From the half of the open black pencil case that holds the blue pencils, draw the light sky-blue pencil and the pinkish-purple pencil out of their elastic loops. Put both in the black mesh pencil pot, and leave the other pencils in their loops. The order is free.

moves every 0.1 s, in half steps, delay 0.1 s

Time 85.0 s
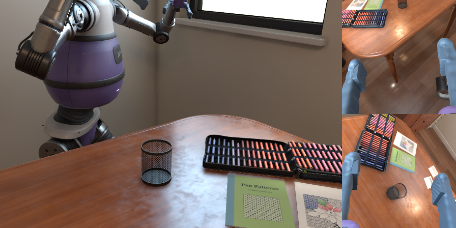C521 R477506499581549469482471406100e401549493 L505525637497543410401485496100e484560737

hold
R500504500 L500504500
R500514500e500514500 L500514500e500514500
R500528500e500528500 L500528500e501530498
R500540500e500540500 L500540500e500540500
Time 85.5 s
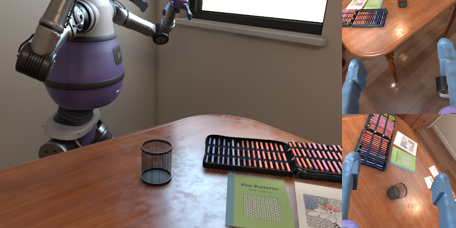C521 R477509499581549469482471406100e401551494 L505528637497543410401485496100e483561737

R500550500e501552502 L500550500e497546503
R500552500e501554502 L500552500e495548503
R500544500e499544502 L500544500e498542499
R500536500e498534499 L500536500e501536498
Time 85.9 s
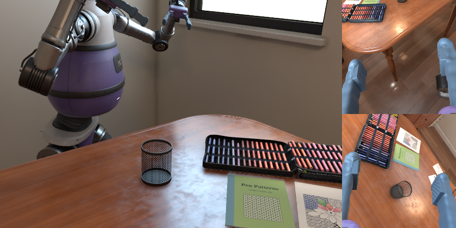C521 R477520499581549469482471406100e401562494 L505539637497543410401485496100e483571738

R500534500e501534498 L500534500e502536499
R500540500e500540500 L500538500e502538501
R500542500e500542500 L500542500e500540500
R500540500e500540500 L500540500e500540500
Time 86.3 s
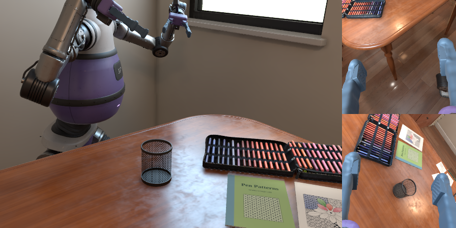C521 R477529499581549469482471406100e401570494 L505547637497543410401485496100e483580738

R500538500e500538500 L500538500e501540498
R500536500e500536500 L500538500e501538498
R500530500e499530498 L500532500e502534499
R500520500e499516496 L500520500e507524498
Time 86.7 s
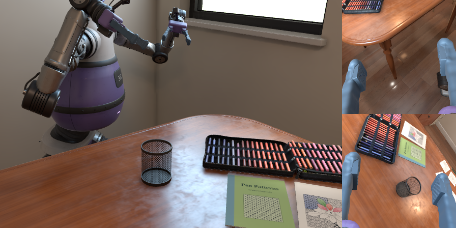C521 R477537499581549469482471406100e401579494 L505556637497543410401485496100e483589737

hold
R500500500 L500500500
hold
hold
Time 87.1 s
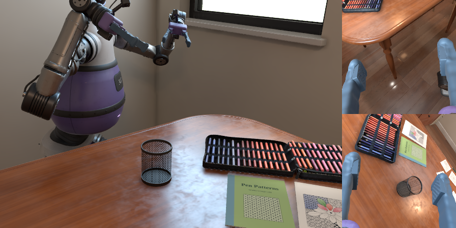C521 R477538499581549469482471406100e401581493 L505557637497543410401485496100e484592737

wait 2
R502502499502500501500
R510506494504498501500
R519510491508496500500e508508502
R526516488512496501500e514512504
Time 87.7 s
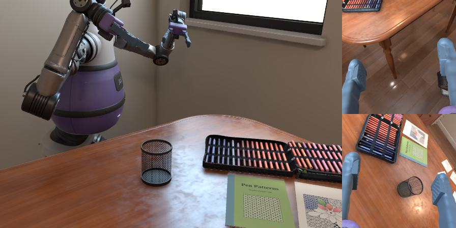C521 R478539498581550470482472406100e401581493 L505557637497543410401485496100e484592737

R535518486514496502500e520512503
R541524484516494502500e519512505
R550530482518492503500e521514506
R559536480520492501500e527516507
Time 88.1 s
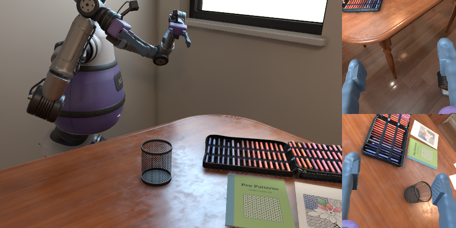C521 R486543495581554479487482403100e404583494 L505557637497543410401485496100e483592737

R569542483522492502500e533514507
R576548485524492504500e537514508
R582554488524492504500e543514511
R586560494524492504500e544512512
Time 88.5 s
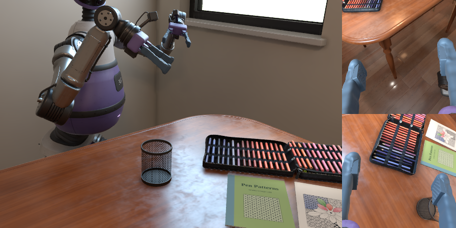C521 R501552491581559494493499400100e411586495 L505557637497543410401485496100e484592737

R593566500523492506500e548510513
R596570505521494506500e552504514
R597574509517494507500e552502516
R596576513514496508500e554498516
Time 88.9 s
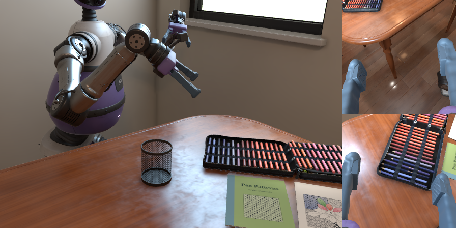C521 R521567491577563510499517401100e422588498 L505557637497543410401485496100e484592737

R593576514512498509500e555494519
R589574515508498508500e553488518
R581572515504500507500e552482516
R574568511502502509500e549482519
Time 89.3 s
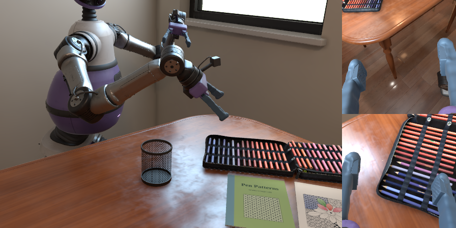C521 R542584494572567518500526403100e435586502 L505557637497543410401485496100e484592737

R567560505496504507500e551476518
R559552497492504508500e543470517
R550544490490506508500e541468517
R543534485488508505500e539472518
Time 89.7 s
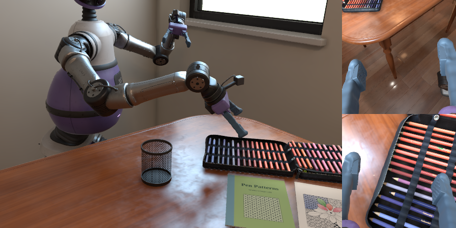C521 R557598495567573516497524403100e446580506 L505557637497543410401485496100e483592737

R535524476486508505500e535470517
R528516470484508504500e529470516
R523508467485508502500e525472515
R517500465485506500500e520474511
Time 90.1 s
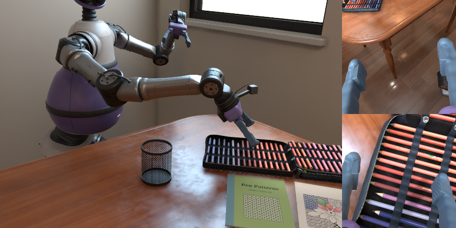C521 R566604490564576505491514401100e454573511 L505558637497543410401485496100e484592737

R513496468485506500500e514478510
R510494471487506501500e514480510
R508492477489506501500e512482509
R505492483492504500500e507488504
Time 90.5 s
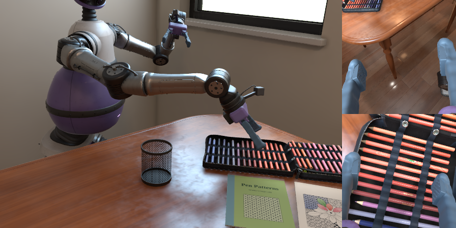C521 R569603483564577494486504401100e458568513 L505557637497543410401485496100e483592737

R501496488
R500498494498502499500
R501500498
hold
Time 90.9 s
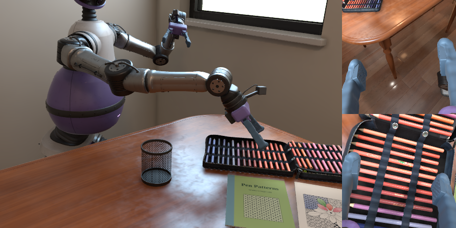C521 R569602480563577490484500401100e459566514 L505557637497543410401485496100e483592737

hold
R498508499500500500490
R495520497
R492536492
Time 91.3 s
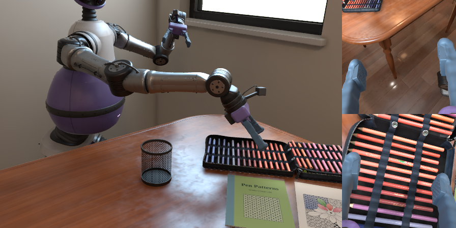C521 R569603480563577490484500401100e459567514 L505557637497543410401485496100e483592737

R491546494
R493544496
R497534497
R498524499
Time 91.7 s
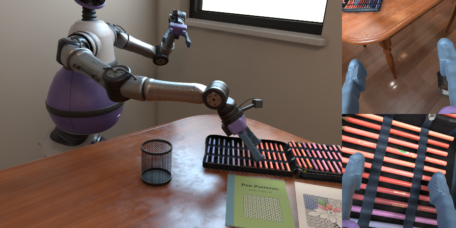C521 R567612479564576490484500401090e457571513 L505557637497543410401485496100e483592737

R498524499
R498524499
hold
R498524499
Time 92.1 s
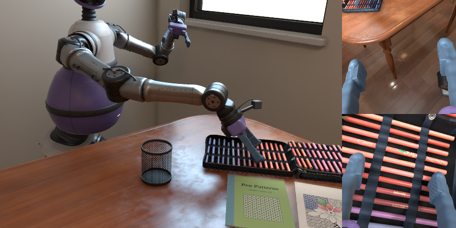C521 R567612478565576490484500401090e457572513 L505557637497542409401485496100e483592737

hold
hold
hold
R493524504 L501502488
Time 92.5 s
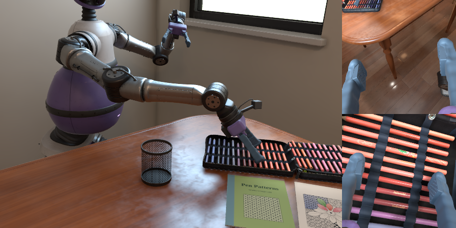C521 R567613478565576490484500401090e457572513 L505557637497542409401485496100e483592737

R489524512501498504500 L500504475500500500493
R479524524501496504500 L499510456
R470522536501492504500 L497516439500498500475
R462522544500490506500 L496522422501496498500
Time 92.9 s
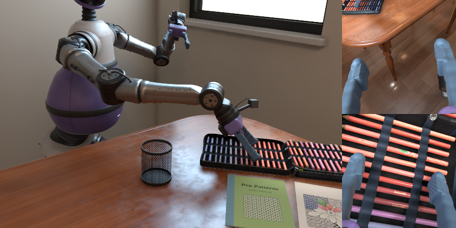C521 R565612482565575491485501401090e453573510 L504559630497542409401485496088e485592734

R457522553498488506500 L494528412499496496475
R455522561497486505500 L493534409499496496500
R453522562497486505500 L493538409499494496472
R453522562498486506500 L495540410498494493500
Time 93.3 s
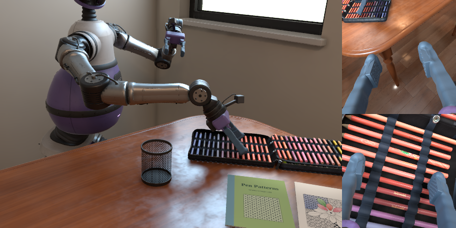C521 R556612492566575495491501400089e442574502 L502565611501542409401488493049e489594722

R453524562498484506500 L495542410498494493475
R453524562498484506500 L494544412497492495500
R451524562498484506500 L494544412499492496488
R451524560497486505500 L496546412500492494500
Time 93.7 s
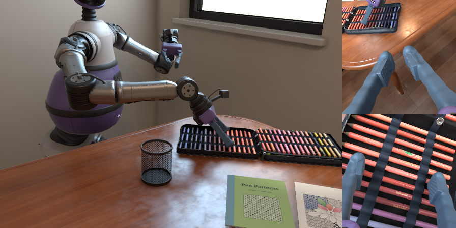C521 R547612505566575500499501400090e432574497 L501575591507541409401492489010e489598708

R454522556497488505500 L494546412498492493495
R460520551498488506500 L494544414498494493500
R466520543500490506500 L494546414497494495500
R475520531499492504500 L494546414499494496500
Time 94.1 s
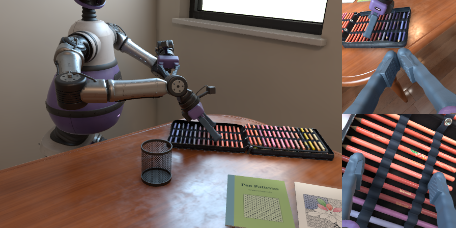C521 R538613515566575504505500400090e424572495 L499584571513539409401497484000e487601693

R484520523499492504500 L494544414499494496500
R490520514 L495538424499494496500
L496532437
L497522456
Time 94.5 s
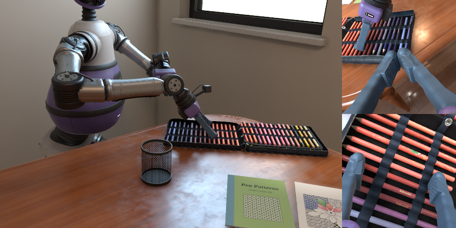C521 R536613518566575505507500400090e422572494 L498593553518538409402500481000e482603678

L498514475
L501506490
hold
hold
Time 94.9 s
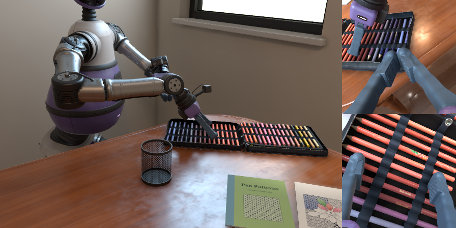C521 R536613518566575505507500400090e422572494 L497595548518538409402500480000e480603673

R494510509 L503504497
R490498506498498506497 L506506493
R486480496501504504500 L506506493
R480464489503512503488 L506504493
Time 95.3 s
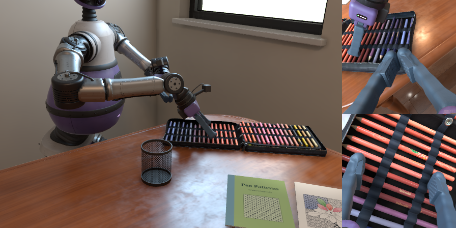C521 R535612518564577505507500400087e422572494 L498596547518538409402500480000e480603672

R479466484505522505500 L506506491
R482478483504530507489 L506508491
R481486485506534508500 L509510490
R481488487507534506488 L507510489
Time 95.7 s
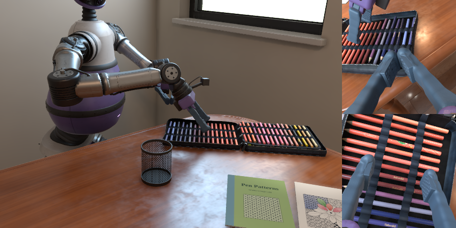C521 R530606515561579496488504401066e420569493 L499597546518538409402500480000e479602671

R483490487507532506500 L507512489
R483492487506532508489 L507512487
R483494487506534508500e506490500 L509512488
R483496487507534506489e506490500 L509512490
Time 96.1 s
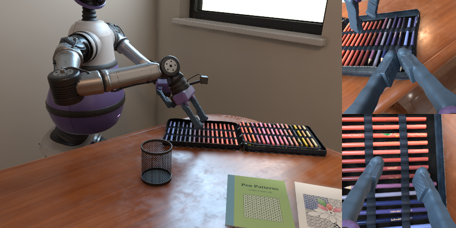C521 R526604512554583485463508407043e421568493 L501600543518538409402500480000e479602669

R483496487505534505500e510500503 L506512491
R482496489506532508490 L506512491
R482498489506532508500 L506512491
R483498487506534508492 L506516491500498500500
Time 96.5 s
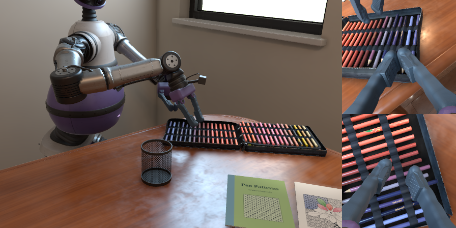C521 R522603509545586477440510421022e423567493 L503602541518538409402500480000e478601667

R482498489506534508500 L506514491
R482498489507534506494 L506514491
R482498489507534506500 L504514493
R480500489506532508500 L504516493
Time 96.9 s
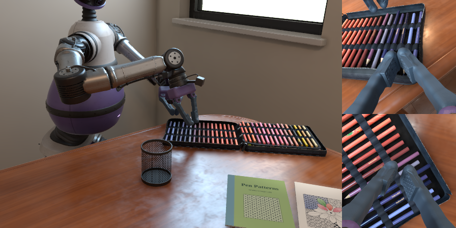C521 R518602507534589471421510440007e426568494 L504606539519538409402500480000e477601666

R480500491506532508500 L503516495498500499500
R482500491506534508493 L505516495
R482502491504534507500 L503516497
R480502489504534507500 L501514496
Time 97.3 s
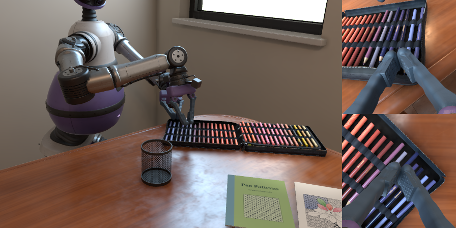C521 R514602504521593468408508462000e428568495 L505609537519537409402500480000e476602665

R478502490507532506500 L503514497
R478504490507532506500 L502512499
R476506490506534508500 L502516501
R475508491506532508500 L502518499
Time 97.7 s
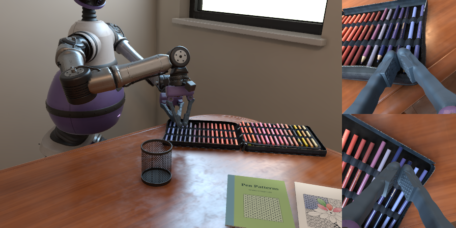C521 R509603502508595469401504487000e430568496 L505611537519536409402500480000e476602664

R473510491507528506500 L502520499
R472514489505524505500 L502522501
R475516493503514503500 L502524501
R482516497501506502500 L502526501
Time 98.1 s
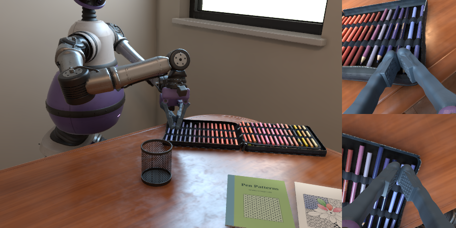C521 R503605500498596472400500508000e428569495 L505611537519536409402501480000e475602664

R490510497
hold
hold
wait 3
R503504497
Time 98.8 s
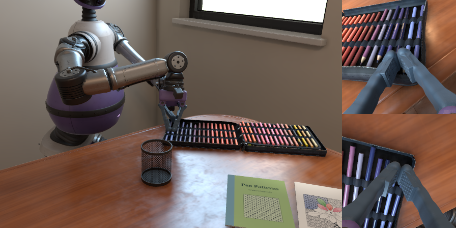C521 R501606500497596473400500509000e426569495 L505611537519536409402501480000e475602664

hold
R502504499
hold
hold
R502506501500496500500 L502530501
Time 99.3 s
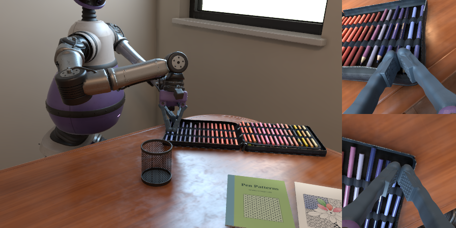C521 R501607500497596473400500509000e427569495 L505611537519536409402501480000e475602664

R502510501500492500500 L502534501
R502512501500488500500 L502536501
R502514501500484500500 L504540501
R502516501500486500500
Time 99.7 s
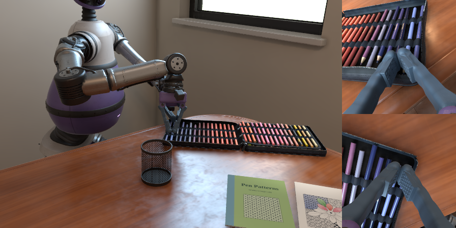C521 R501608501499596472400500502000e426569494 L505611537519535408402502480000e475603664

R502516501500490500500
R502518499
R503518497
R503522497
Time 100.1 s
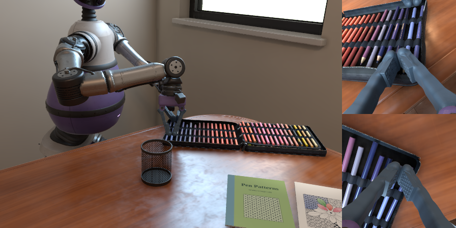C521 R501611501501596472400500495000e424569494 L505611537519535408402502480000e475603664

R502526499
R502524499
R502518499
R502518499502500501500
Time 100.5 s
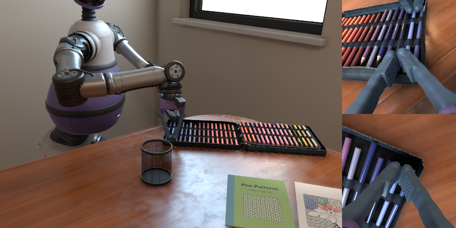C521 R501614501502596472400500496000e424570494 L505611537519535408402502480000e475603664

hold
L504540501
R502518499
R502520499
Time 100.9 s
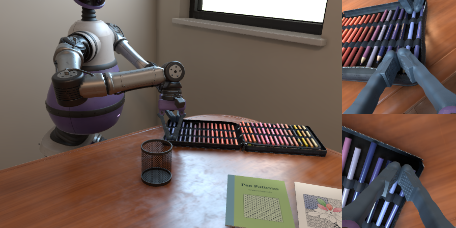C521 R501614501502596472400501496000e424570494 L505611537519535408402502480000e475603664

R502534499
R502546499
R502550499
R502548499
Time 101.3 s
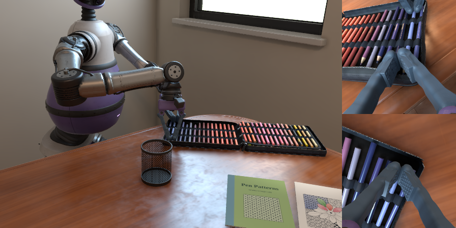C521 R501614501503596472400502496000e424570494 L505611537519535408402502480000e475602664

hold
hold
hold
hold
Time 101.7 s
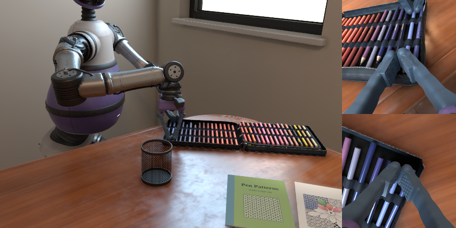C521 R501614501503596472400502496000e423571494 L505611537519534408402502480000e475602664

hold
R505510495502500501500
hold
R505512495500500500500
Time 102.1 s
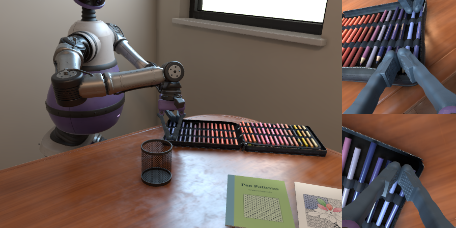C521 R501614501503596473400502496000e423570494 L505611536519535408402502480000e475603664

R503512497
hold
R503506497
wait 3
R502504499
hold
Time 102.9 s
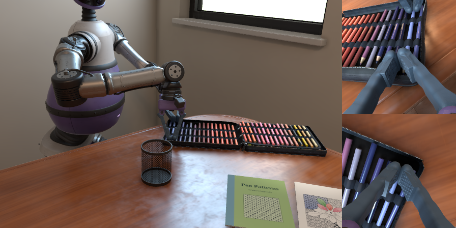C521 R501614501503596472400502496000e423570494 L505611536519535408402502480000e475603664

hold
hold
R502506499500500500514
hold
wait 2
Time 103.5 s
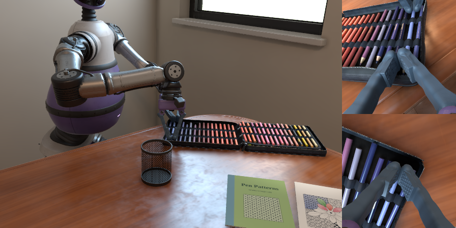C521 R501614501503596472400502496005e423570494 L505611536519535408402502480000e475603664

hold
hold
R503516497501500502487
R501534498
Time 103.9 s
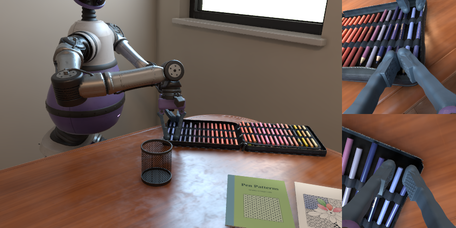C521 R501613501503596472400502496013e423570494 L505611536519535408402502480000e475603664

R501552498
R501546498501498504500
R501546498
hold
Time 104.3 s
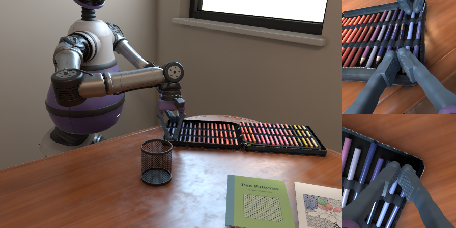C521 R501615501503596472400502496001e423571494 L505611536519535408402502480000e475602664

hold
R499546498
hold
R499546496
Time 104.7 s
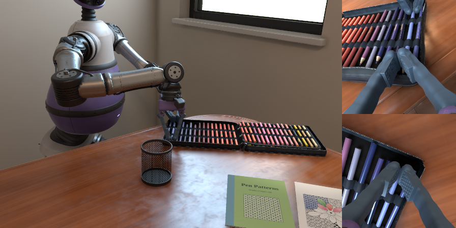C521 R501615501503596472400502496001e423571494 L505611536519534408402502480000e475602664

hold
hold
hold
hold
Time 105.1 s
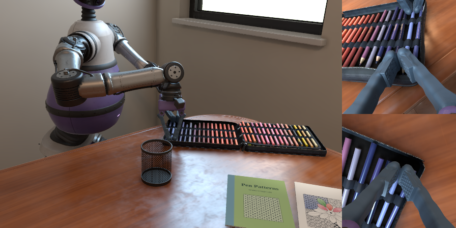C521 R501615501503596472400502496001e423571494 L505611536519535408402502480000e475602664

hold
hold
R498546493
R497546489
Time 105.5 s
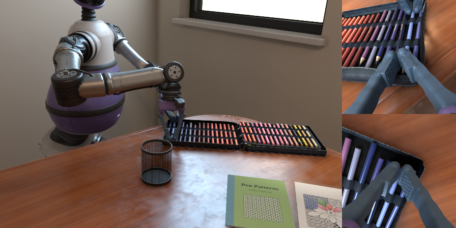C521 R501615501503596472400502496001e423571494 L505611536519535408402502480000e475602664

R496546482
R497546479499500504500
hold
hold
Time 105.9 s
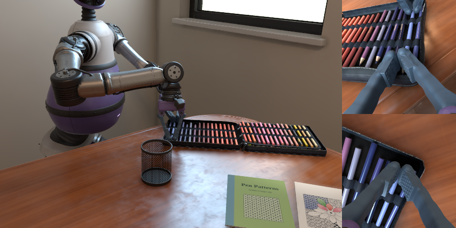C521 R501615501503596474400502495001e423571494 L505611536519534408402502480000e475602663

hold
hold
hold
R496546476
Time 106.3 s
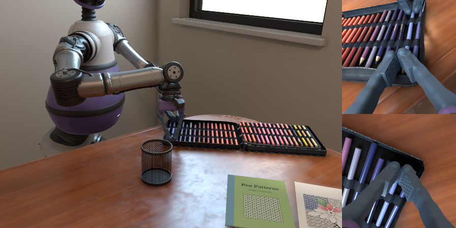C521 R501615501504596474400502495000e423571494 L505611536519534408402502480000e475602663

R494546474
R494546469
hold
hold
hold
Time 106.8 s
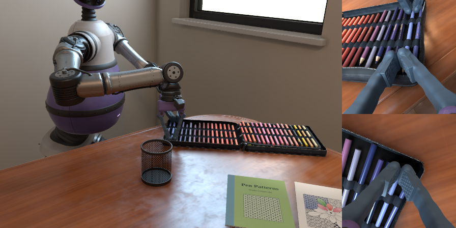C521 R501615500504597474400503495000e422570494 L505611536519534408402502480000e475602663

hold
hold
R493546471
R494546467
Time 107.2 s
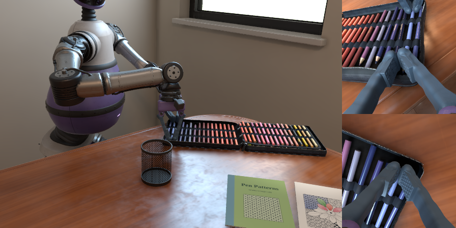C521 R501615500504596474400503495000e422570494 L505611536519534408402502480000e475602664

R493546465
hold
hold
hold
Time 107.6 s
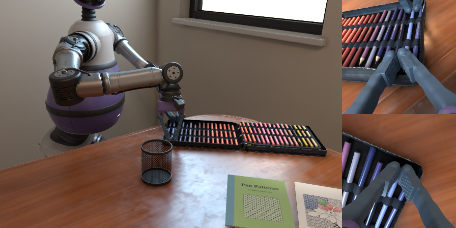C521 R501615499504597475400503495000e422570494 L505611536519534408402502481000e475602663

R494546469
hold
R494546469
R493546465
R494548461
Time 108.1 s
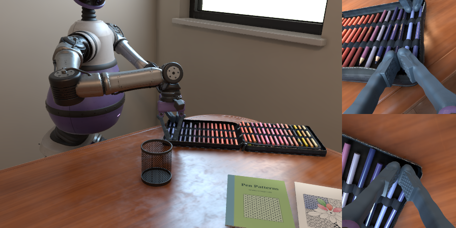C521 R501615499504597474400503495000e422570494 L505611536519534408402502480000e475602663

hold
R493548465
hold
hold
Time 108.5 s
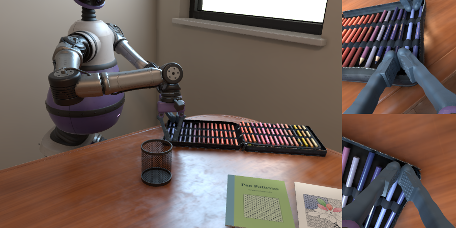C521 R501615498504597475400503495000e421570493 L505611536519534408402501480000e475602663

hold
hold
hold
hold
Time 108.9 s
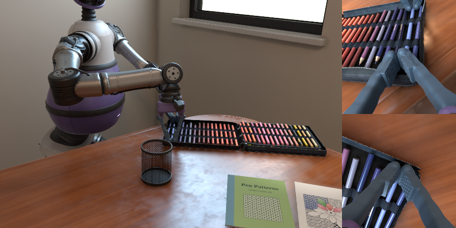C521 R501615497504597474400503495000e421570493 L505611536519534408402501480000e475602663

R493548471
R494548467
R493548463
hold
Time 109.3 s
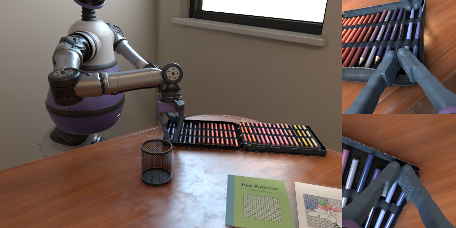C521 R501615497504597474400503495000e421570493 L504611536519534408402501480000e475602663

hold
hold
hold
hold
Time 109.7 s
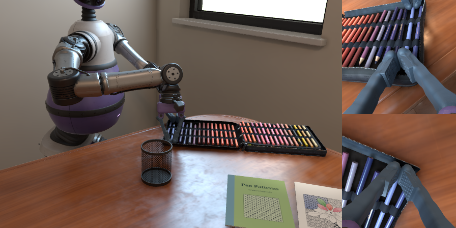C521 R501615496504597474400503495000e421570493 L504611536519534408402501480000e475602663

hold
hold
hold
R494550467
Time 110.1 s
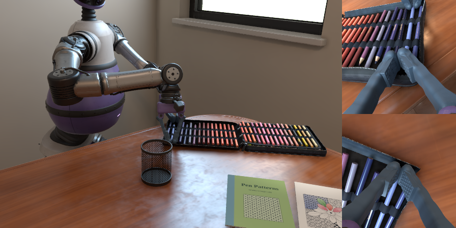C521 R501615496504597474400503495000e421570493 L504611536519534408402501480000e475602663

R493550463
hold
hold
hold
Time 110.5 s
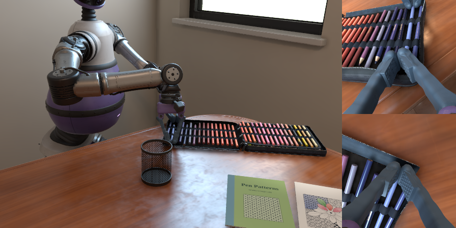C521 R501615495504597475400503494000e421570493 L504611536519534408402501481000e475602663

hold
hold
hold
hold
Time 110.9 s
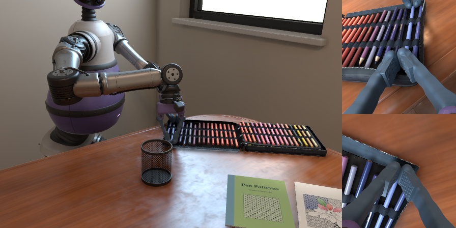C521 R501615495504597474400503495000e421570493 L504611536519534408402501481000e475602663

hold
R494550469
hold
R494550469
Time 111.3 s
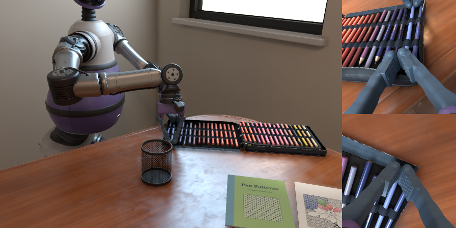C521 R501615494504597474400503495000e421570493 L504611536519534408402501480000e475602663

hold
hold
hold
R493544478497502505510
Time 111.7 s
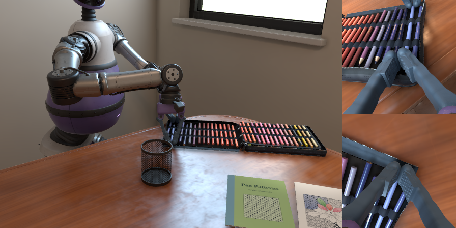C521 R501615494504597474400503495000e421570493 L504611536519534408402501481000e475602663

R494538482497502505508
R495532488
R492524498496502507500
R492522500
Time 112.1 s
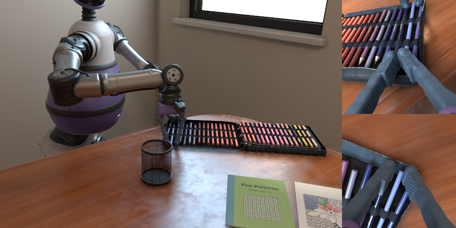C521 R501615493504596474400503495012e421570493 L504611536519535408402501480000e475603664

hold
R493522504
R494522509
hold
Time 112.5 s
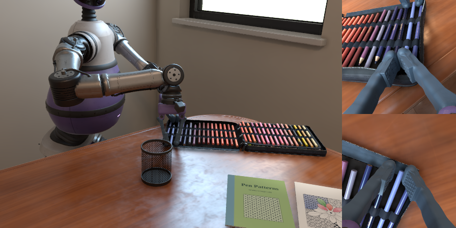C521 R501615494503596472400502496012e422570493 L504611536519535408402501480000e475603664

hold
hold
R494524507503500503494
R497522503503500503494
R500522500503500503494
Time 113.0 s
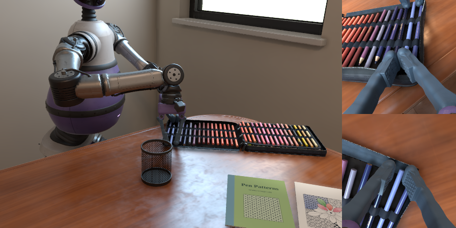C521 R501615494503596471400502496012e422570493 L504611536519535408402501480000e475603664

hold
R505520497
hold
hold
hold
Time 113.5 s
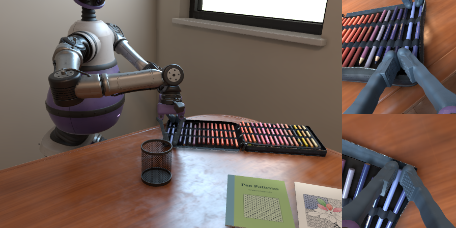C521 R501615494502596473400501496005e422570493 L504611536519535408402502480000e475603664

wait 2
R505522495
R504526491
R502528486
R501528482499500502500
R501528480
R501530480498500501500
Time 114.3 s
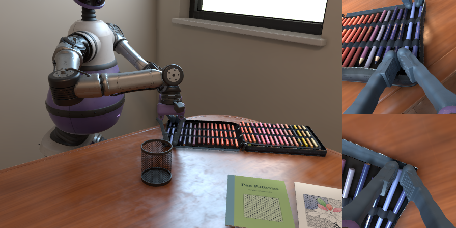C521 R501615494502596473400501496005e421570493 L504611536519535408402501480000e475603664

hold
hold
hold
hold
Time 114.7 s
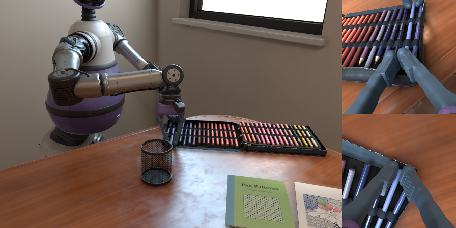C521 R501615493503596473400501495005e421570493 L504611536519535408402501480000e475602664

hold
hold
R499530481
R496530476
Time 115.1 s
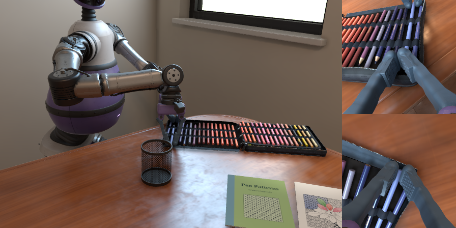C521 R501615493503596473400501495005e421570493 L504611536519535408402501480000e475602664

R496530474
R496530474
hold
hold
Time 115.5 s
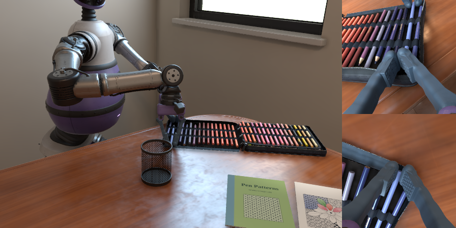C521 R501615493503596474400502495005e421570493 L504611536519535408402501480000e475603664

hold
hold
hold
hold
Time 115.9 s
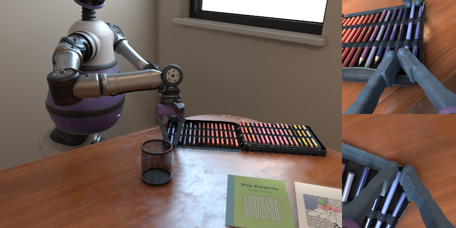C521 R501615492503596474400502495005e421570493 L504611536519535408402501480000e475603664

R497530481
R496528476
R497528472
hold
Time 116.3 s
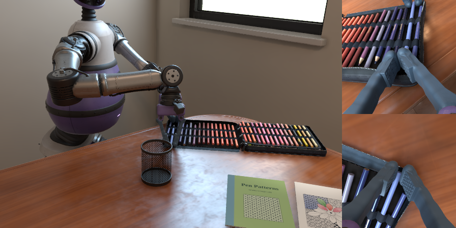C521 R501615491503596473400502495006e420570493 L504611536519535408402501480000e475603664

hold
hold
hold
R497524481
R495526478
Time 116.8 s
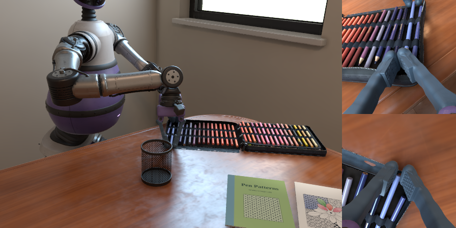C521 R501616491503596473400502495006e420570493 L504611536519535408402501480000e475603664

R496526476
R496526474
R496526476
hold
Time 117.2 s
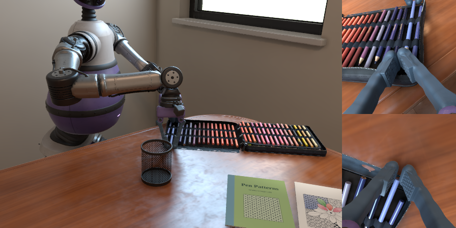C521 R500616488503596473400502495002e420570493 L504611536519535408402501480000e475603664

hold
hold
R502514494499500502507
R500518494
hold
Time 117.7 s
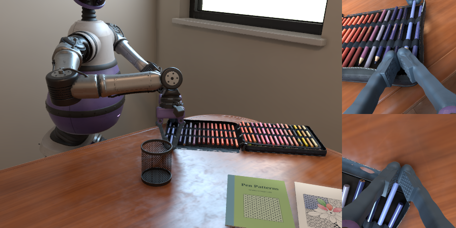C521 R500616488503596473400501495000e420570493 L504611536519535408402501480000e475603664

R503520497499500502500
R506518502
R506516508
R509514515
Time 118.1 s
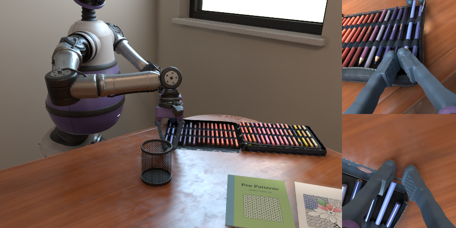C521 R499616488502596472400501496012e419569493 L504611536519535408402502480000e475603664

R509514519
R509514521
R507512520
hold
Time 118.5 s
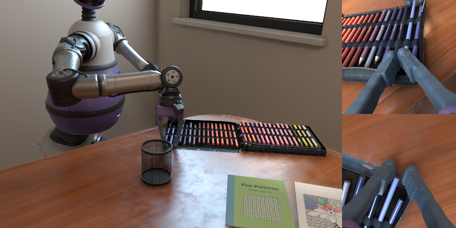C521 R500615490502596472400501496013e420570493 L504611536519535408402502480000e475603664

hold
R504514507
hold
R505514505501500502494
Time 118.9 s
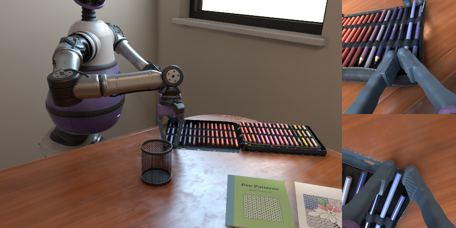C521 R500615491502596472400501496013e421570493 L504611536519535408402502480000e475603664

R505516505501500502494
R505516505502498501494
R503516503502498501493
hold
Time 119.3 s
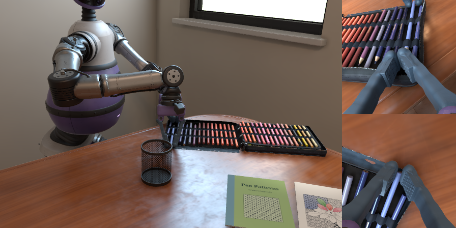C521 R501616491502596472400501496006e421570493 L504611536519535408402502480000e475603664

hold
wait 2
R502516501
R502516494
R501516488
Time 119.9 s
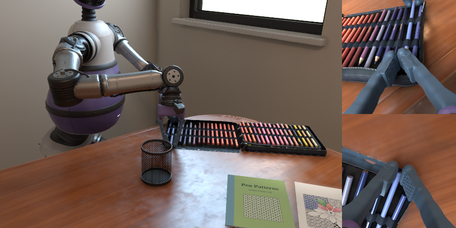C521 R501616491502596472400501496005e421570493 L504611536519535408402502480000e475603664

R501516482
R500516477
R499516471
R499516471
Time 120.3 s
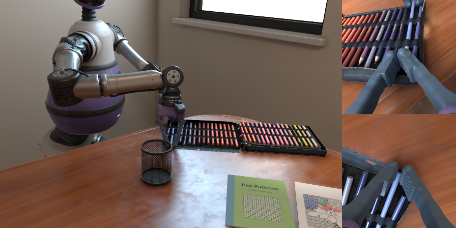C521 R501616491502596474400501495005e421570493 L504611536519535408402501480000e475603664

hold
R498516475
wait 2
R498516475
R498518468
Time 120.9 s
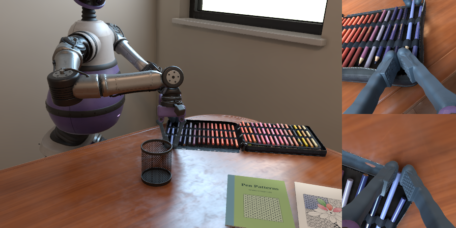C521 R501616490502597474400501495005e421570493 L504611536519535408402501480000e475603664

R497518464
R496518460
R494518459
R493518457
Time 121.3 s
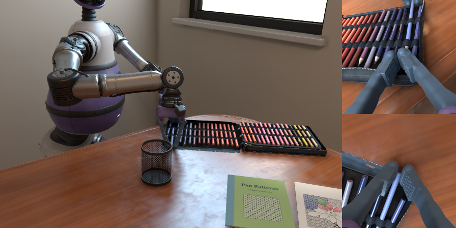C521 R501616489503597474400501495005e421570493 L504611536519534408402501481000e475602663

R493518457
R496518474
R499510479
R502506499500500500500 L502504499500500500500
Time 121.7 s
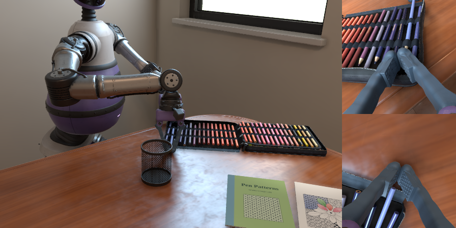C521 R500616483502596473400501495000e419570493 L504611536519535408402501481000e475602663

hold
hold
hold
hold
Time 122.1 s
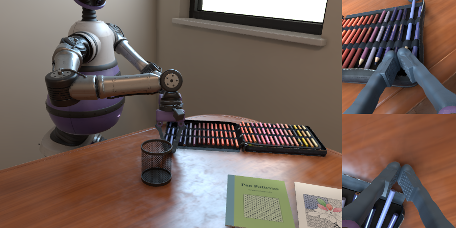C521 R500616482502596473400501496000e419570493 L504611535519534408402502481000e475603663

R500502500
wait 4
R501502498500500500514 L502514499
R502500501 L502522501
R503498505 L502530501
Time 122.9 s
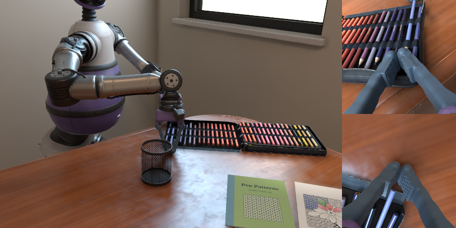C521 R500616482502596473400501495000e419569493 L504611535519534408402502481000e475603663

R502496509 L502538501
R503494513
R505494520
R506498524
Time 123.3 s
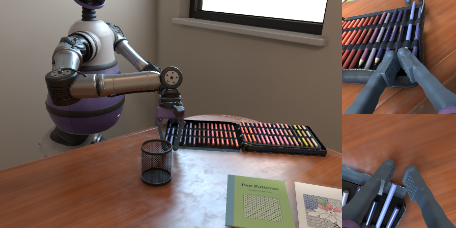C521 R500614485502596473400501495014e420569493 L504611535519532407402503481000e475603663

R504502524
R503510519 L502538501
R504516516
R504518509
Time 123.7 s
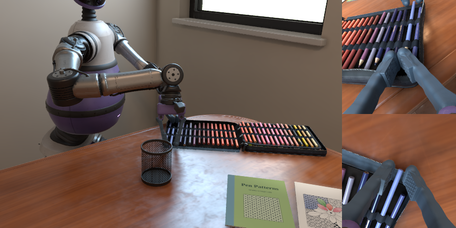C521 R501614490502596473400501495014e421570493 L504611535519532407402503481000e475603663

R503516503
R502516501
hold
hold
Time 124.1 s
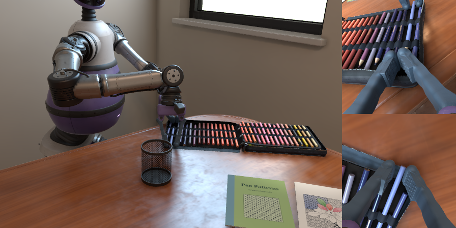C521 R501615491503596472400502496014e421570493 L504611535519532407402503481000e475603663

hold
R502516499501506504500
R501516496503512505500
R500516492501512504500
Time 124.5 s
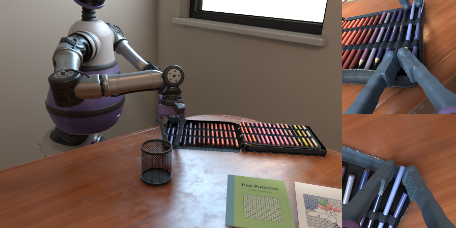C521 R501615491501596473400501499013e422570494 L504611535519532407402503481000e475603663

R501518490501512504493
R500516492501508504493
R500516494499504502493
hold
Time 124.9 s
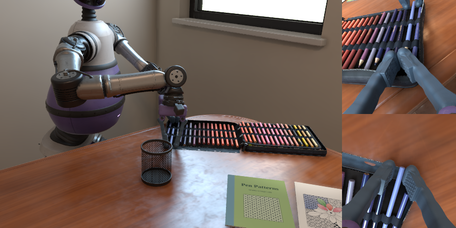C521 R501615491498596474400500506009e423571494 L504611535519532407402503481000e475603663

hold
hold
hold
hold
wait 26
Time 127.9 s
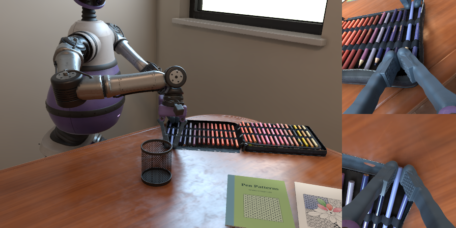C521 R501616491498596473400500506006e423571494 L504611535519532407402503481000e475603663

hold
hold
hold
hold
hold
hold
hold
hold
hold
hold
hold
hold
hold
hold
hold
hold
hold
hold
hold
hold
hold
hold
R502512494
hold
R502510494
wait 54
R502508494499500502507
R502506492
hold
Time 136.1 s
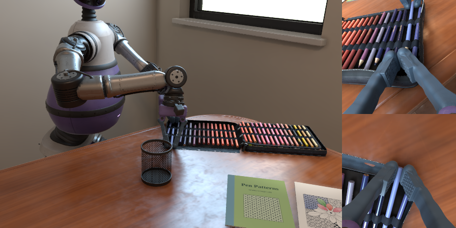C521 R501616491498596473400499506006e423571494 L504611535519533407402503481000e475603663

hold
hold
hold
hold
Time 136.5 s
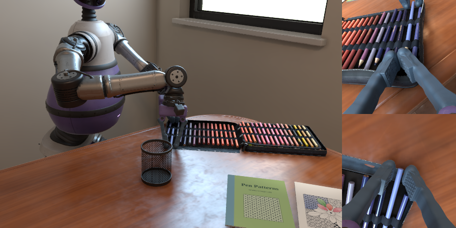C521 R501615490498596473400499506013e423571494 L504611535519533407402503481000e475603663

hold
R501510496500500500487
hold
hold
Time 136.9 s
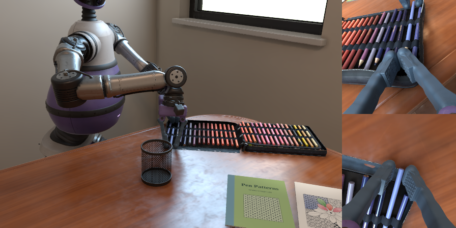C521 R501615490498596473400500506013e423571494 L504611535519533407402503481000e475603663

R501512496
hold
hold
R502508492
R501508488
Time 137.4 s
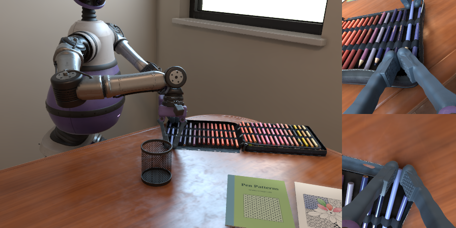C521 R501616490498596473400500506005e423571494 L504611535519533407402503481000e475603663

R501508482
R502508478
R500508475
R499508471
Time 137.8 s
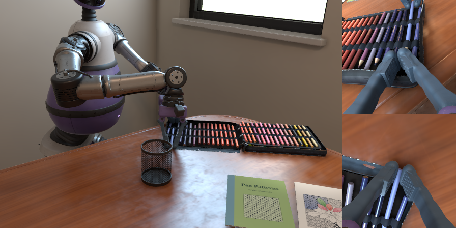C521 R501616490498597474400499505005e423571494 L504611535519532407402503481000e475603663

hold
hold
hold
hold
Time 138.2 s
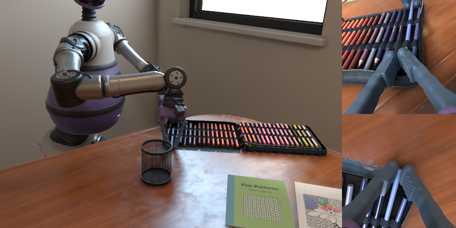C521 R501616489498597475400499505005e423571494 L504611535519532407402503481000e474603663

R498508477
R498510475
R497510472
R497510472
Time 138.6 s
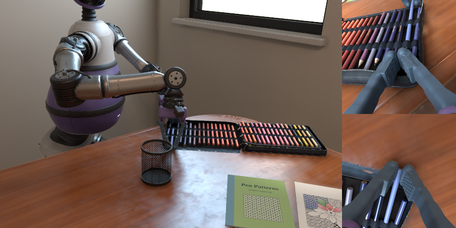C521 R501616487498597474400499505005e423571494 L504611535519532407402503481000e474603663

hold
hold
hold
hold
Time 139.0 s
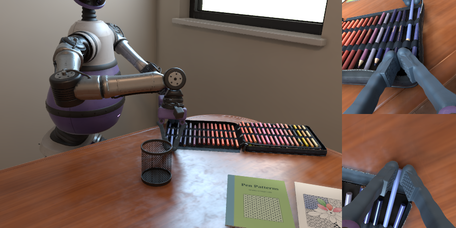C521 R500616486498597474400500505005e422571494 L504611535519532407402503481000e474603663

hold
hold
R498510483
R498510477
R499508473
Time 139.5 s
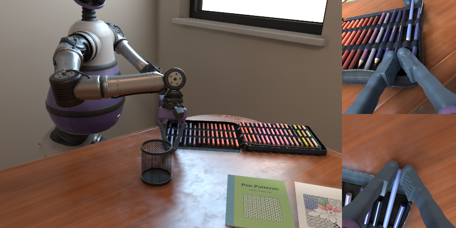C521 R500616485498597474400500505005e422571494 L504611535519532407402503481000e474603663

R497508470
hold
hold
hold
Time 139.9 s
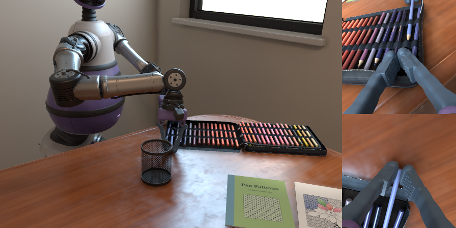C521 R500616483498597474400500505005e422570494 L504611535519532407402503481000e474603663

hold
hold
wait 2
R500508492499502502512
R500508494
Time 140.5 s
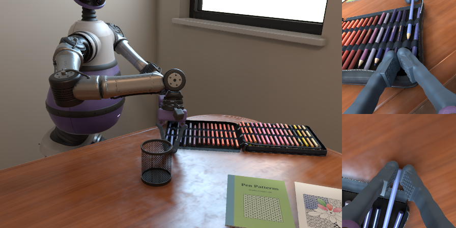C521 R500616482498596474400500505005e422570494 L504611535519532407402503481000e474603663

hold
hold
R503498497
R504484499
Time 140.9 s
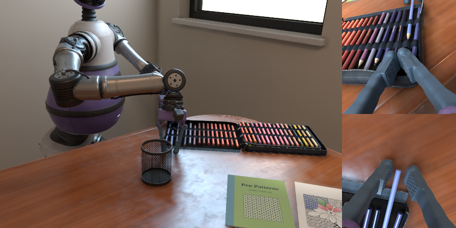C521 R500616482497596474400499506017e422570494 L504611535519532407402503481000e474603663

R518468511498502499500
R533460523498502499489
R549472534500504500500
R558486540500504500482
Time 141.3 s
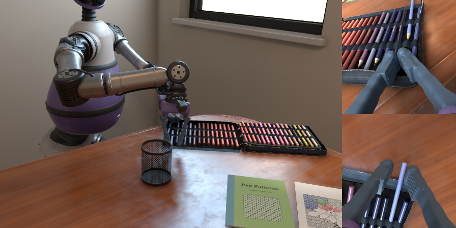C521 R504609484497596473400499507018e426570495 L504611535519532407402503481000e474603663

R561498543
R556504539498502499500
R542508530
R525510517
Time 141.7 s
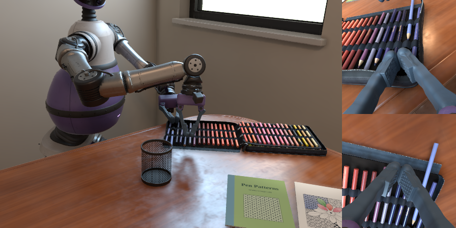C521 R516607494497596472400500510000e440572501 L504611535519532407402503481000e474603663

R513508505
hold
hold
R501504498
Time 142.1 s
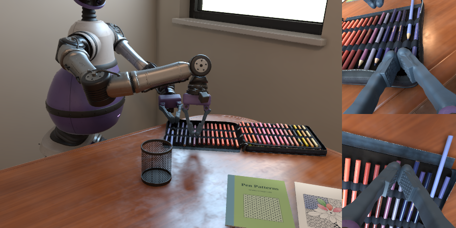C521 R519608496497596472400500510000e443572503 L504611535519532407402503481000e474603663

hold
hold
hold
R501506498
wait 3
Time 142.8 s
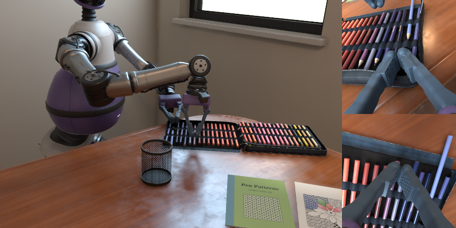C521 R519608496497596472400500510000e443572502 L504611535519532407402503481000e474603663

R505508497
R505512497502498501500
R505514497
R505514497502498501500
R502516499
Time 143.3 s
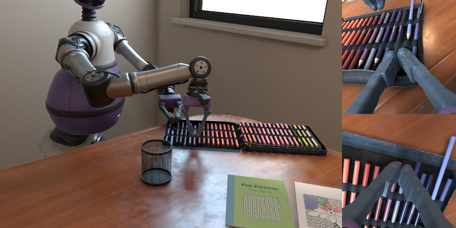C521 R520609496497596473400500509000e443573503 L504611535519532407402503481000e474603663

R501518498
R501522498
R502526499
R502524499
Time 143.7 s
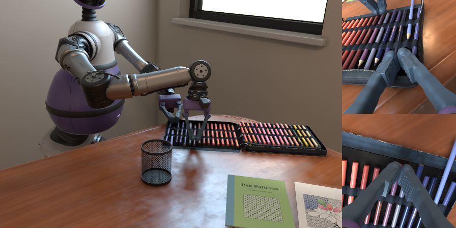C521 R520613496497596473400500508000e443574503 L504611535519532407402503481000e474603663

R502520499
hold
hold
R502528499
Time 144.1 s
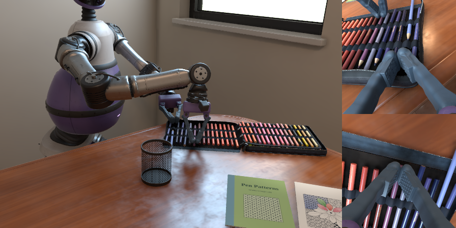C521 R520614496498596473400500508000e443574503 L504611535519532407402503481000e474602663

R502542499
R502550499
R502550499
hold
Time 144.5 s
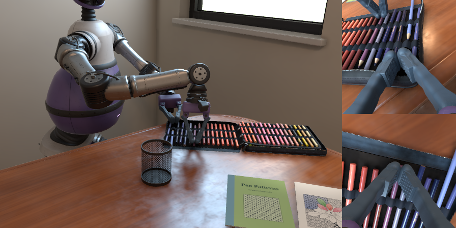C521 R520614496499596473400501509000e442575503 L504611535519532407402503481000e474602662

R504550499
hold
hold
R505510495502500501500
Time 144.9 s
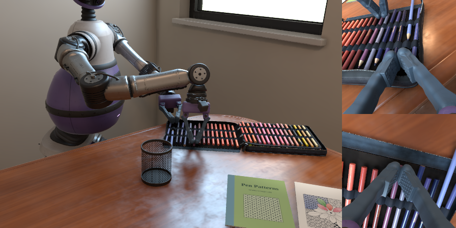C521 R519614496499596473400501509000e442575503 L504611535519532407402503481000e474602663

hold
hold
hold
R502506499
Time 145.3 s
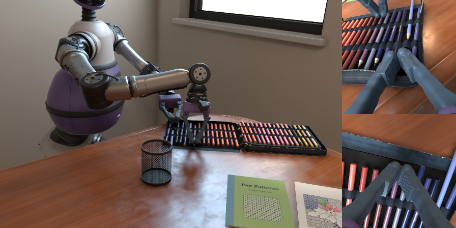C521 R520614496498596474400501509000e442575502 L504611535519532407402503481000e474603663

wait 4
R502504499
hold
hold
hold
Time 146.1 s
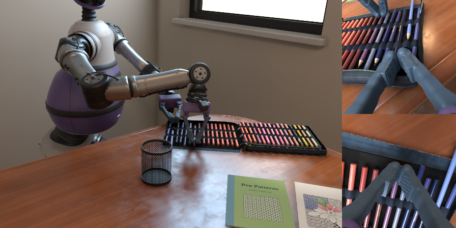C521 R520614496498596473400501509000e442574502 L504611535519532407402503481000e474603663

R502504499500500500514
hold
hold
hold
R501520498501500502486
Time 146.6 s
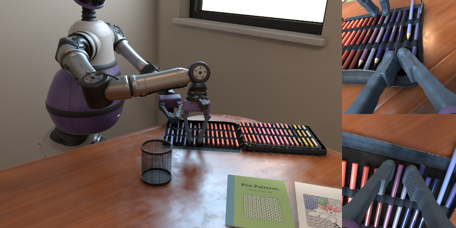C521 R520613496499596473400501509014e442574502 L504611535519532407402503481000e474603663

R501542498499500504500
R501554498
R502550499
R502550499501498504500
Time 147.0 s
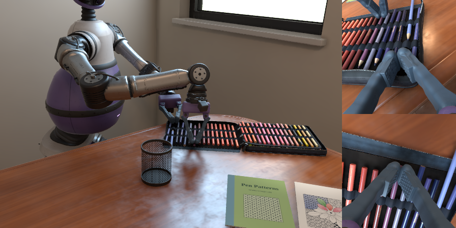C521 R520614496499596472400501509000e442575503 L504611535519532407402503481000e474602663

hold
R501550498
hold
R501550496
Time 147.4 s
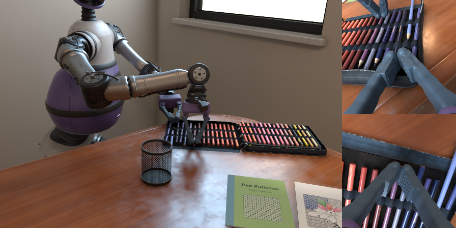C521 R520614496499596472400501508000e442575502 L504611535519532407402503481000e474602663

hold
R499550496
hold
hold
R500550494
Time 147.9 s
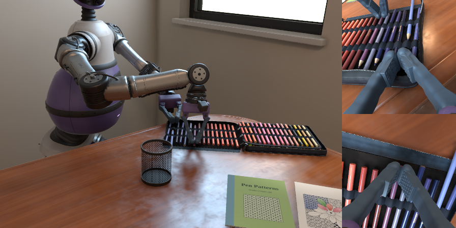C521 R519614496499596473400502508000e442575502 L504611535519532407402503481000e474602663

R499550489
R498550485
R499552481
R497552479
hold
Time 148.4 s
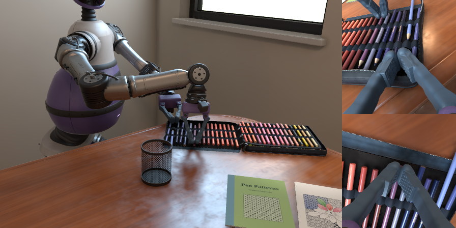C521 R520614496499597474400501507000e442575502 L504611535519532407402503481000e474602662

hold
R496552476
R495552472
R492552467
hold
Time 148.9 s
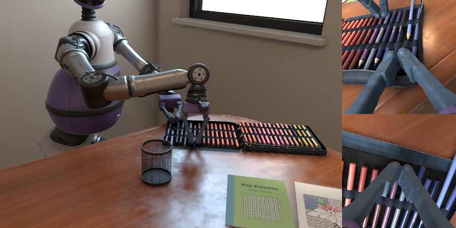C521 R520615496500597475400501507000e442575502 L504611535519532407402503481000e474602662

hold
hold
hold
R493554465
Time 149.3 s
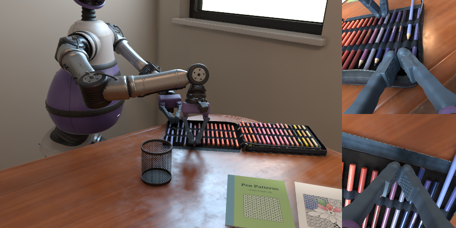C521 R520615495500597475400502507000e441575502 L504611535519532407402503481000e474602662

R492554461
R490554460
hold
hold
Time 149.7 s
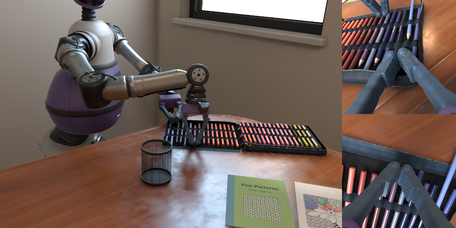C521 R519614494500597475400502507000e441575502 L504611535519532407402503481000e474602662

hold
R492546469494504507511
R492538469
R492538469
R493532480
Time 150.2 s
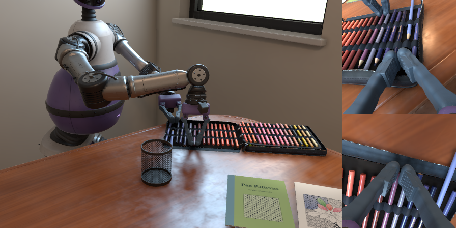C521 R519615492499596474400501508007e441575502 L504611535518532407402503482000e474603663

R489534479
hold
R489534479
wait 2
R491528485
R492524492
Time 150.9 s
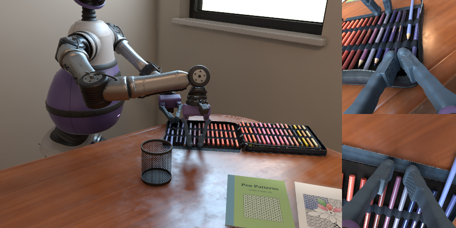C521 R520615492499596474400501508015e441574502 L504611535518532407402503482000e474602663

R492524498
R493524504499500504500
R493524511
R495524517
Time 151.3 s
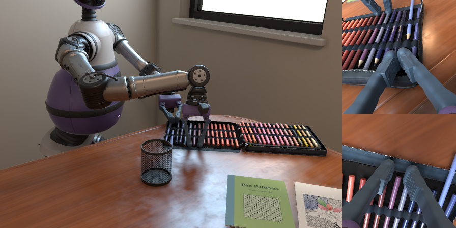C521 R519615492499596472400501508015e441574502 L504611535518532407402503482000e475603663

R497524520
R500524525
hold
R501524521
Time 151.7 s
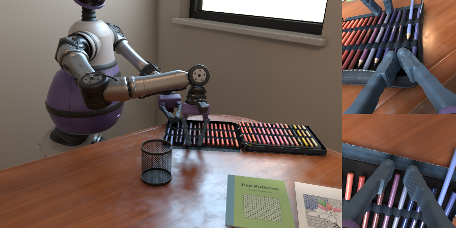C521 R519615493498596471400501509016e441575502 L504611535518533407402503481000e475603663

hold
hold
R502524517 L507540498
R503522521 L505540495
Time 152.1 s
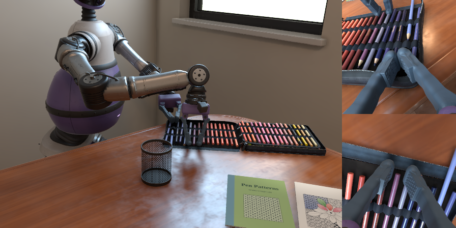C521 R519615494498596471400501509016e441575502 L504611535519533407402503481000e474603663

R504522526 L505542495
R505522528 L505544495
R505522528
hold
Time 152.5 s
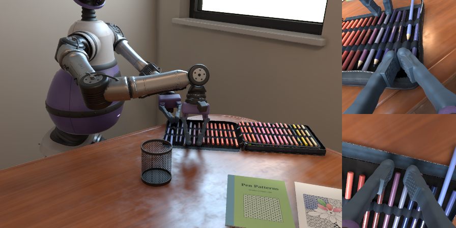C521 R519615494498595470400501509016e442575502 L504612535519533407402503481000e474603663

hold
R507522520508498502496
R509520515 L506542500
R508518508 L506542502
R509518504 L505542503
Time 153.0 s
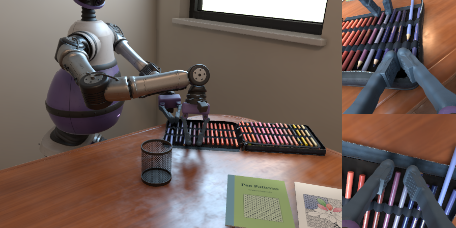C521 R519615494498596471400500509015e442575502 L504612535519533407402503481000e474603663

R508516502
R508516502502498501500
hold
hold
hold
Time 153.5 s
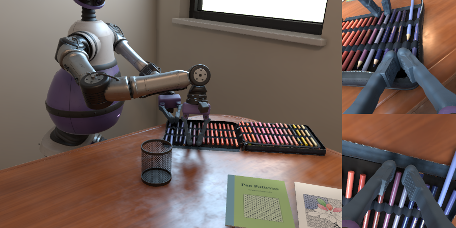C521 R519615495497596472400500509011e442575503 L504612535519533407402503481000e474603663

hold
R508518502502500501494
R508518502502500501494
R508520502500498500494
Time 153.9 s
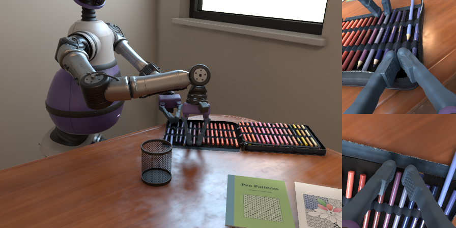C521 R519615495497596472400500509011e442575503 L504612535519532407402503481000e474603663

R508518502500498500494
hold
R508518502502500501500
hold
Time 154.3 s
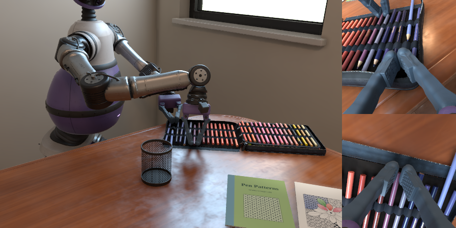C521 R519615494497596472400500508004e442575503 L504612535519532407402503481000e474603663

hold
R506520502
R504526499
R503530497
R502532494
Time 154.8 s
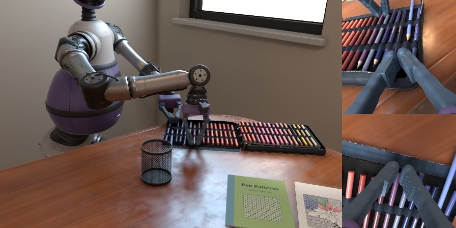C521 R519615494498596472400500508004e442575503 L504612535519532407402503481000e474603663

R502534494
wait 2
R500534492
R499536489
R498536485
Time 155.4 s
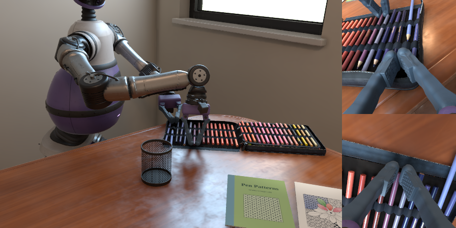C521 R519615494499596473400501508003e442575502 L504612535518532407402503481000e474603663

R496538482
R497538481
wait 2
R495538478
R495538472
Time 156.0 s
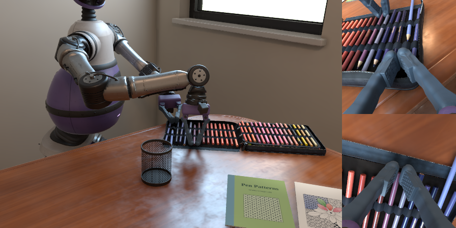C521 R519615494499597474400501508003e441575502 L504612535519532407402503481000e474603663

R494538469
hold
R494538469
hold
hold
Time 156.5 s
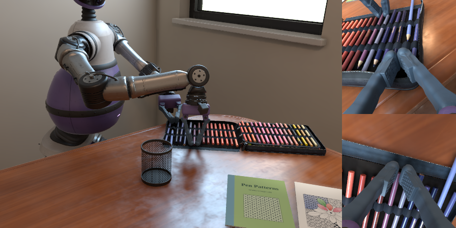C521 R519615494499597475400501507003e441575502 L504612535519532407402503481000e474603663

R494538467
R493540463
R494540461
hold
hold
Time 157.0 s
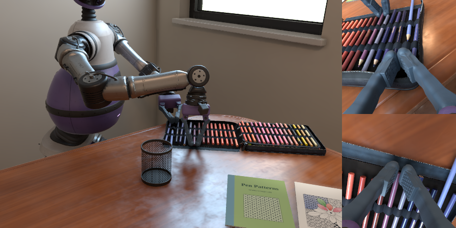C521 R519615493499597475400501507003e441575502 L504612535519532407402503481000e474603663

hold
hold
R493540465
R492540459
R491540456
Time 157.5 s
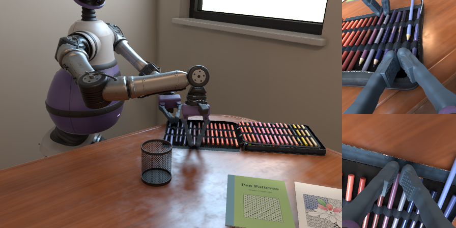C521 R519615493499597475400501507003e441575502 L504612535519532407402503481000e474603663

hold
hold
hold
R493536471495504505510
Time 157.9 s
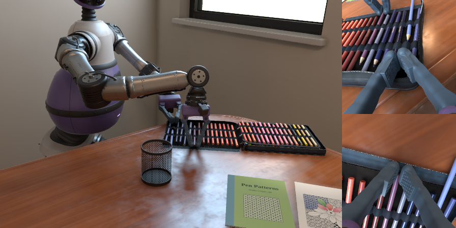C521 R519615492500597475400501507003e441575502 L504612535519532407402503481000e474603663

R493532478495504505507
R496528484
R498524493
R495524503
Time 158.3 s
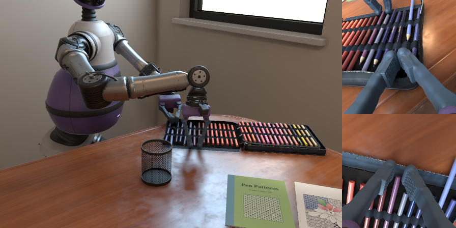C521 R519615491499596474400501508011e441574502 L504612535519532407402503481000e474603663

R496524509
R496524515
R497524520
hold
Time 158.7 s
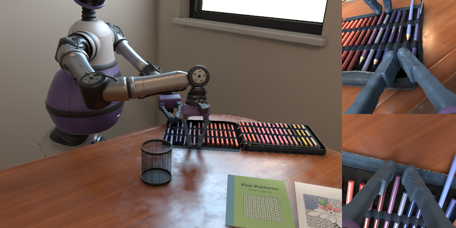C521 R519615491499596472400501509012e441574502 L504612535518532407402503481000e474603663

R501526513
hold
hold
R503522511
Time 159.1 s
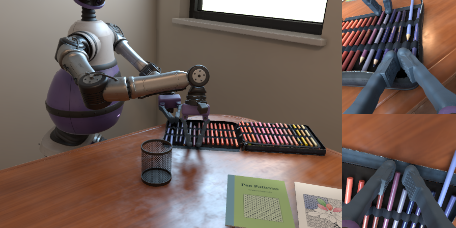C521 R519615492498596471400501509012e441575502 L504612535518532407402503481000e474603663

R503518513
R505514514
R505512512
hold
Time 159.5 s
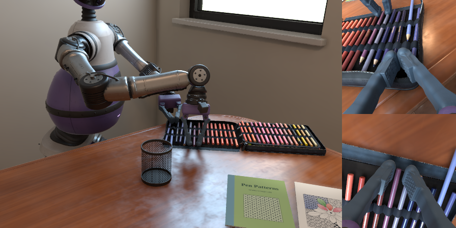C521 R519615494498596472400500509013e442575502 L504612535518532407402502481000e474603663

L507542504
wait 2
R504514501501500502494
R504516501501500502494
R504516501502498501494
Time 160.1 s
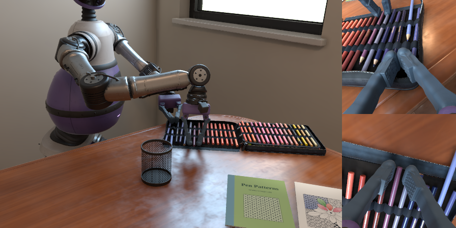C521 R519615494497596472400500509013e442575503 L504612535518533407402502481000e474603663

R500516500502500501493
hold
hold
hold
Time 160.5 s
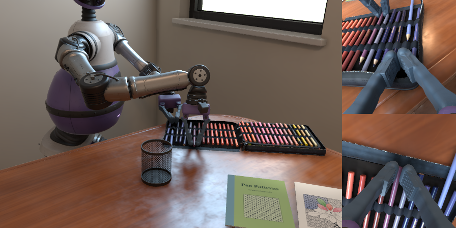C521 R519615494498596473400500509004e442575502 L504612535518533407402502481000e474603663

hold
R502522499
R503536497
R502542492
R501542488
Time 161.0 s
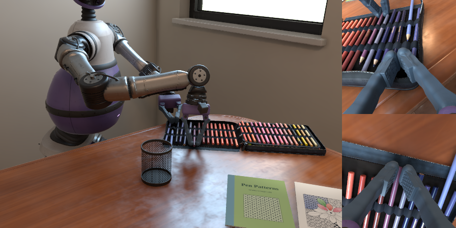C521 R519615494499596473400501509004e442575502 L504612535518532407402503481000e474603663

R500540484
R498540477
R497540472
R496540468
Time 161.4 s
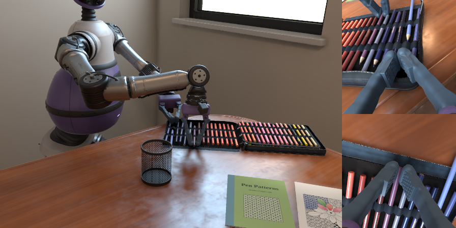C521 R519615494499597474400501508004e442575502 L504612535518532407402503481000e474603663

R497540466
hold
hold
hold
R494540469
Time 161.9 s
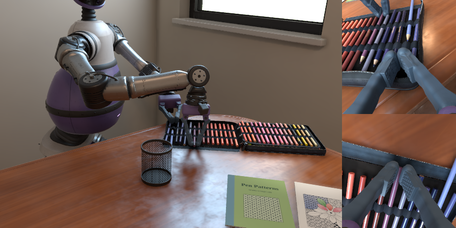C521 R519615494499597475400501507004e441575502 L504612535518532407402503481000e474603663

R494542467
R493542463
R492542461
R490542458
hold
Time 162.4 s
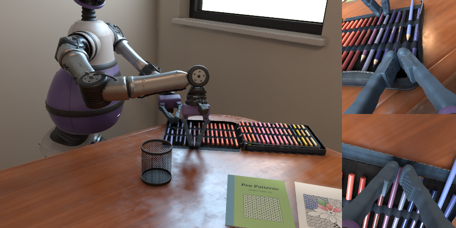C521 R519615493500597475400501507004e441575502 L504612535518532407402503481000e474603663

hold
hold
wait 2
R491542464
R490542460
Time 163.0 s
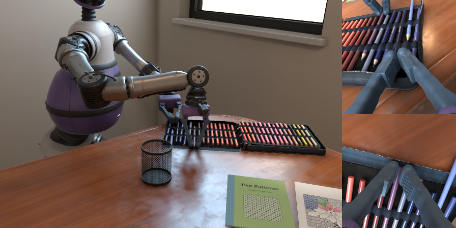C521 R519615492500597475400502507003e441575502 L504612535518532407402503481000e474603663

R490542458
R491544456
R490544458
hold
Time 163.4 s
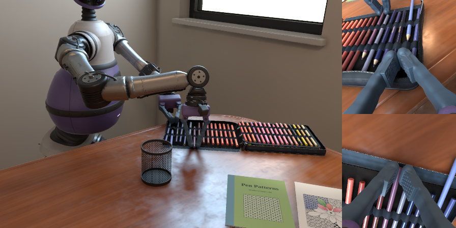C521 R519615491500597476400501507003e441575502 L504612535518532407402502481000e474603662

hold
hold
hold
hold
hold
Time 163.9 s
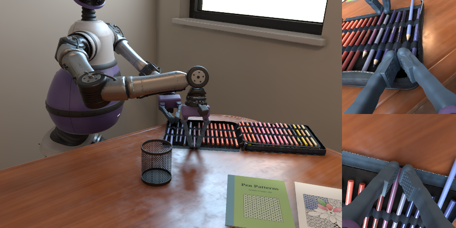C521 R519615491500597475400502507003e441575502 L504612535518532407402503481000e474603663

hold
hold
hold
hold
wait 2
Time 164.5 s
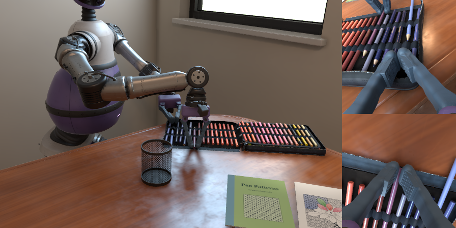C521 R519615490500597475400502507003e441575502 L504612535518532407402503481000e474603663

hold
hold
hold
hold
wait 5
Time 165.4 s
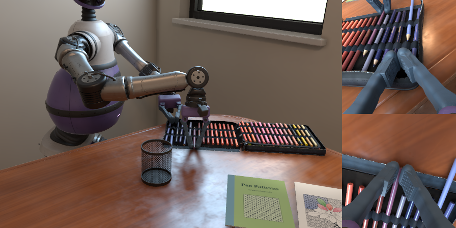C521 R519615490500597475400502507003e440575502 L504612535518532407402503481000e474603663

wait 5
R493542473
R491538471
R490536466
R491536463
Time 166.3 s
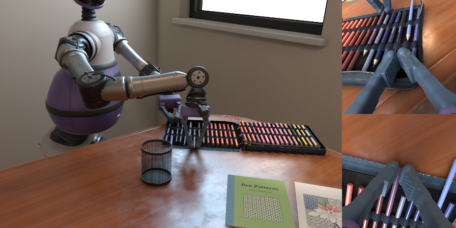C521 R519615489500597475400502507003e440574502 L504612535518532407402502481000e474603663

hold
hold
hold
R491538471495502505500
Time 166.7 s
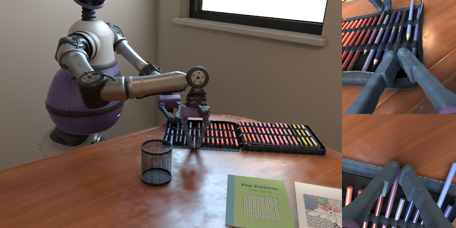C521 R519615488500597475400502507002e440574501 L504612535518532407402502481000e474603663

hold
hold
hold
hold
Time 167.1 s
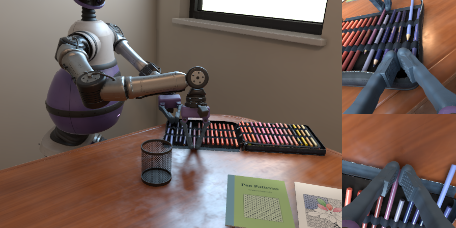C521 R519615488500597474400502507002e440574501 L504612535518532407402502481000e474603663

R496528484497504505510
R498520493497504505507
R499518498
R503510503
R503510505
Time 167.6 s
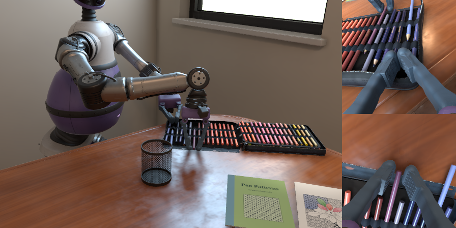C521 R519616487498596473400500509012e441574502 L504612535518532407402502481000e474603663

R504510507
hold
hold
R503510503
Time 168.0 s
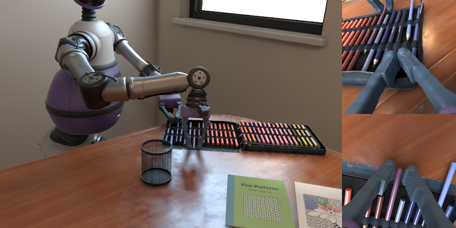C521 R519615488498596472400500509013e441574502 L504612535518533407402502481000e474603663

hold
R503510503502498501494
R504512501502498501487
R502514501
hold
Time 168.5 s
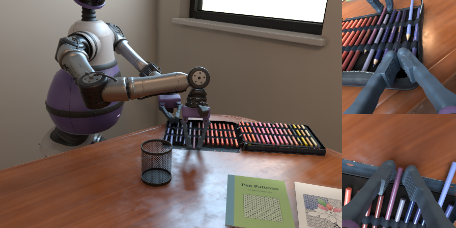C521 R519615488498596473400500508008e441574502 L504612535518533407402502481000e474603663

R502514499
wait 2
R502512494
R501512488
R500512484
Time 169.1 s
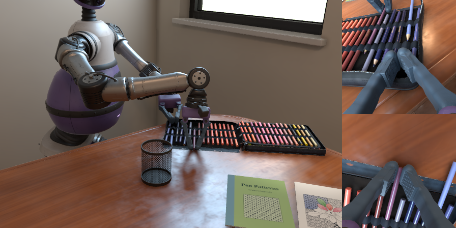C521 R519616488498596473400500508005e441574502 L504612535518532407402502481000e474603663

R500512477
R499512473
R497512470
R496512468
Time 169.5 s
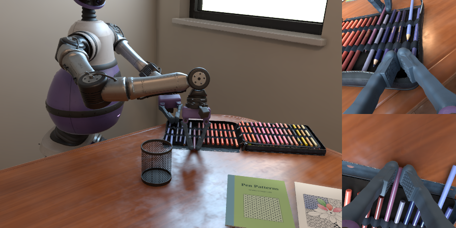C521 R519616487498597474400500507005e441574502 L504612535518532407402502481000e474603663

R496512468
hold
hold
hold
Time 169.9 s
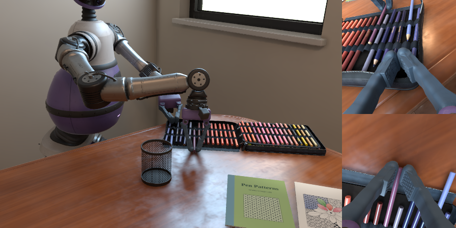C521 R519616485498597474400500507005e441574502 L504612535518532407402502481000e474603663

hold
hold
hold
hold
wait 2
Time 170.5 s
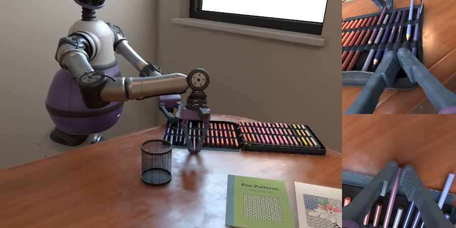C521 R519616484498596474400500507005e441574501 L504612535518532407402502481000e474603663

hold
R497512481
R497512472
R497512464
R496512460
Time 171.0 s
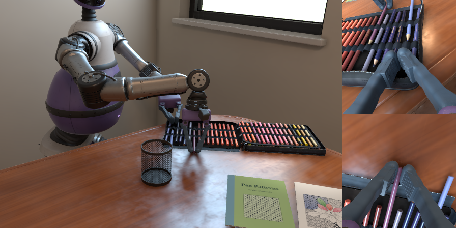C521 R519616483498597474400500507005e441574501 L504612535518532407402502481000e474603663

R495512455
R494512453
R492512452
R493512455
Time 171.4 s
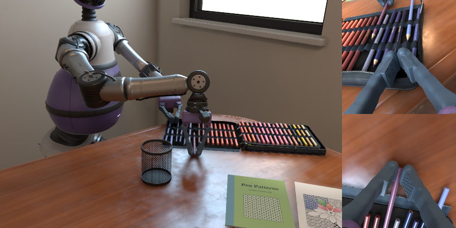C521 R519616478498597474400500507005e441573502 L504612535518532407402502481000e474603663

R493512455
R495512457
R493512457
R493512457
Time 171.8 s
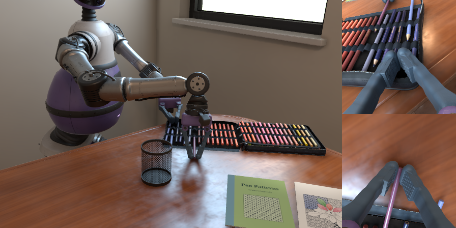C521 R518616473498597474400500507005e441573502 L504612535518532407402502481000e474603663

R494510459
R501506471
R501506473
R500506475
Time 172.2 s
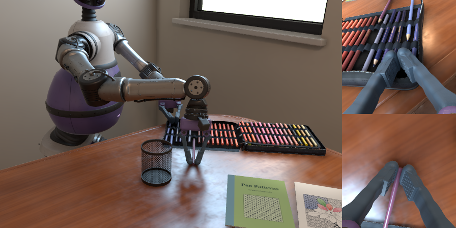C521 R517616465498596473400500508005e442572502 L504612535518532407402502481000e474603663

R502506478
R503506480
R501506488
hold
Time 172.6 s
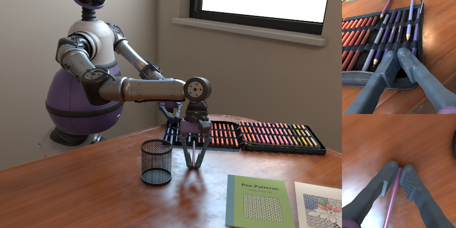C521 R517616461498596473400500508005e443571502 L504612535518533407402502481000e474603663

hold
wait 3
R504508499
hold
hold
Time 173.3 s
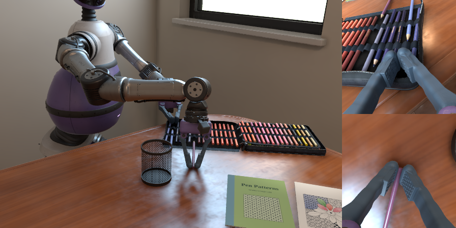C521 R517616461498596473400500508005e443571502 L504612535518532407402502481000e474603663

hold
R502498499
R502484499
R501462496498502501500
R500442494493502502500
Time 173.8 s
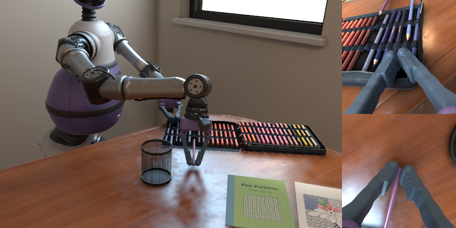C521 R517613461498596472400500508005e443570502 L504612535518533407402502481000e474603663

R495424488487502503500
R488412482481502503500
R483410477472504503500
R479414472468506504500
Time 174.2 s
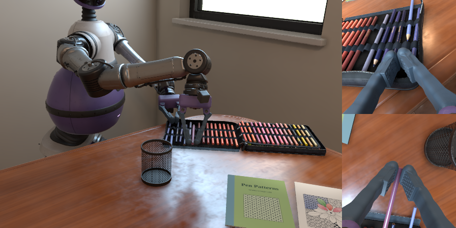C521 R514594458496592461400500510005e443564501 L504612535518532407402502481000e474603663

R477420469467506506500
R476426467467506506500
R472434464467506506500e480472491 Le495510505
R471440461467506506500e476466490
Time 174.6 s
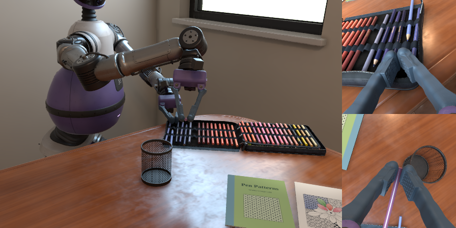C521 R509575452491579439401500514005e440559499 L504612535518532407402502481000e474603663

R469444461466506503500e468470487
R469450461466504503500e466476487
R466456458467504506500
R466460458467506506500
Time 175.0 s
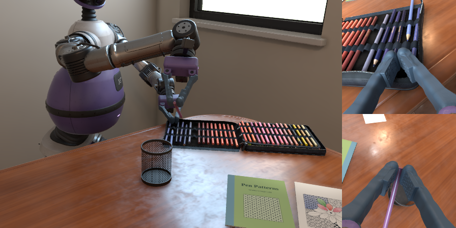C521 R501562444486560421402501518005e433552497 L504612535518533407402502481000e474603663

R464466455466506503500e466492489
R463470453466506503500
R459478452467506506500
R461486452467504506500e461500490
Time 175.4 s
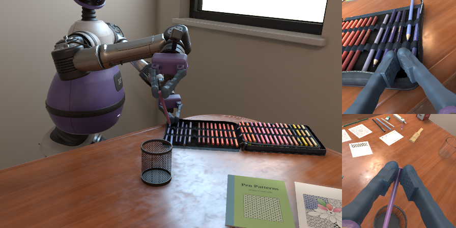C521 R492553434481537409403504522005e426551494 L504612535518533407402502481000e474603663

R464494455470504504500e463488492
R471502461477504502500e470478496
R482514475485502502500e482484497
R491518487493502502500e490492499
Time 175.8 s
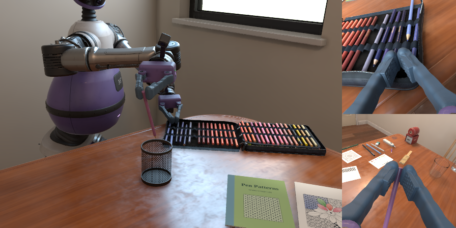C521 R484551426477517404403506524005e419549493 L504612535518533407402502481000e474603663

R498516493498500501500
R503508497500500500500
hold
hold
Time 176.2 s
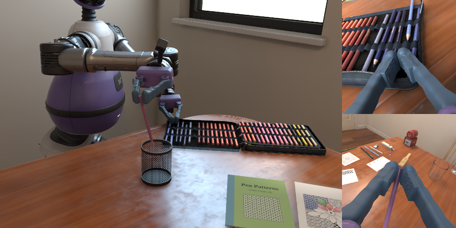C521 R483553425477515404403506524005e417548492 L504612535518533407402502481000e474603663

R504514501
R507526506
R508542510
R510554515
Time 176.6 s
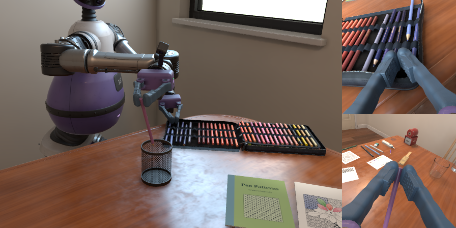C521 R483556426477515404403506524005e417548492 L504612535518533407402502481000e474603663

R511560520
R513562522
R511564520
R513562520
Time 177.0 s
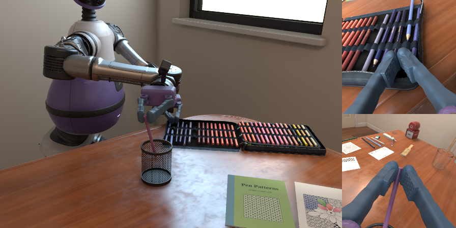C521 R485569431477515404403506524005e419551492 L504612535518533407402502481000e474603663

R512554518
R507542512
R504530507
R505522503
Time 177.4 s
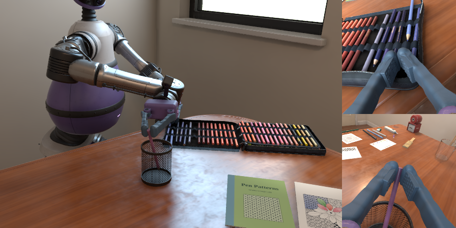C521 R487579435477515404403506524005e422553493 L504612535518533407402502481000e474603663

R506514502
R504508499502500501519
hold
hold
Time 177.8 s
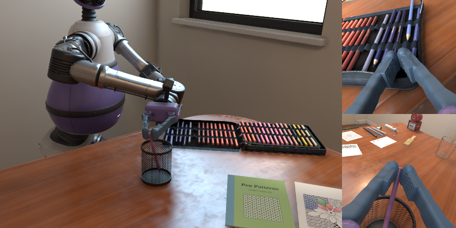C521 R487580436477515404403506524005e423553493 L504612535518533407402502481000e474603663

hold
hold
hold
hold
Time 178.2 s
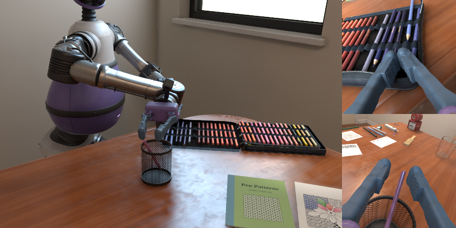C521 R487580436477516404403506524025e423553493 L504612535518533407402502481000e474603663

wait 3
R505498505
R508492517
R513486537508498500500
R516484556517496498497e499480502
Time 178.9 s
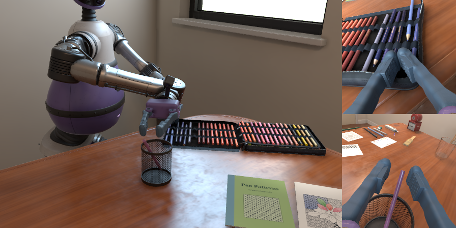C521 R488578439477516404403506524025e423553493 L504612535518533407402502481000e474603663

R519490563525496498500e503480503
R521500561532496498500
R520510557536496497500
R517514554536494497500
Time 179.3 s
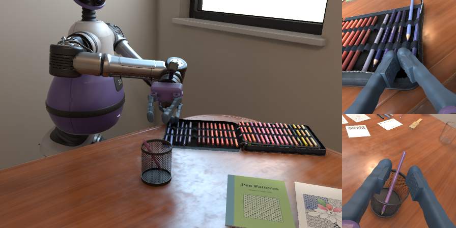C521 R492576453481536409402503521022e423549494 L504612535518532407402502481000e474603663

R516518550536494497500
R516520548536496497500
R517524546536494497500
R515528543536494497500
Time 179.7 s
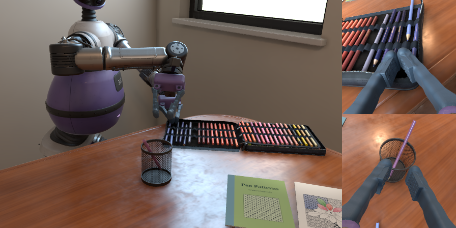C521 R495579465486560421402501517022e424548494 L504612535518532407402502481000e474603663

R514532543536494495500
R515534545535494495497
R515538543534494497497
R515546543536494497497
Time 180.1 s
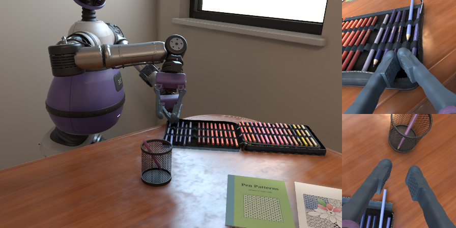C521 R497585475492579439401500512022e423549494 L504612535518533407402502481000e474603663

R514558543536494497500
R512570540534494497500e497510497
R510576532526496496500e499510498
R508574519517498498500e496510499
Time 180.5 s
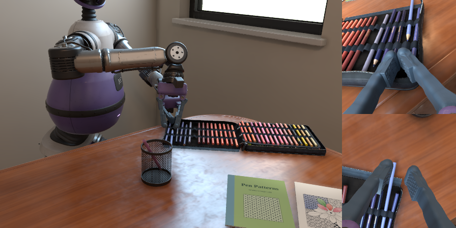C521 R500598485497592460400500508019e423551493 L504612535518533407402502481000e474603663

R504558507
R503534503
R502516501
R502508499
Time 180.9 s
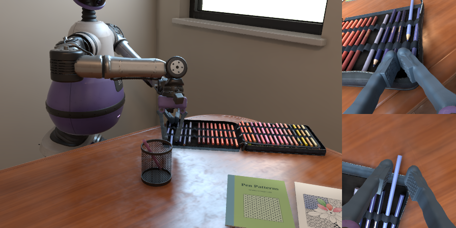C521 R500608487498594465400500507019e423553493 L504612535518533407402502481000e474603663

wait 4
R503504497
R503502497
hold
hold
hold
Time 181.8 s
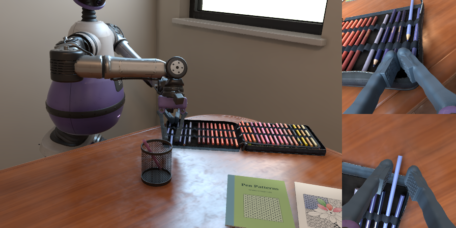C521 R500608487498594465400500507019e423553493 L504612535518532407402502481000e474603663

R502512492
R502520486502498501500
R501532488
R502538492502496501500
R503534495
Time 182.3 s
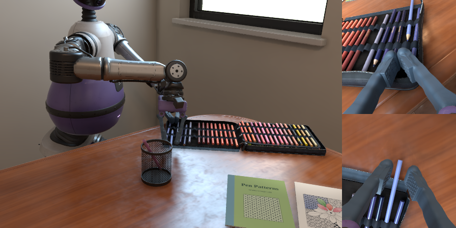C521 R500611485498594466400500507019e423554493 L504612535518532407402502481000e474603663

R501524496
R502514499
hold
R502506499500500500491
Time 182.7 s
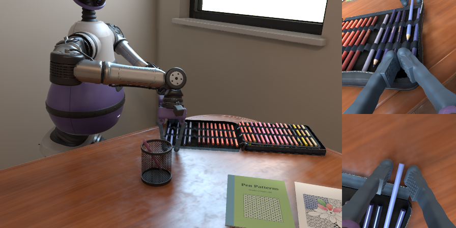C521 R500616485498594466400500505019e423555493 L504612535518532407402502481000e474603663

R502506499500500500491
R502506499502500501491
R501506498501500502489
hold
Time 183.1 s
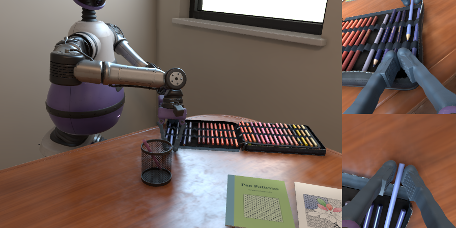C521 R500616485498594466400500505010e423555493 L504612535518532407402502481000e474603663

hold
hold
hold
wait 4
R503504490
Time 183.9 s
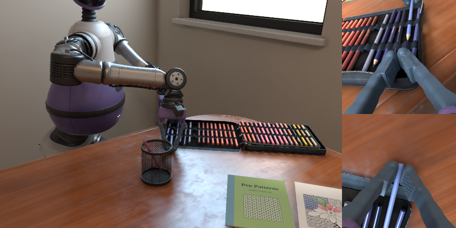C521 R500616485498594466400500505005e423555493 L504612535518532407402502481000e474603663

R503504482
R501504473
R500504467
R499504465
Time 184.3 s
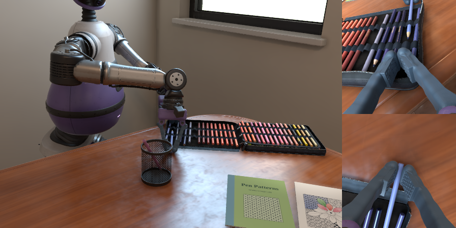C521 R501616483498594466400499504005e423555493 L504612535518532407402502481000e474603663

R499504463
R498504460
R498504460498502499500
R498504460
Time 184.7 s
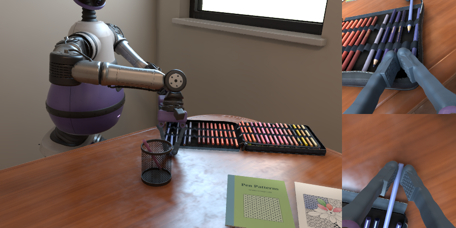C521 R500616478498595468400499504005e422555493 L504612535518532407402502481000e474603663

R498506460
R496506460
R497506464
R501504473
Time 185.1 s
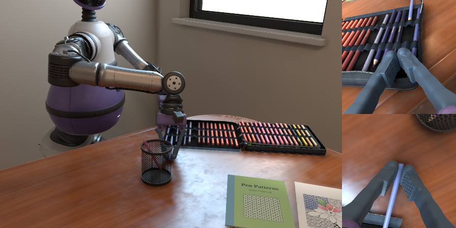C521 R500616471498594466400500505005e422556493 L504612535518532407402502481000e474603663

R502504476
R502504478
R501504482
R501504488
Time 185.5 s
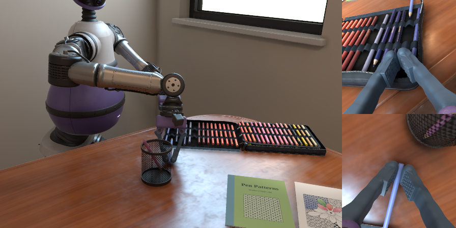C521 R500615466498594466400500505005e422556493 L504612535518532407402502481000e474603663

hold
hold
R502506499
R502504499
R502494501
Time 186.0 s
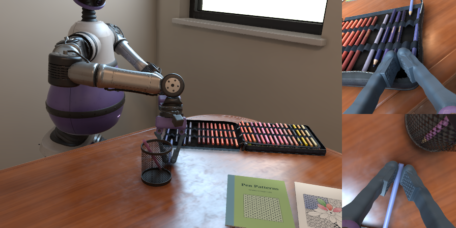C521 R500615465498594466400500505005e422556493 L504612535518532407402502481000e474603663

R503480503
R503458505498500501500
R503438505493500502500
R501418498487500503500e499472502
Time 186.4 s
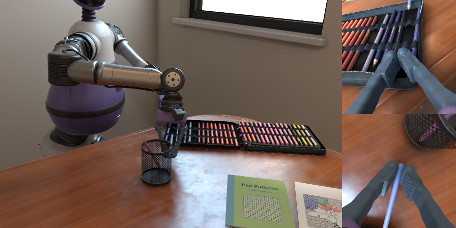C521 R500610466498594465400500505005e421555493 L504612535518532407402502481000e474603663

R499406489478502505500e505470503
R499406481471502507500
R499414471466504510500
R500420467464504509500
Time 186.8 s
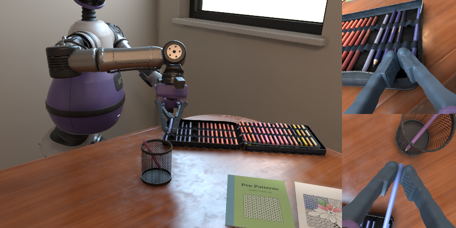C521 R499589465496587451400498506005e422549493 L504612535518532407402502481000e474603663

R499426465465502507500
R500434461465502507500
R499442456465502507500
R500448454464502509500
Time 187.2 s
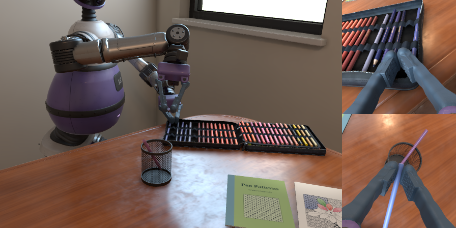C521 R498571457490571430401495509005e425545495 L504612535518532407402502481000e474603663

R500452454464502509500
R502456453463502507500
R501462451463502507500e503490503
R501468449465502507500
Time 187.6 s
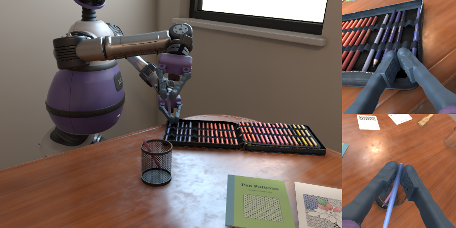C521 R497559447485548414401492513005e427544496 L504612535518532407402502481000e474603663

R502472447465502507500
R500480444465502507500
R500486444465502507500
R502496447469500506500
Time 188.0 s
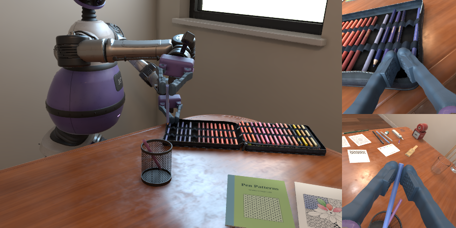C521 R497552436481522404402490517005e428543496 L504612535518533407402502481000e474603663

R502506453474500506500e508504502
R500514467482500504500e508500502
R502516484491500502500e506500502
Re504498501
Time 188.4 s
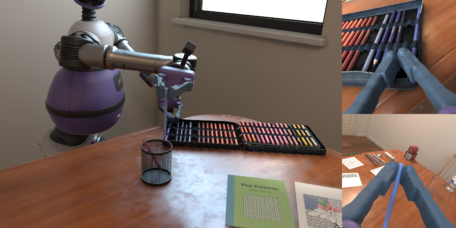C521 R496551427479502402403490520005e430544497 L504612535518532407402502481000e474603663

R503508497
hold
hold
hold
hold
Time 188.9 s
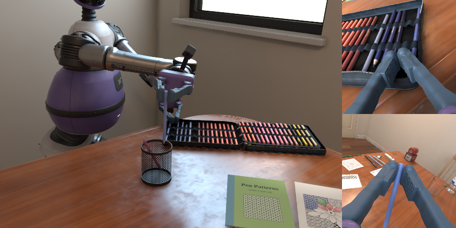C521 R496552426480501402403490520005e430544497 L504612535518533407402502481000e474603663

hold
R505508497
hold
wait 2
R501514502
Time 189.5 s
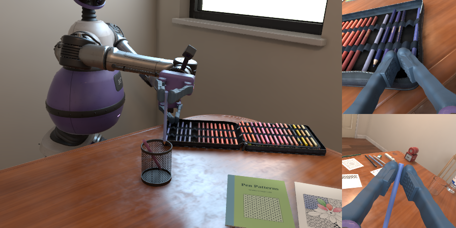C521 R497553426479501402403490520005e430544497 L504612535518532407402502481000e474603663

R500524506
R501542513
R499556518
R501564521
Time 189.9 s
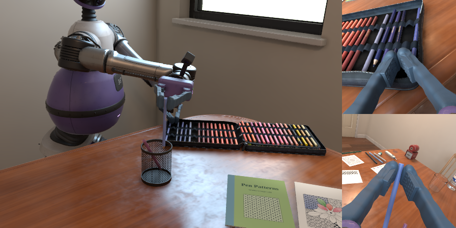C521 R496559429480501402403490520005e430545496 L504612535518533407402502481000e474603663

R501566519
R501566519
R501562519
R502552515
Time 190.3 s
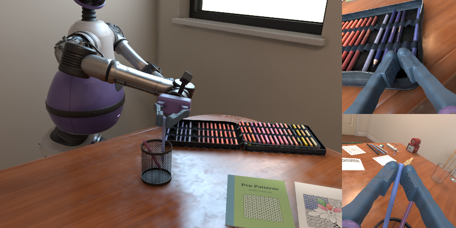C521 R496572434480501402403490520005e430549496 L504612535518533407402502481000e474603663

R501542511
R502532507
R503520503
R504512501
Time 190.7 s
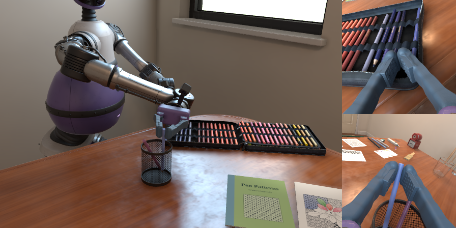C521 R495579436480501402403490520005e432552496 L504612535518533407402502481000e474603663

R502508499500500500519
hold
R503506497
hold
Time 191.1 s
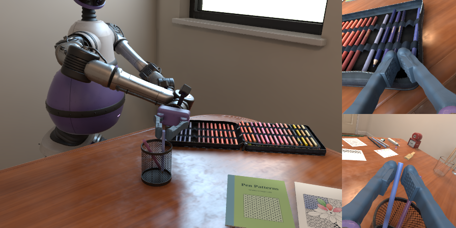C521 R495580437480501402403491520018e432552496 L504612535518533407402502481000e474603663

hold
hold
hold
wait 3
R504500507 L507534506
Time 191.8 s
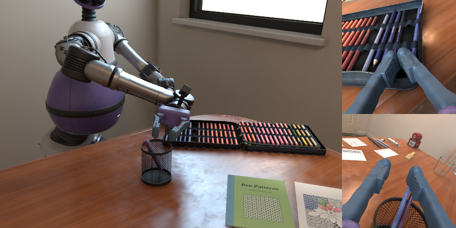C521 R495580437480501402403491520025e432552496 L504612535518533407402502481000e474603663

R509492519501498502500e499486502 L506524508
R517484539503494503500 L504504516
R525478560505488503500 L504482526
R530478568511480507500 L498458539
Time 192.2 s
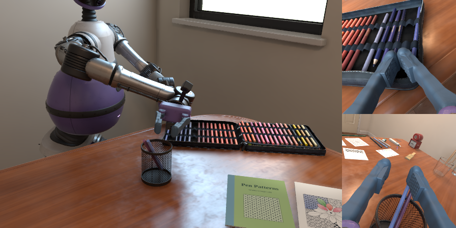C521 R497578441482502402402489518025e432550496 L504612536518535408402502481000e475603664

R532484568514474508500 L489446549
R533490564516472510500 L486452560
R533496556518470511500 L486460571
R530500551518468511500 L486466577
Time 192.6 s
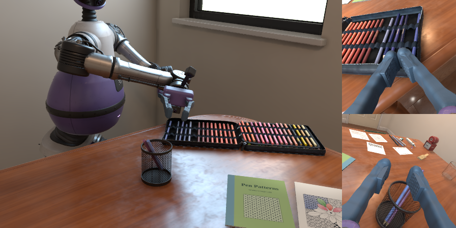C521 R505574457500511401402482498025e429548496 L502602547519535408402502481000e478606673

R528500551516470510503 L485472579
R529502549516470508500e483492495 L483476580
R529504549516470508508e483492495 L483478580
R527504546516470510500e483498495 L484480578
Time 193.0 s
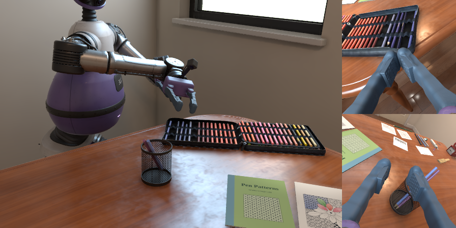C521 R511574468522525406407477472025e424546494 L499595564519534408402501480000e480609687

R528508544518468511507e484496498 L485484575
R528508544518468511500e483500495 L487486565
R527506546516470508509e488500497 L490488553
R525512546516470508500 L493492535
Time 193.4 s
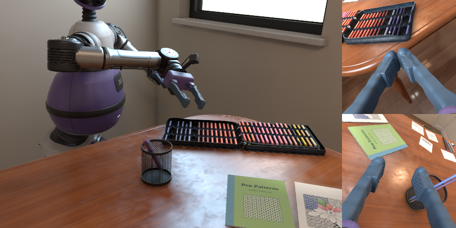C521 R517575479541539417418475448040e421546494 L495591581519534408402501480000e481611701

R526512544518468511509 L496496522
R524512543518468511500 L499498512
R524512543516470508510 L499500504
R526516544518470509500
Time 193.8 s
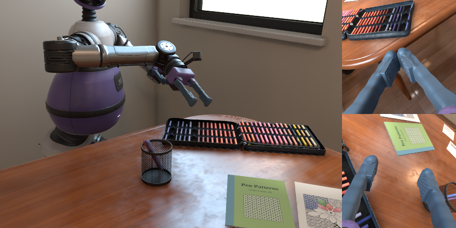C521 R523577489555552435435477427058e419546493 L494589586519534408402501481000e481611706

R524518543518468511510
R524520543516468510500
R524522543516470508508
R524526543518470511500
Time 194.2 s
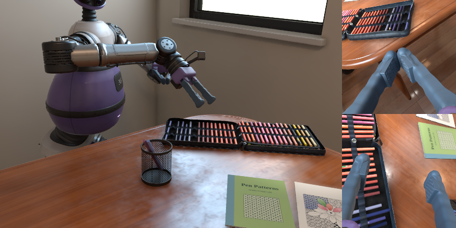C521 R528581499564564456456483412078e419546493 L494589586519535408402501481000e481611706

R522530543518468511504
R523536545516468508500e514496504
R523546545516470508500e519496505
R519558538514476508500e523502506
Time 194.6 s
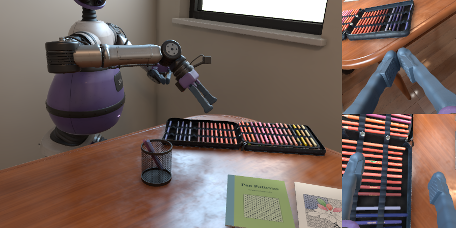C521 R534588509566573481479493402090e421546494 L494589586519535408402501481000e481611706

R513564528509484506500
R506552516505492503500
R503532505
R500514500
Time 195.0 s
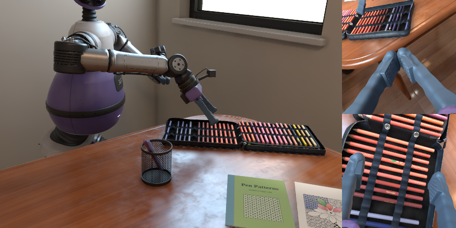C521 R537600515564577495492500400090e426547495 L494589586519535408402501481000e481611706

hold
R500500500
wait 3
R499498502
R498496501
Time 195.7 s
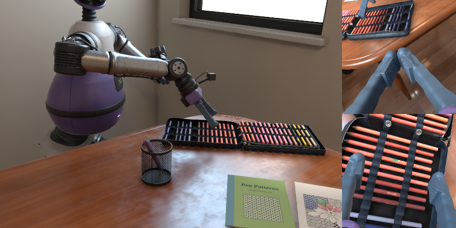C521 R537602515564577495492500400090e426548495 L494589586519535408402501481000e481611706

R498496501
hold
hold
R499510502
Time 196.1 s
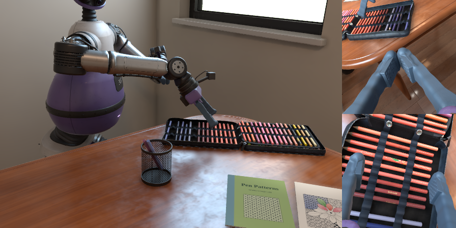C521 R537601515564577495492500400090e426548495 L494589586519535408402501481000e481611706

R499522504
R498538506
R498550508
R498548506
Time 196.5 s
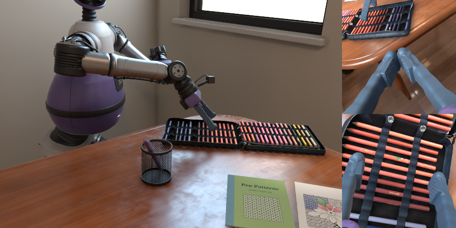C521 R537606516564577495492500400090e426549495 L494589586519535408402501481000e481611706

R499536502501502498500
R500524500
R498520499
R498522499
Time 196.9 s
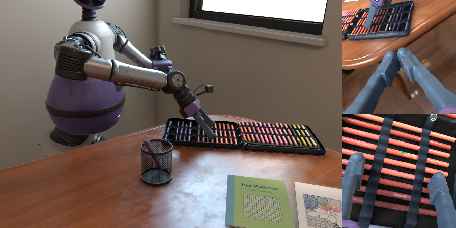C521 R537613517565576495491500400090e427551495 L494589586519534408402501481000e481611706

hold
hold
R503522495
R507522489499500504500
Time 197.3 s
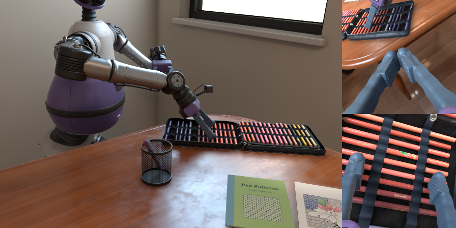C521 R537613517566575494491500400090e427551495 L494589586519534408402502481000e481611706

R517522475499502504500
R529524462
R534524449499504502500e528494511
R538524442499508502500e532496513 Le505494503
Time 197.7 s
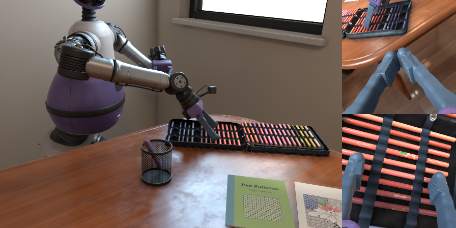C521 R540613514565576495491500400091e430551495 L494589587519534408402502481000e481611706

R542524435499510504500
R542524435499508504497
R541524432499508504508
R541524432499510504490
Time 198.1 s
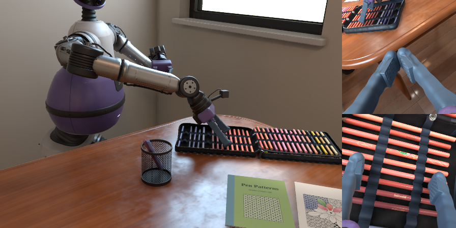C521 R549613503565576493489501401090e436550498 L494589587519534408402502481000e481610707

R543524433498510501505
R542524435498510501500
R540524436
R539524438499508504500
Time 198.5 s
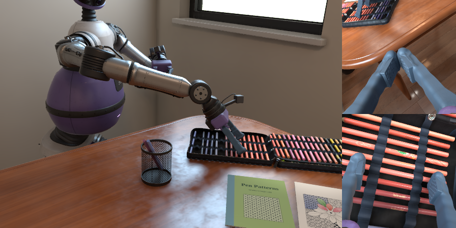C521 R558613491565576490485501401089e445553503 L494589587519534408402502481000e481610707

R535522445499508502495
R526522455498508501500
R517522465
R513524474
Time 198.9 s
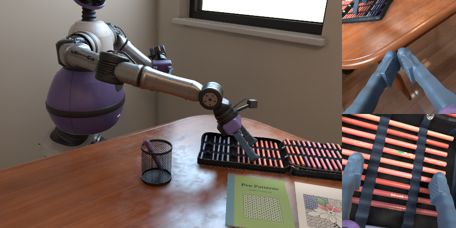C521 R565613481564576489482501402090e454558509 L494589587519534408402502481000e481610707

hold
hold
hold
R501514490499504504500
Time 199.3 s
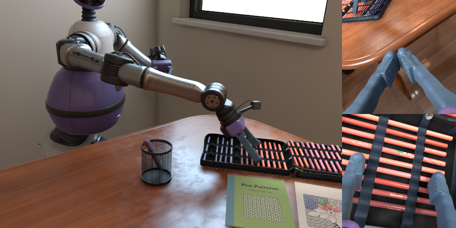C521 R567613479564576488481501402089e457560511 L494589587519534408402502481000e481610707

R500502492
R497478495
R492452500
R484426514
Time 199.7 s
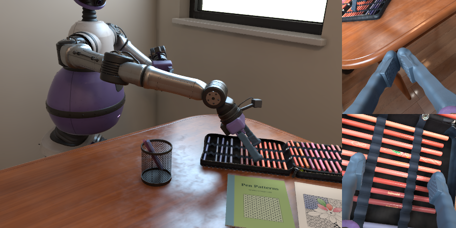C521 R566610478563577487480500402089e456558511 L494590586519535408402501481000e481610707

R475420523
R481450518
hold
hold
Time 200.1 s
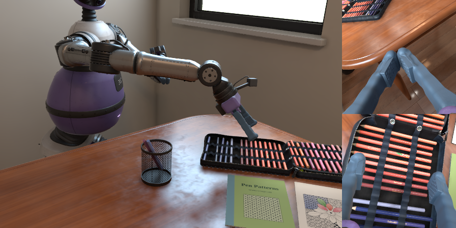C521 R562597482563576486479500402089e449549506 L494589586519534408402501481000e481610707

hold
hold
R495494505
R489486510
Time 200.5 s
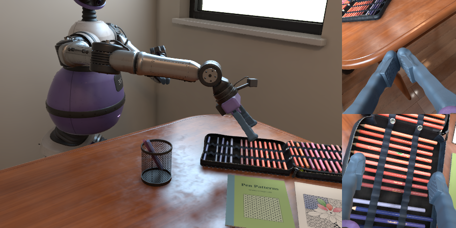C521 R562597482563577487479500402089e449549506 L494589586519535408402501481000e481610707

R478470519
R472458530
R461446537
R458440543
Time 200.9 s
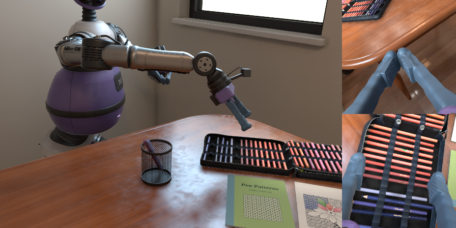C521 R557589487563576486479500402089e444546503 L494589586519535408402501481000e481610707

R461442539
R467452533
R477468523
R486482515
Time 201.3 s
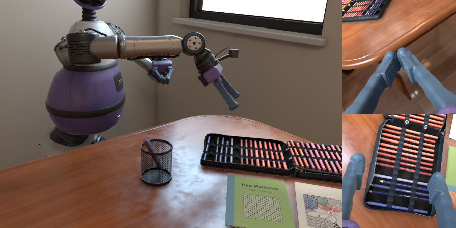C521 R549577495563576486479500402089e434541499 L494589586519535408402501481000e481610707

hold
R499498502
hold
hold
L500500500500500500540
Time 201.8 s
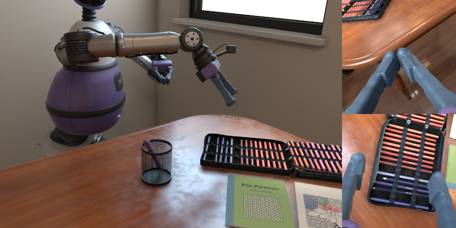C521 R548576497563577487479500402089e433540499 L494589586519535408402501481000e481610707

L500500500500500500540
L500500500500500500540
L500500500500500500540
L500500500500500500540
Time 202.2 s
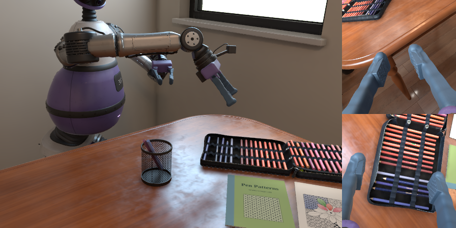C521 R548576497563577487479500402089e433540499 L494589586519535408402501481042e481610707

L500500500500500500534
hold
hold
hold
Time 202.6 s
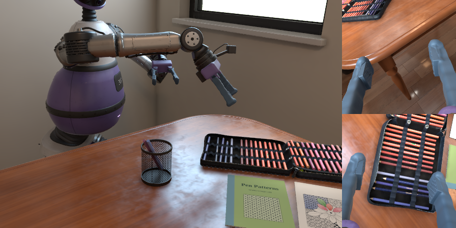C521 R548576497563577487479500402089e433540499 L494589586519535408402501481079e481610707

hold
hold
hold
hold
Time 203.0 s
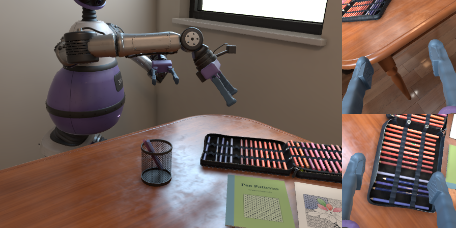C521 R548576497563577487479500402089e433540499 L494589586519535408402501481079e481610707

hold
hold
hold
hold
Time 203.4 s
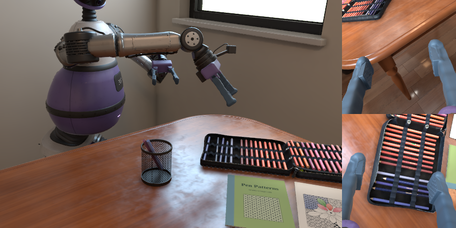C521 R548576497563577487479500402089e433540499 L494589586519535408402501481079e481610707

done
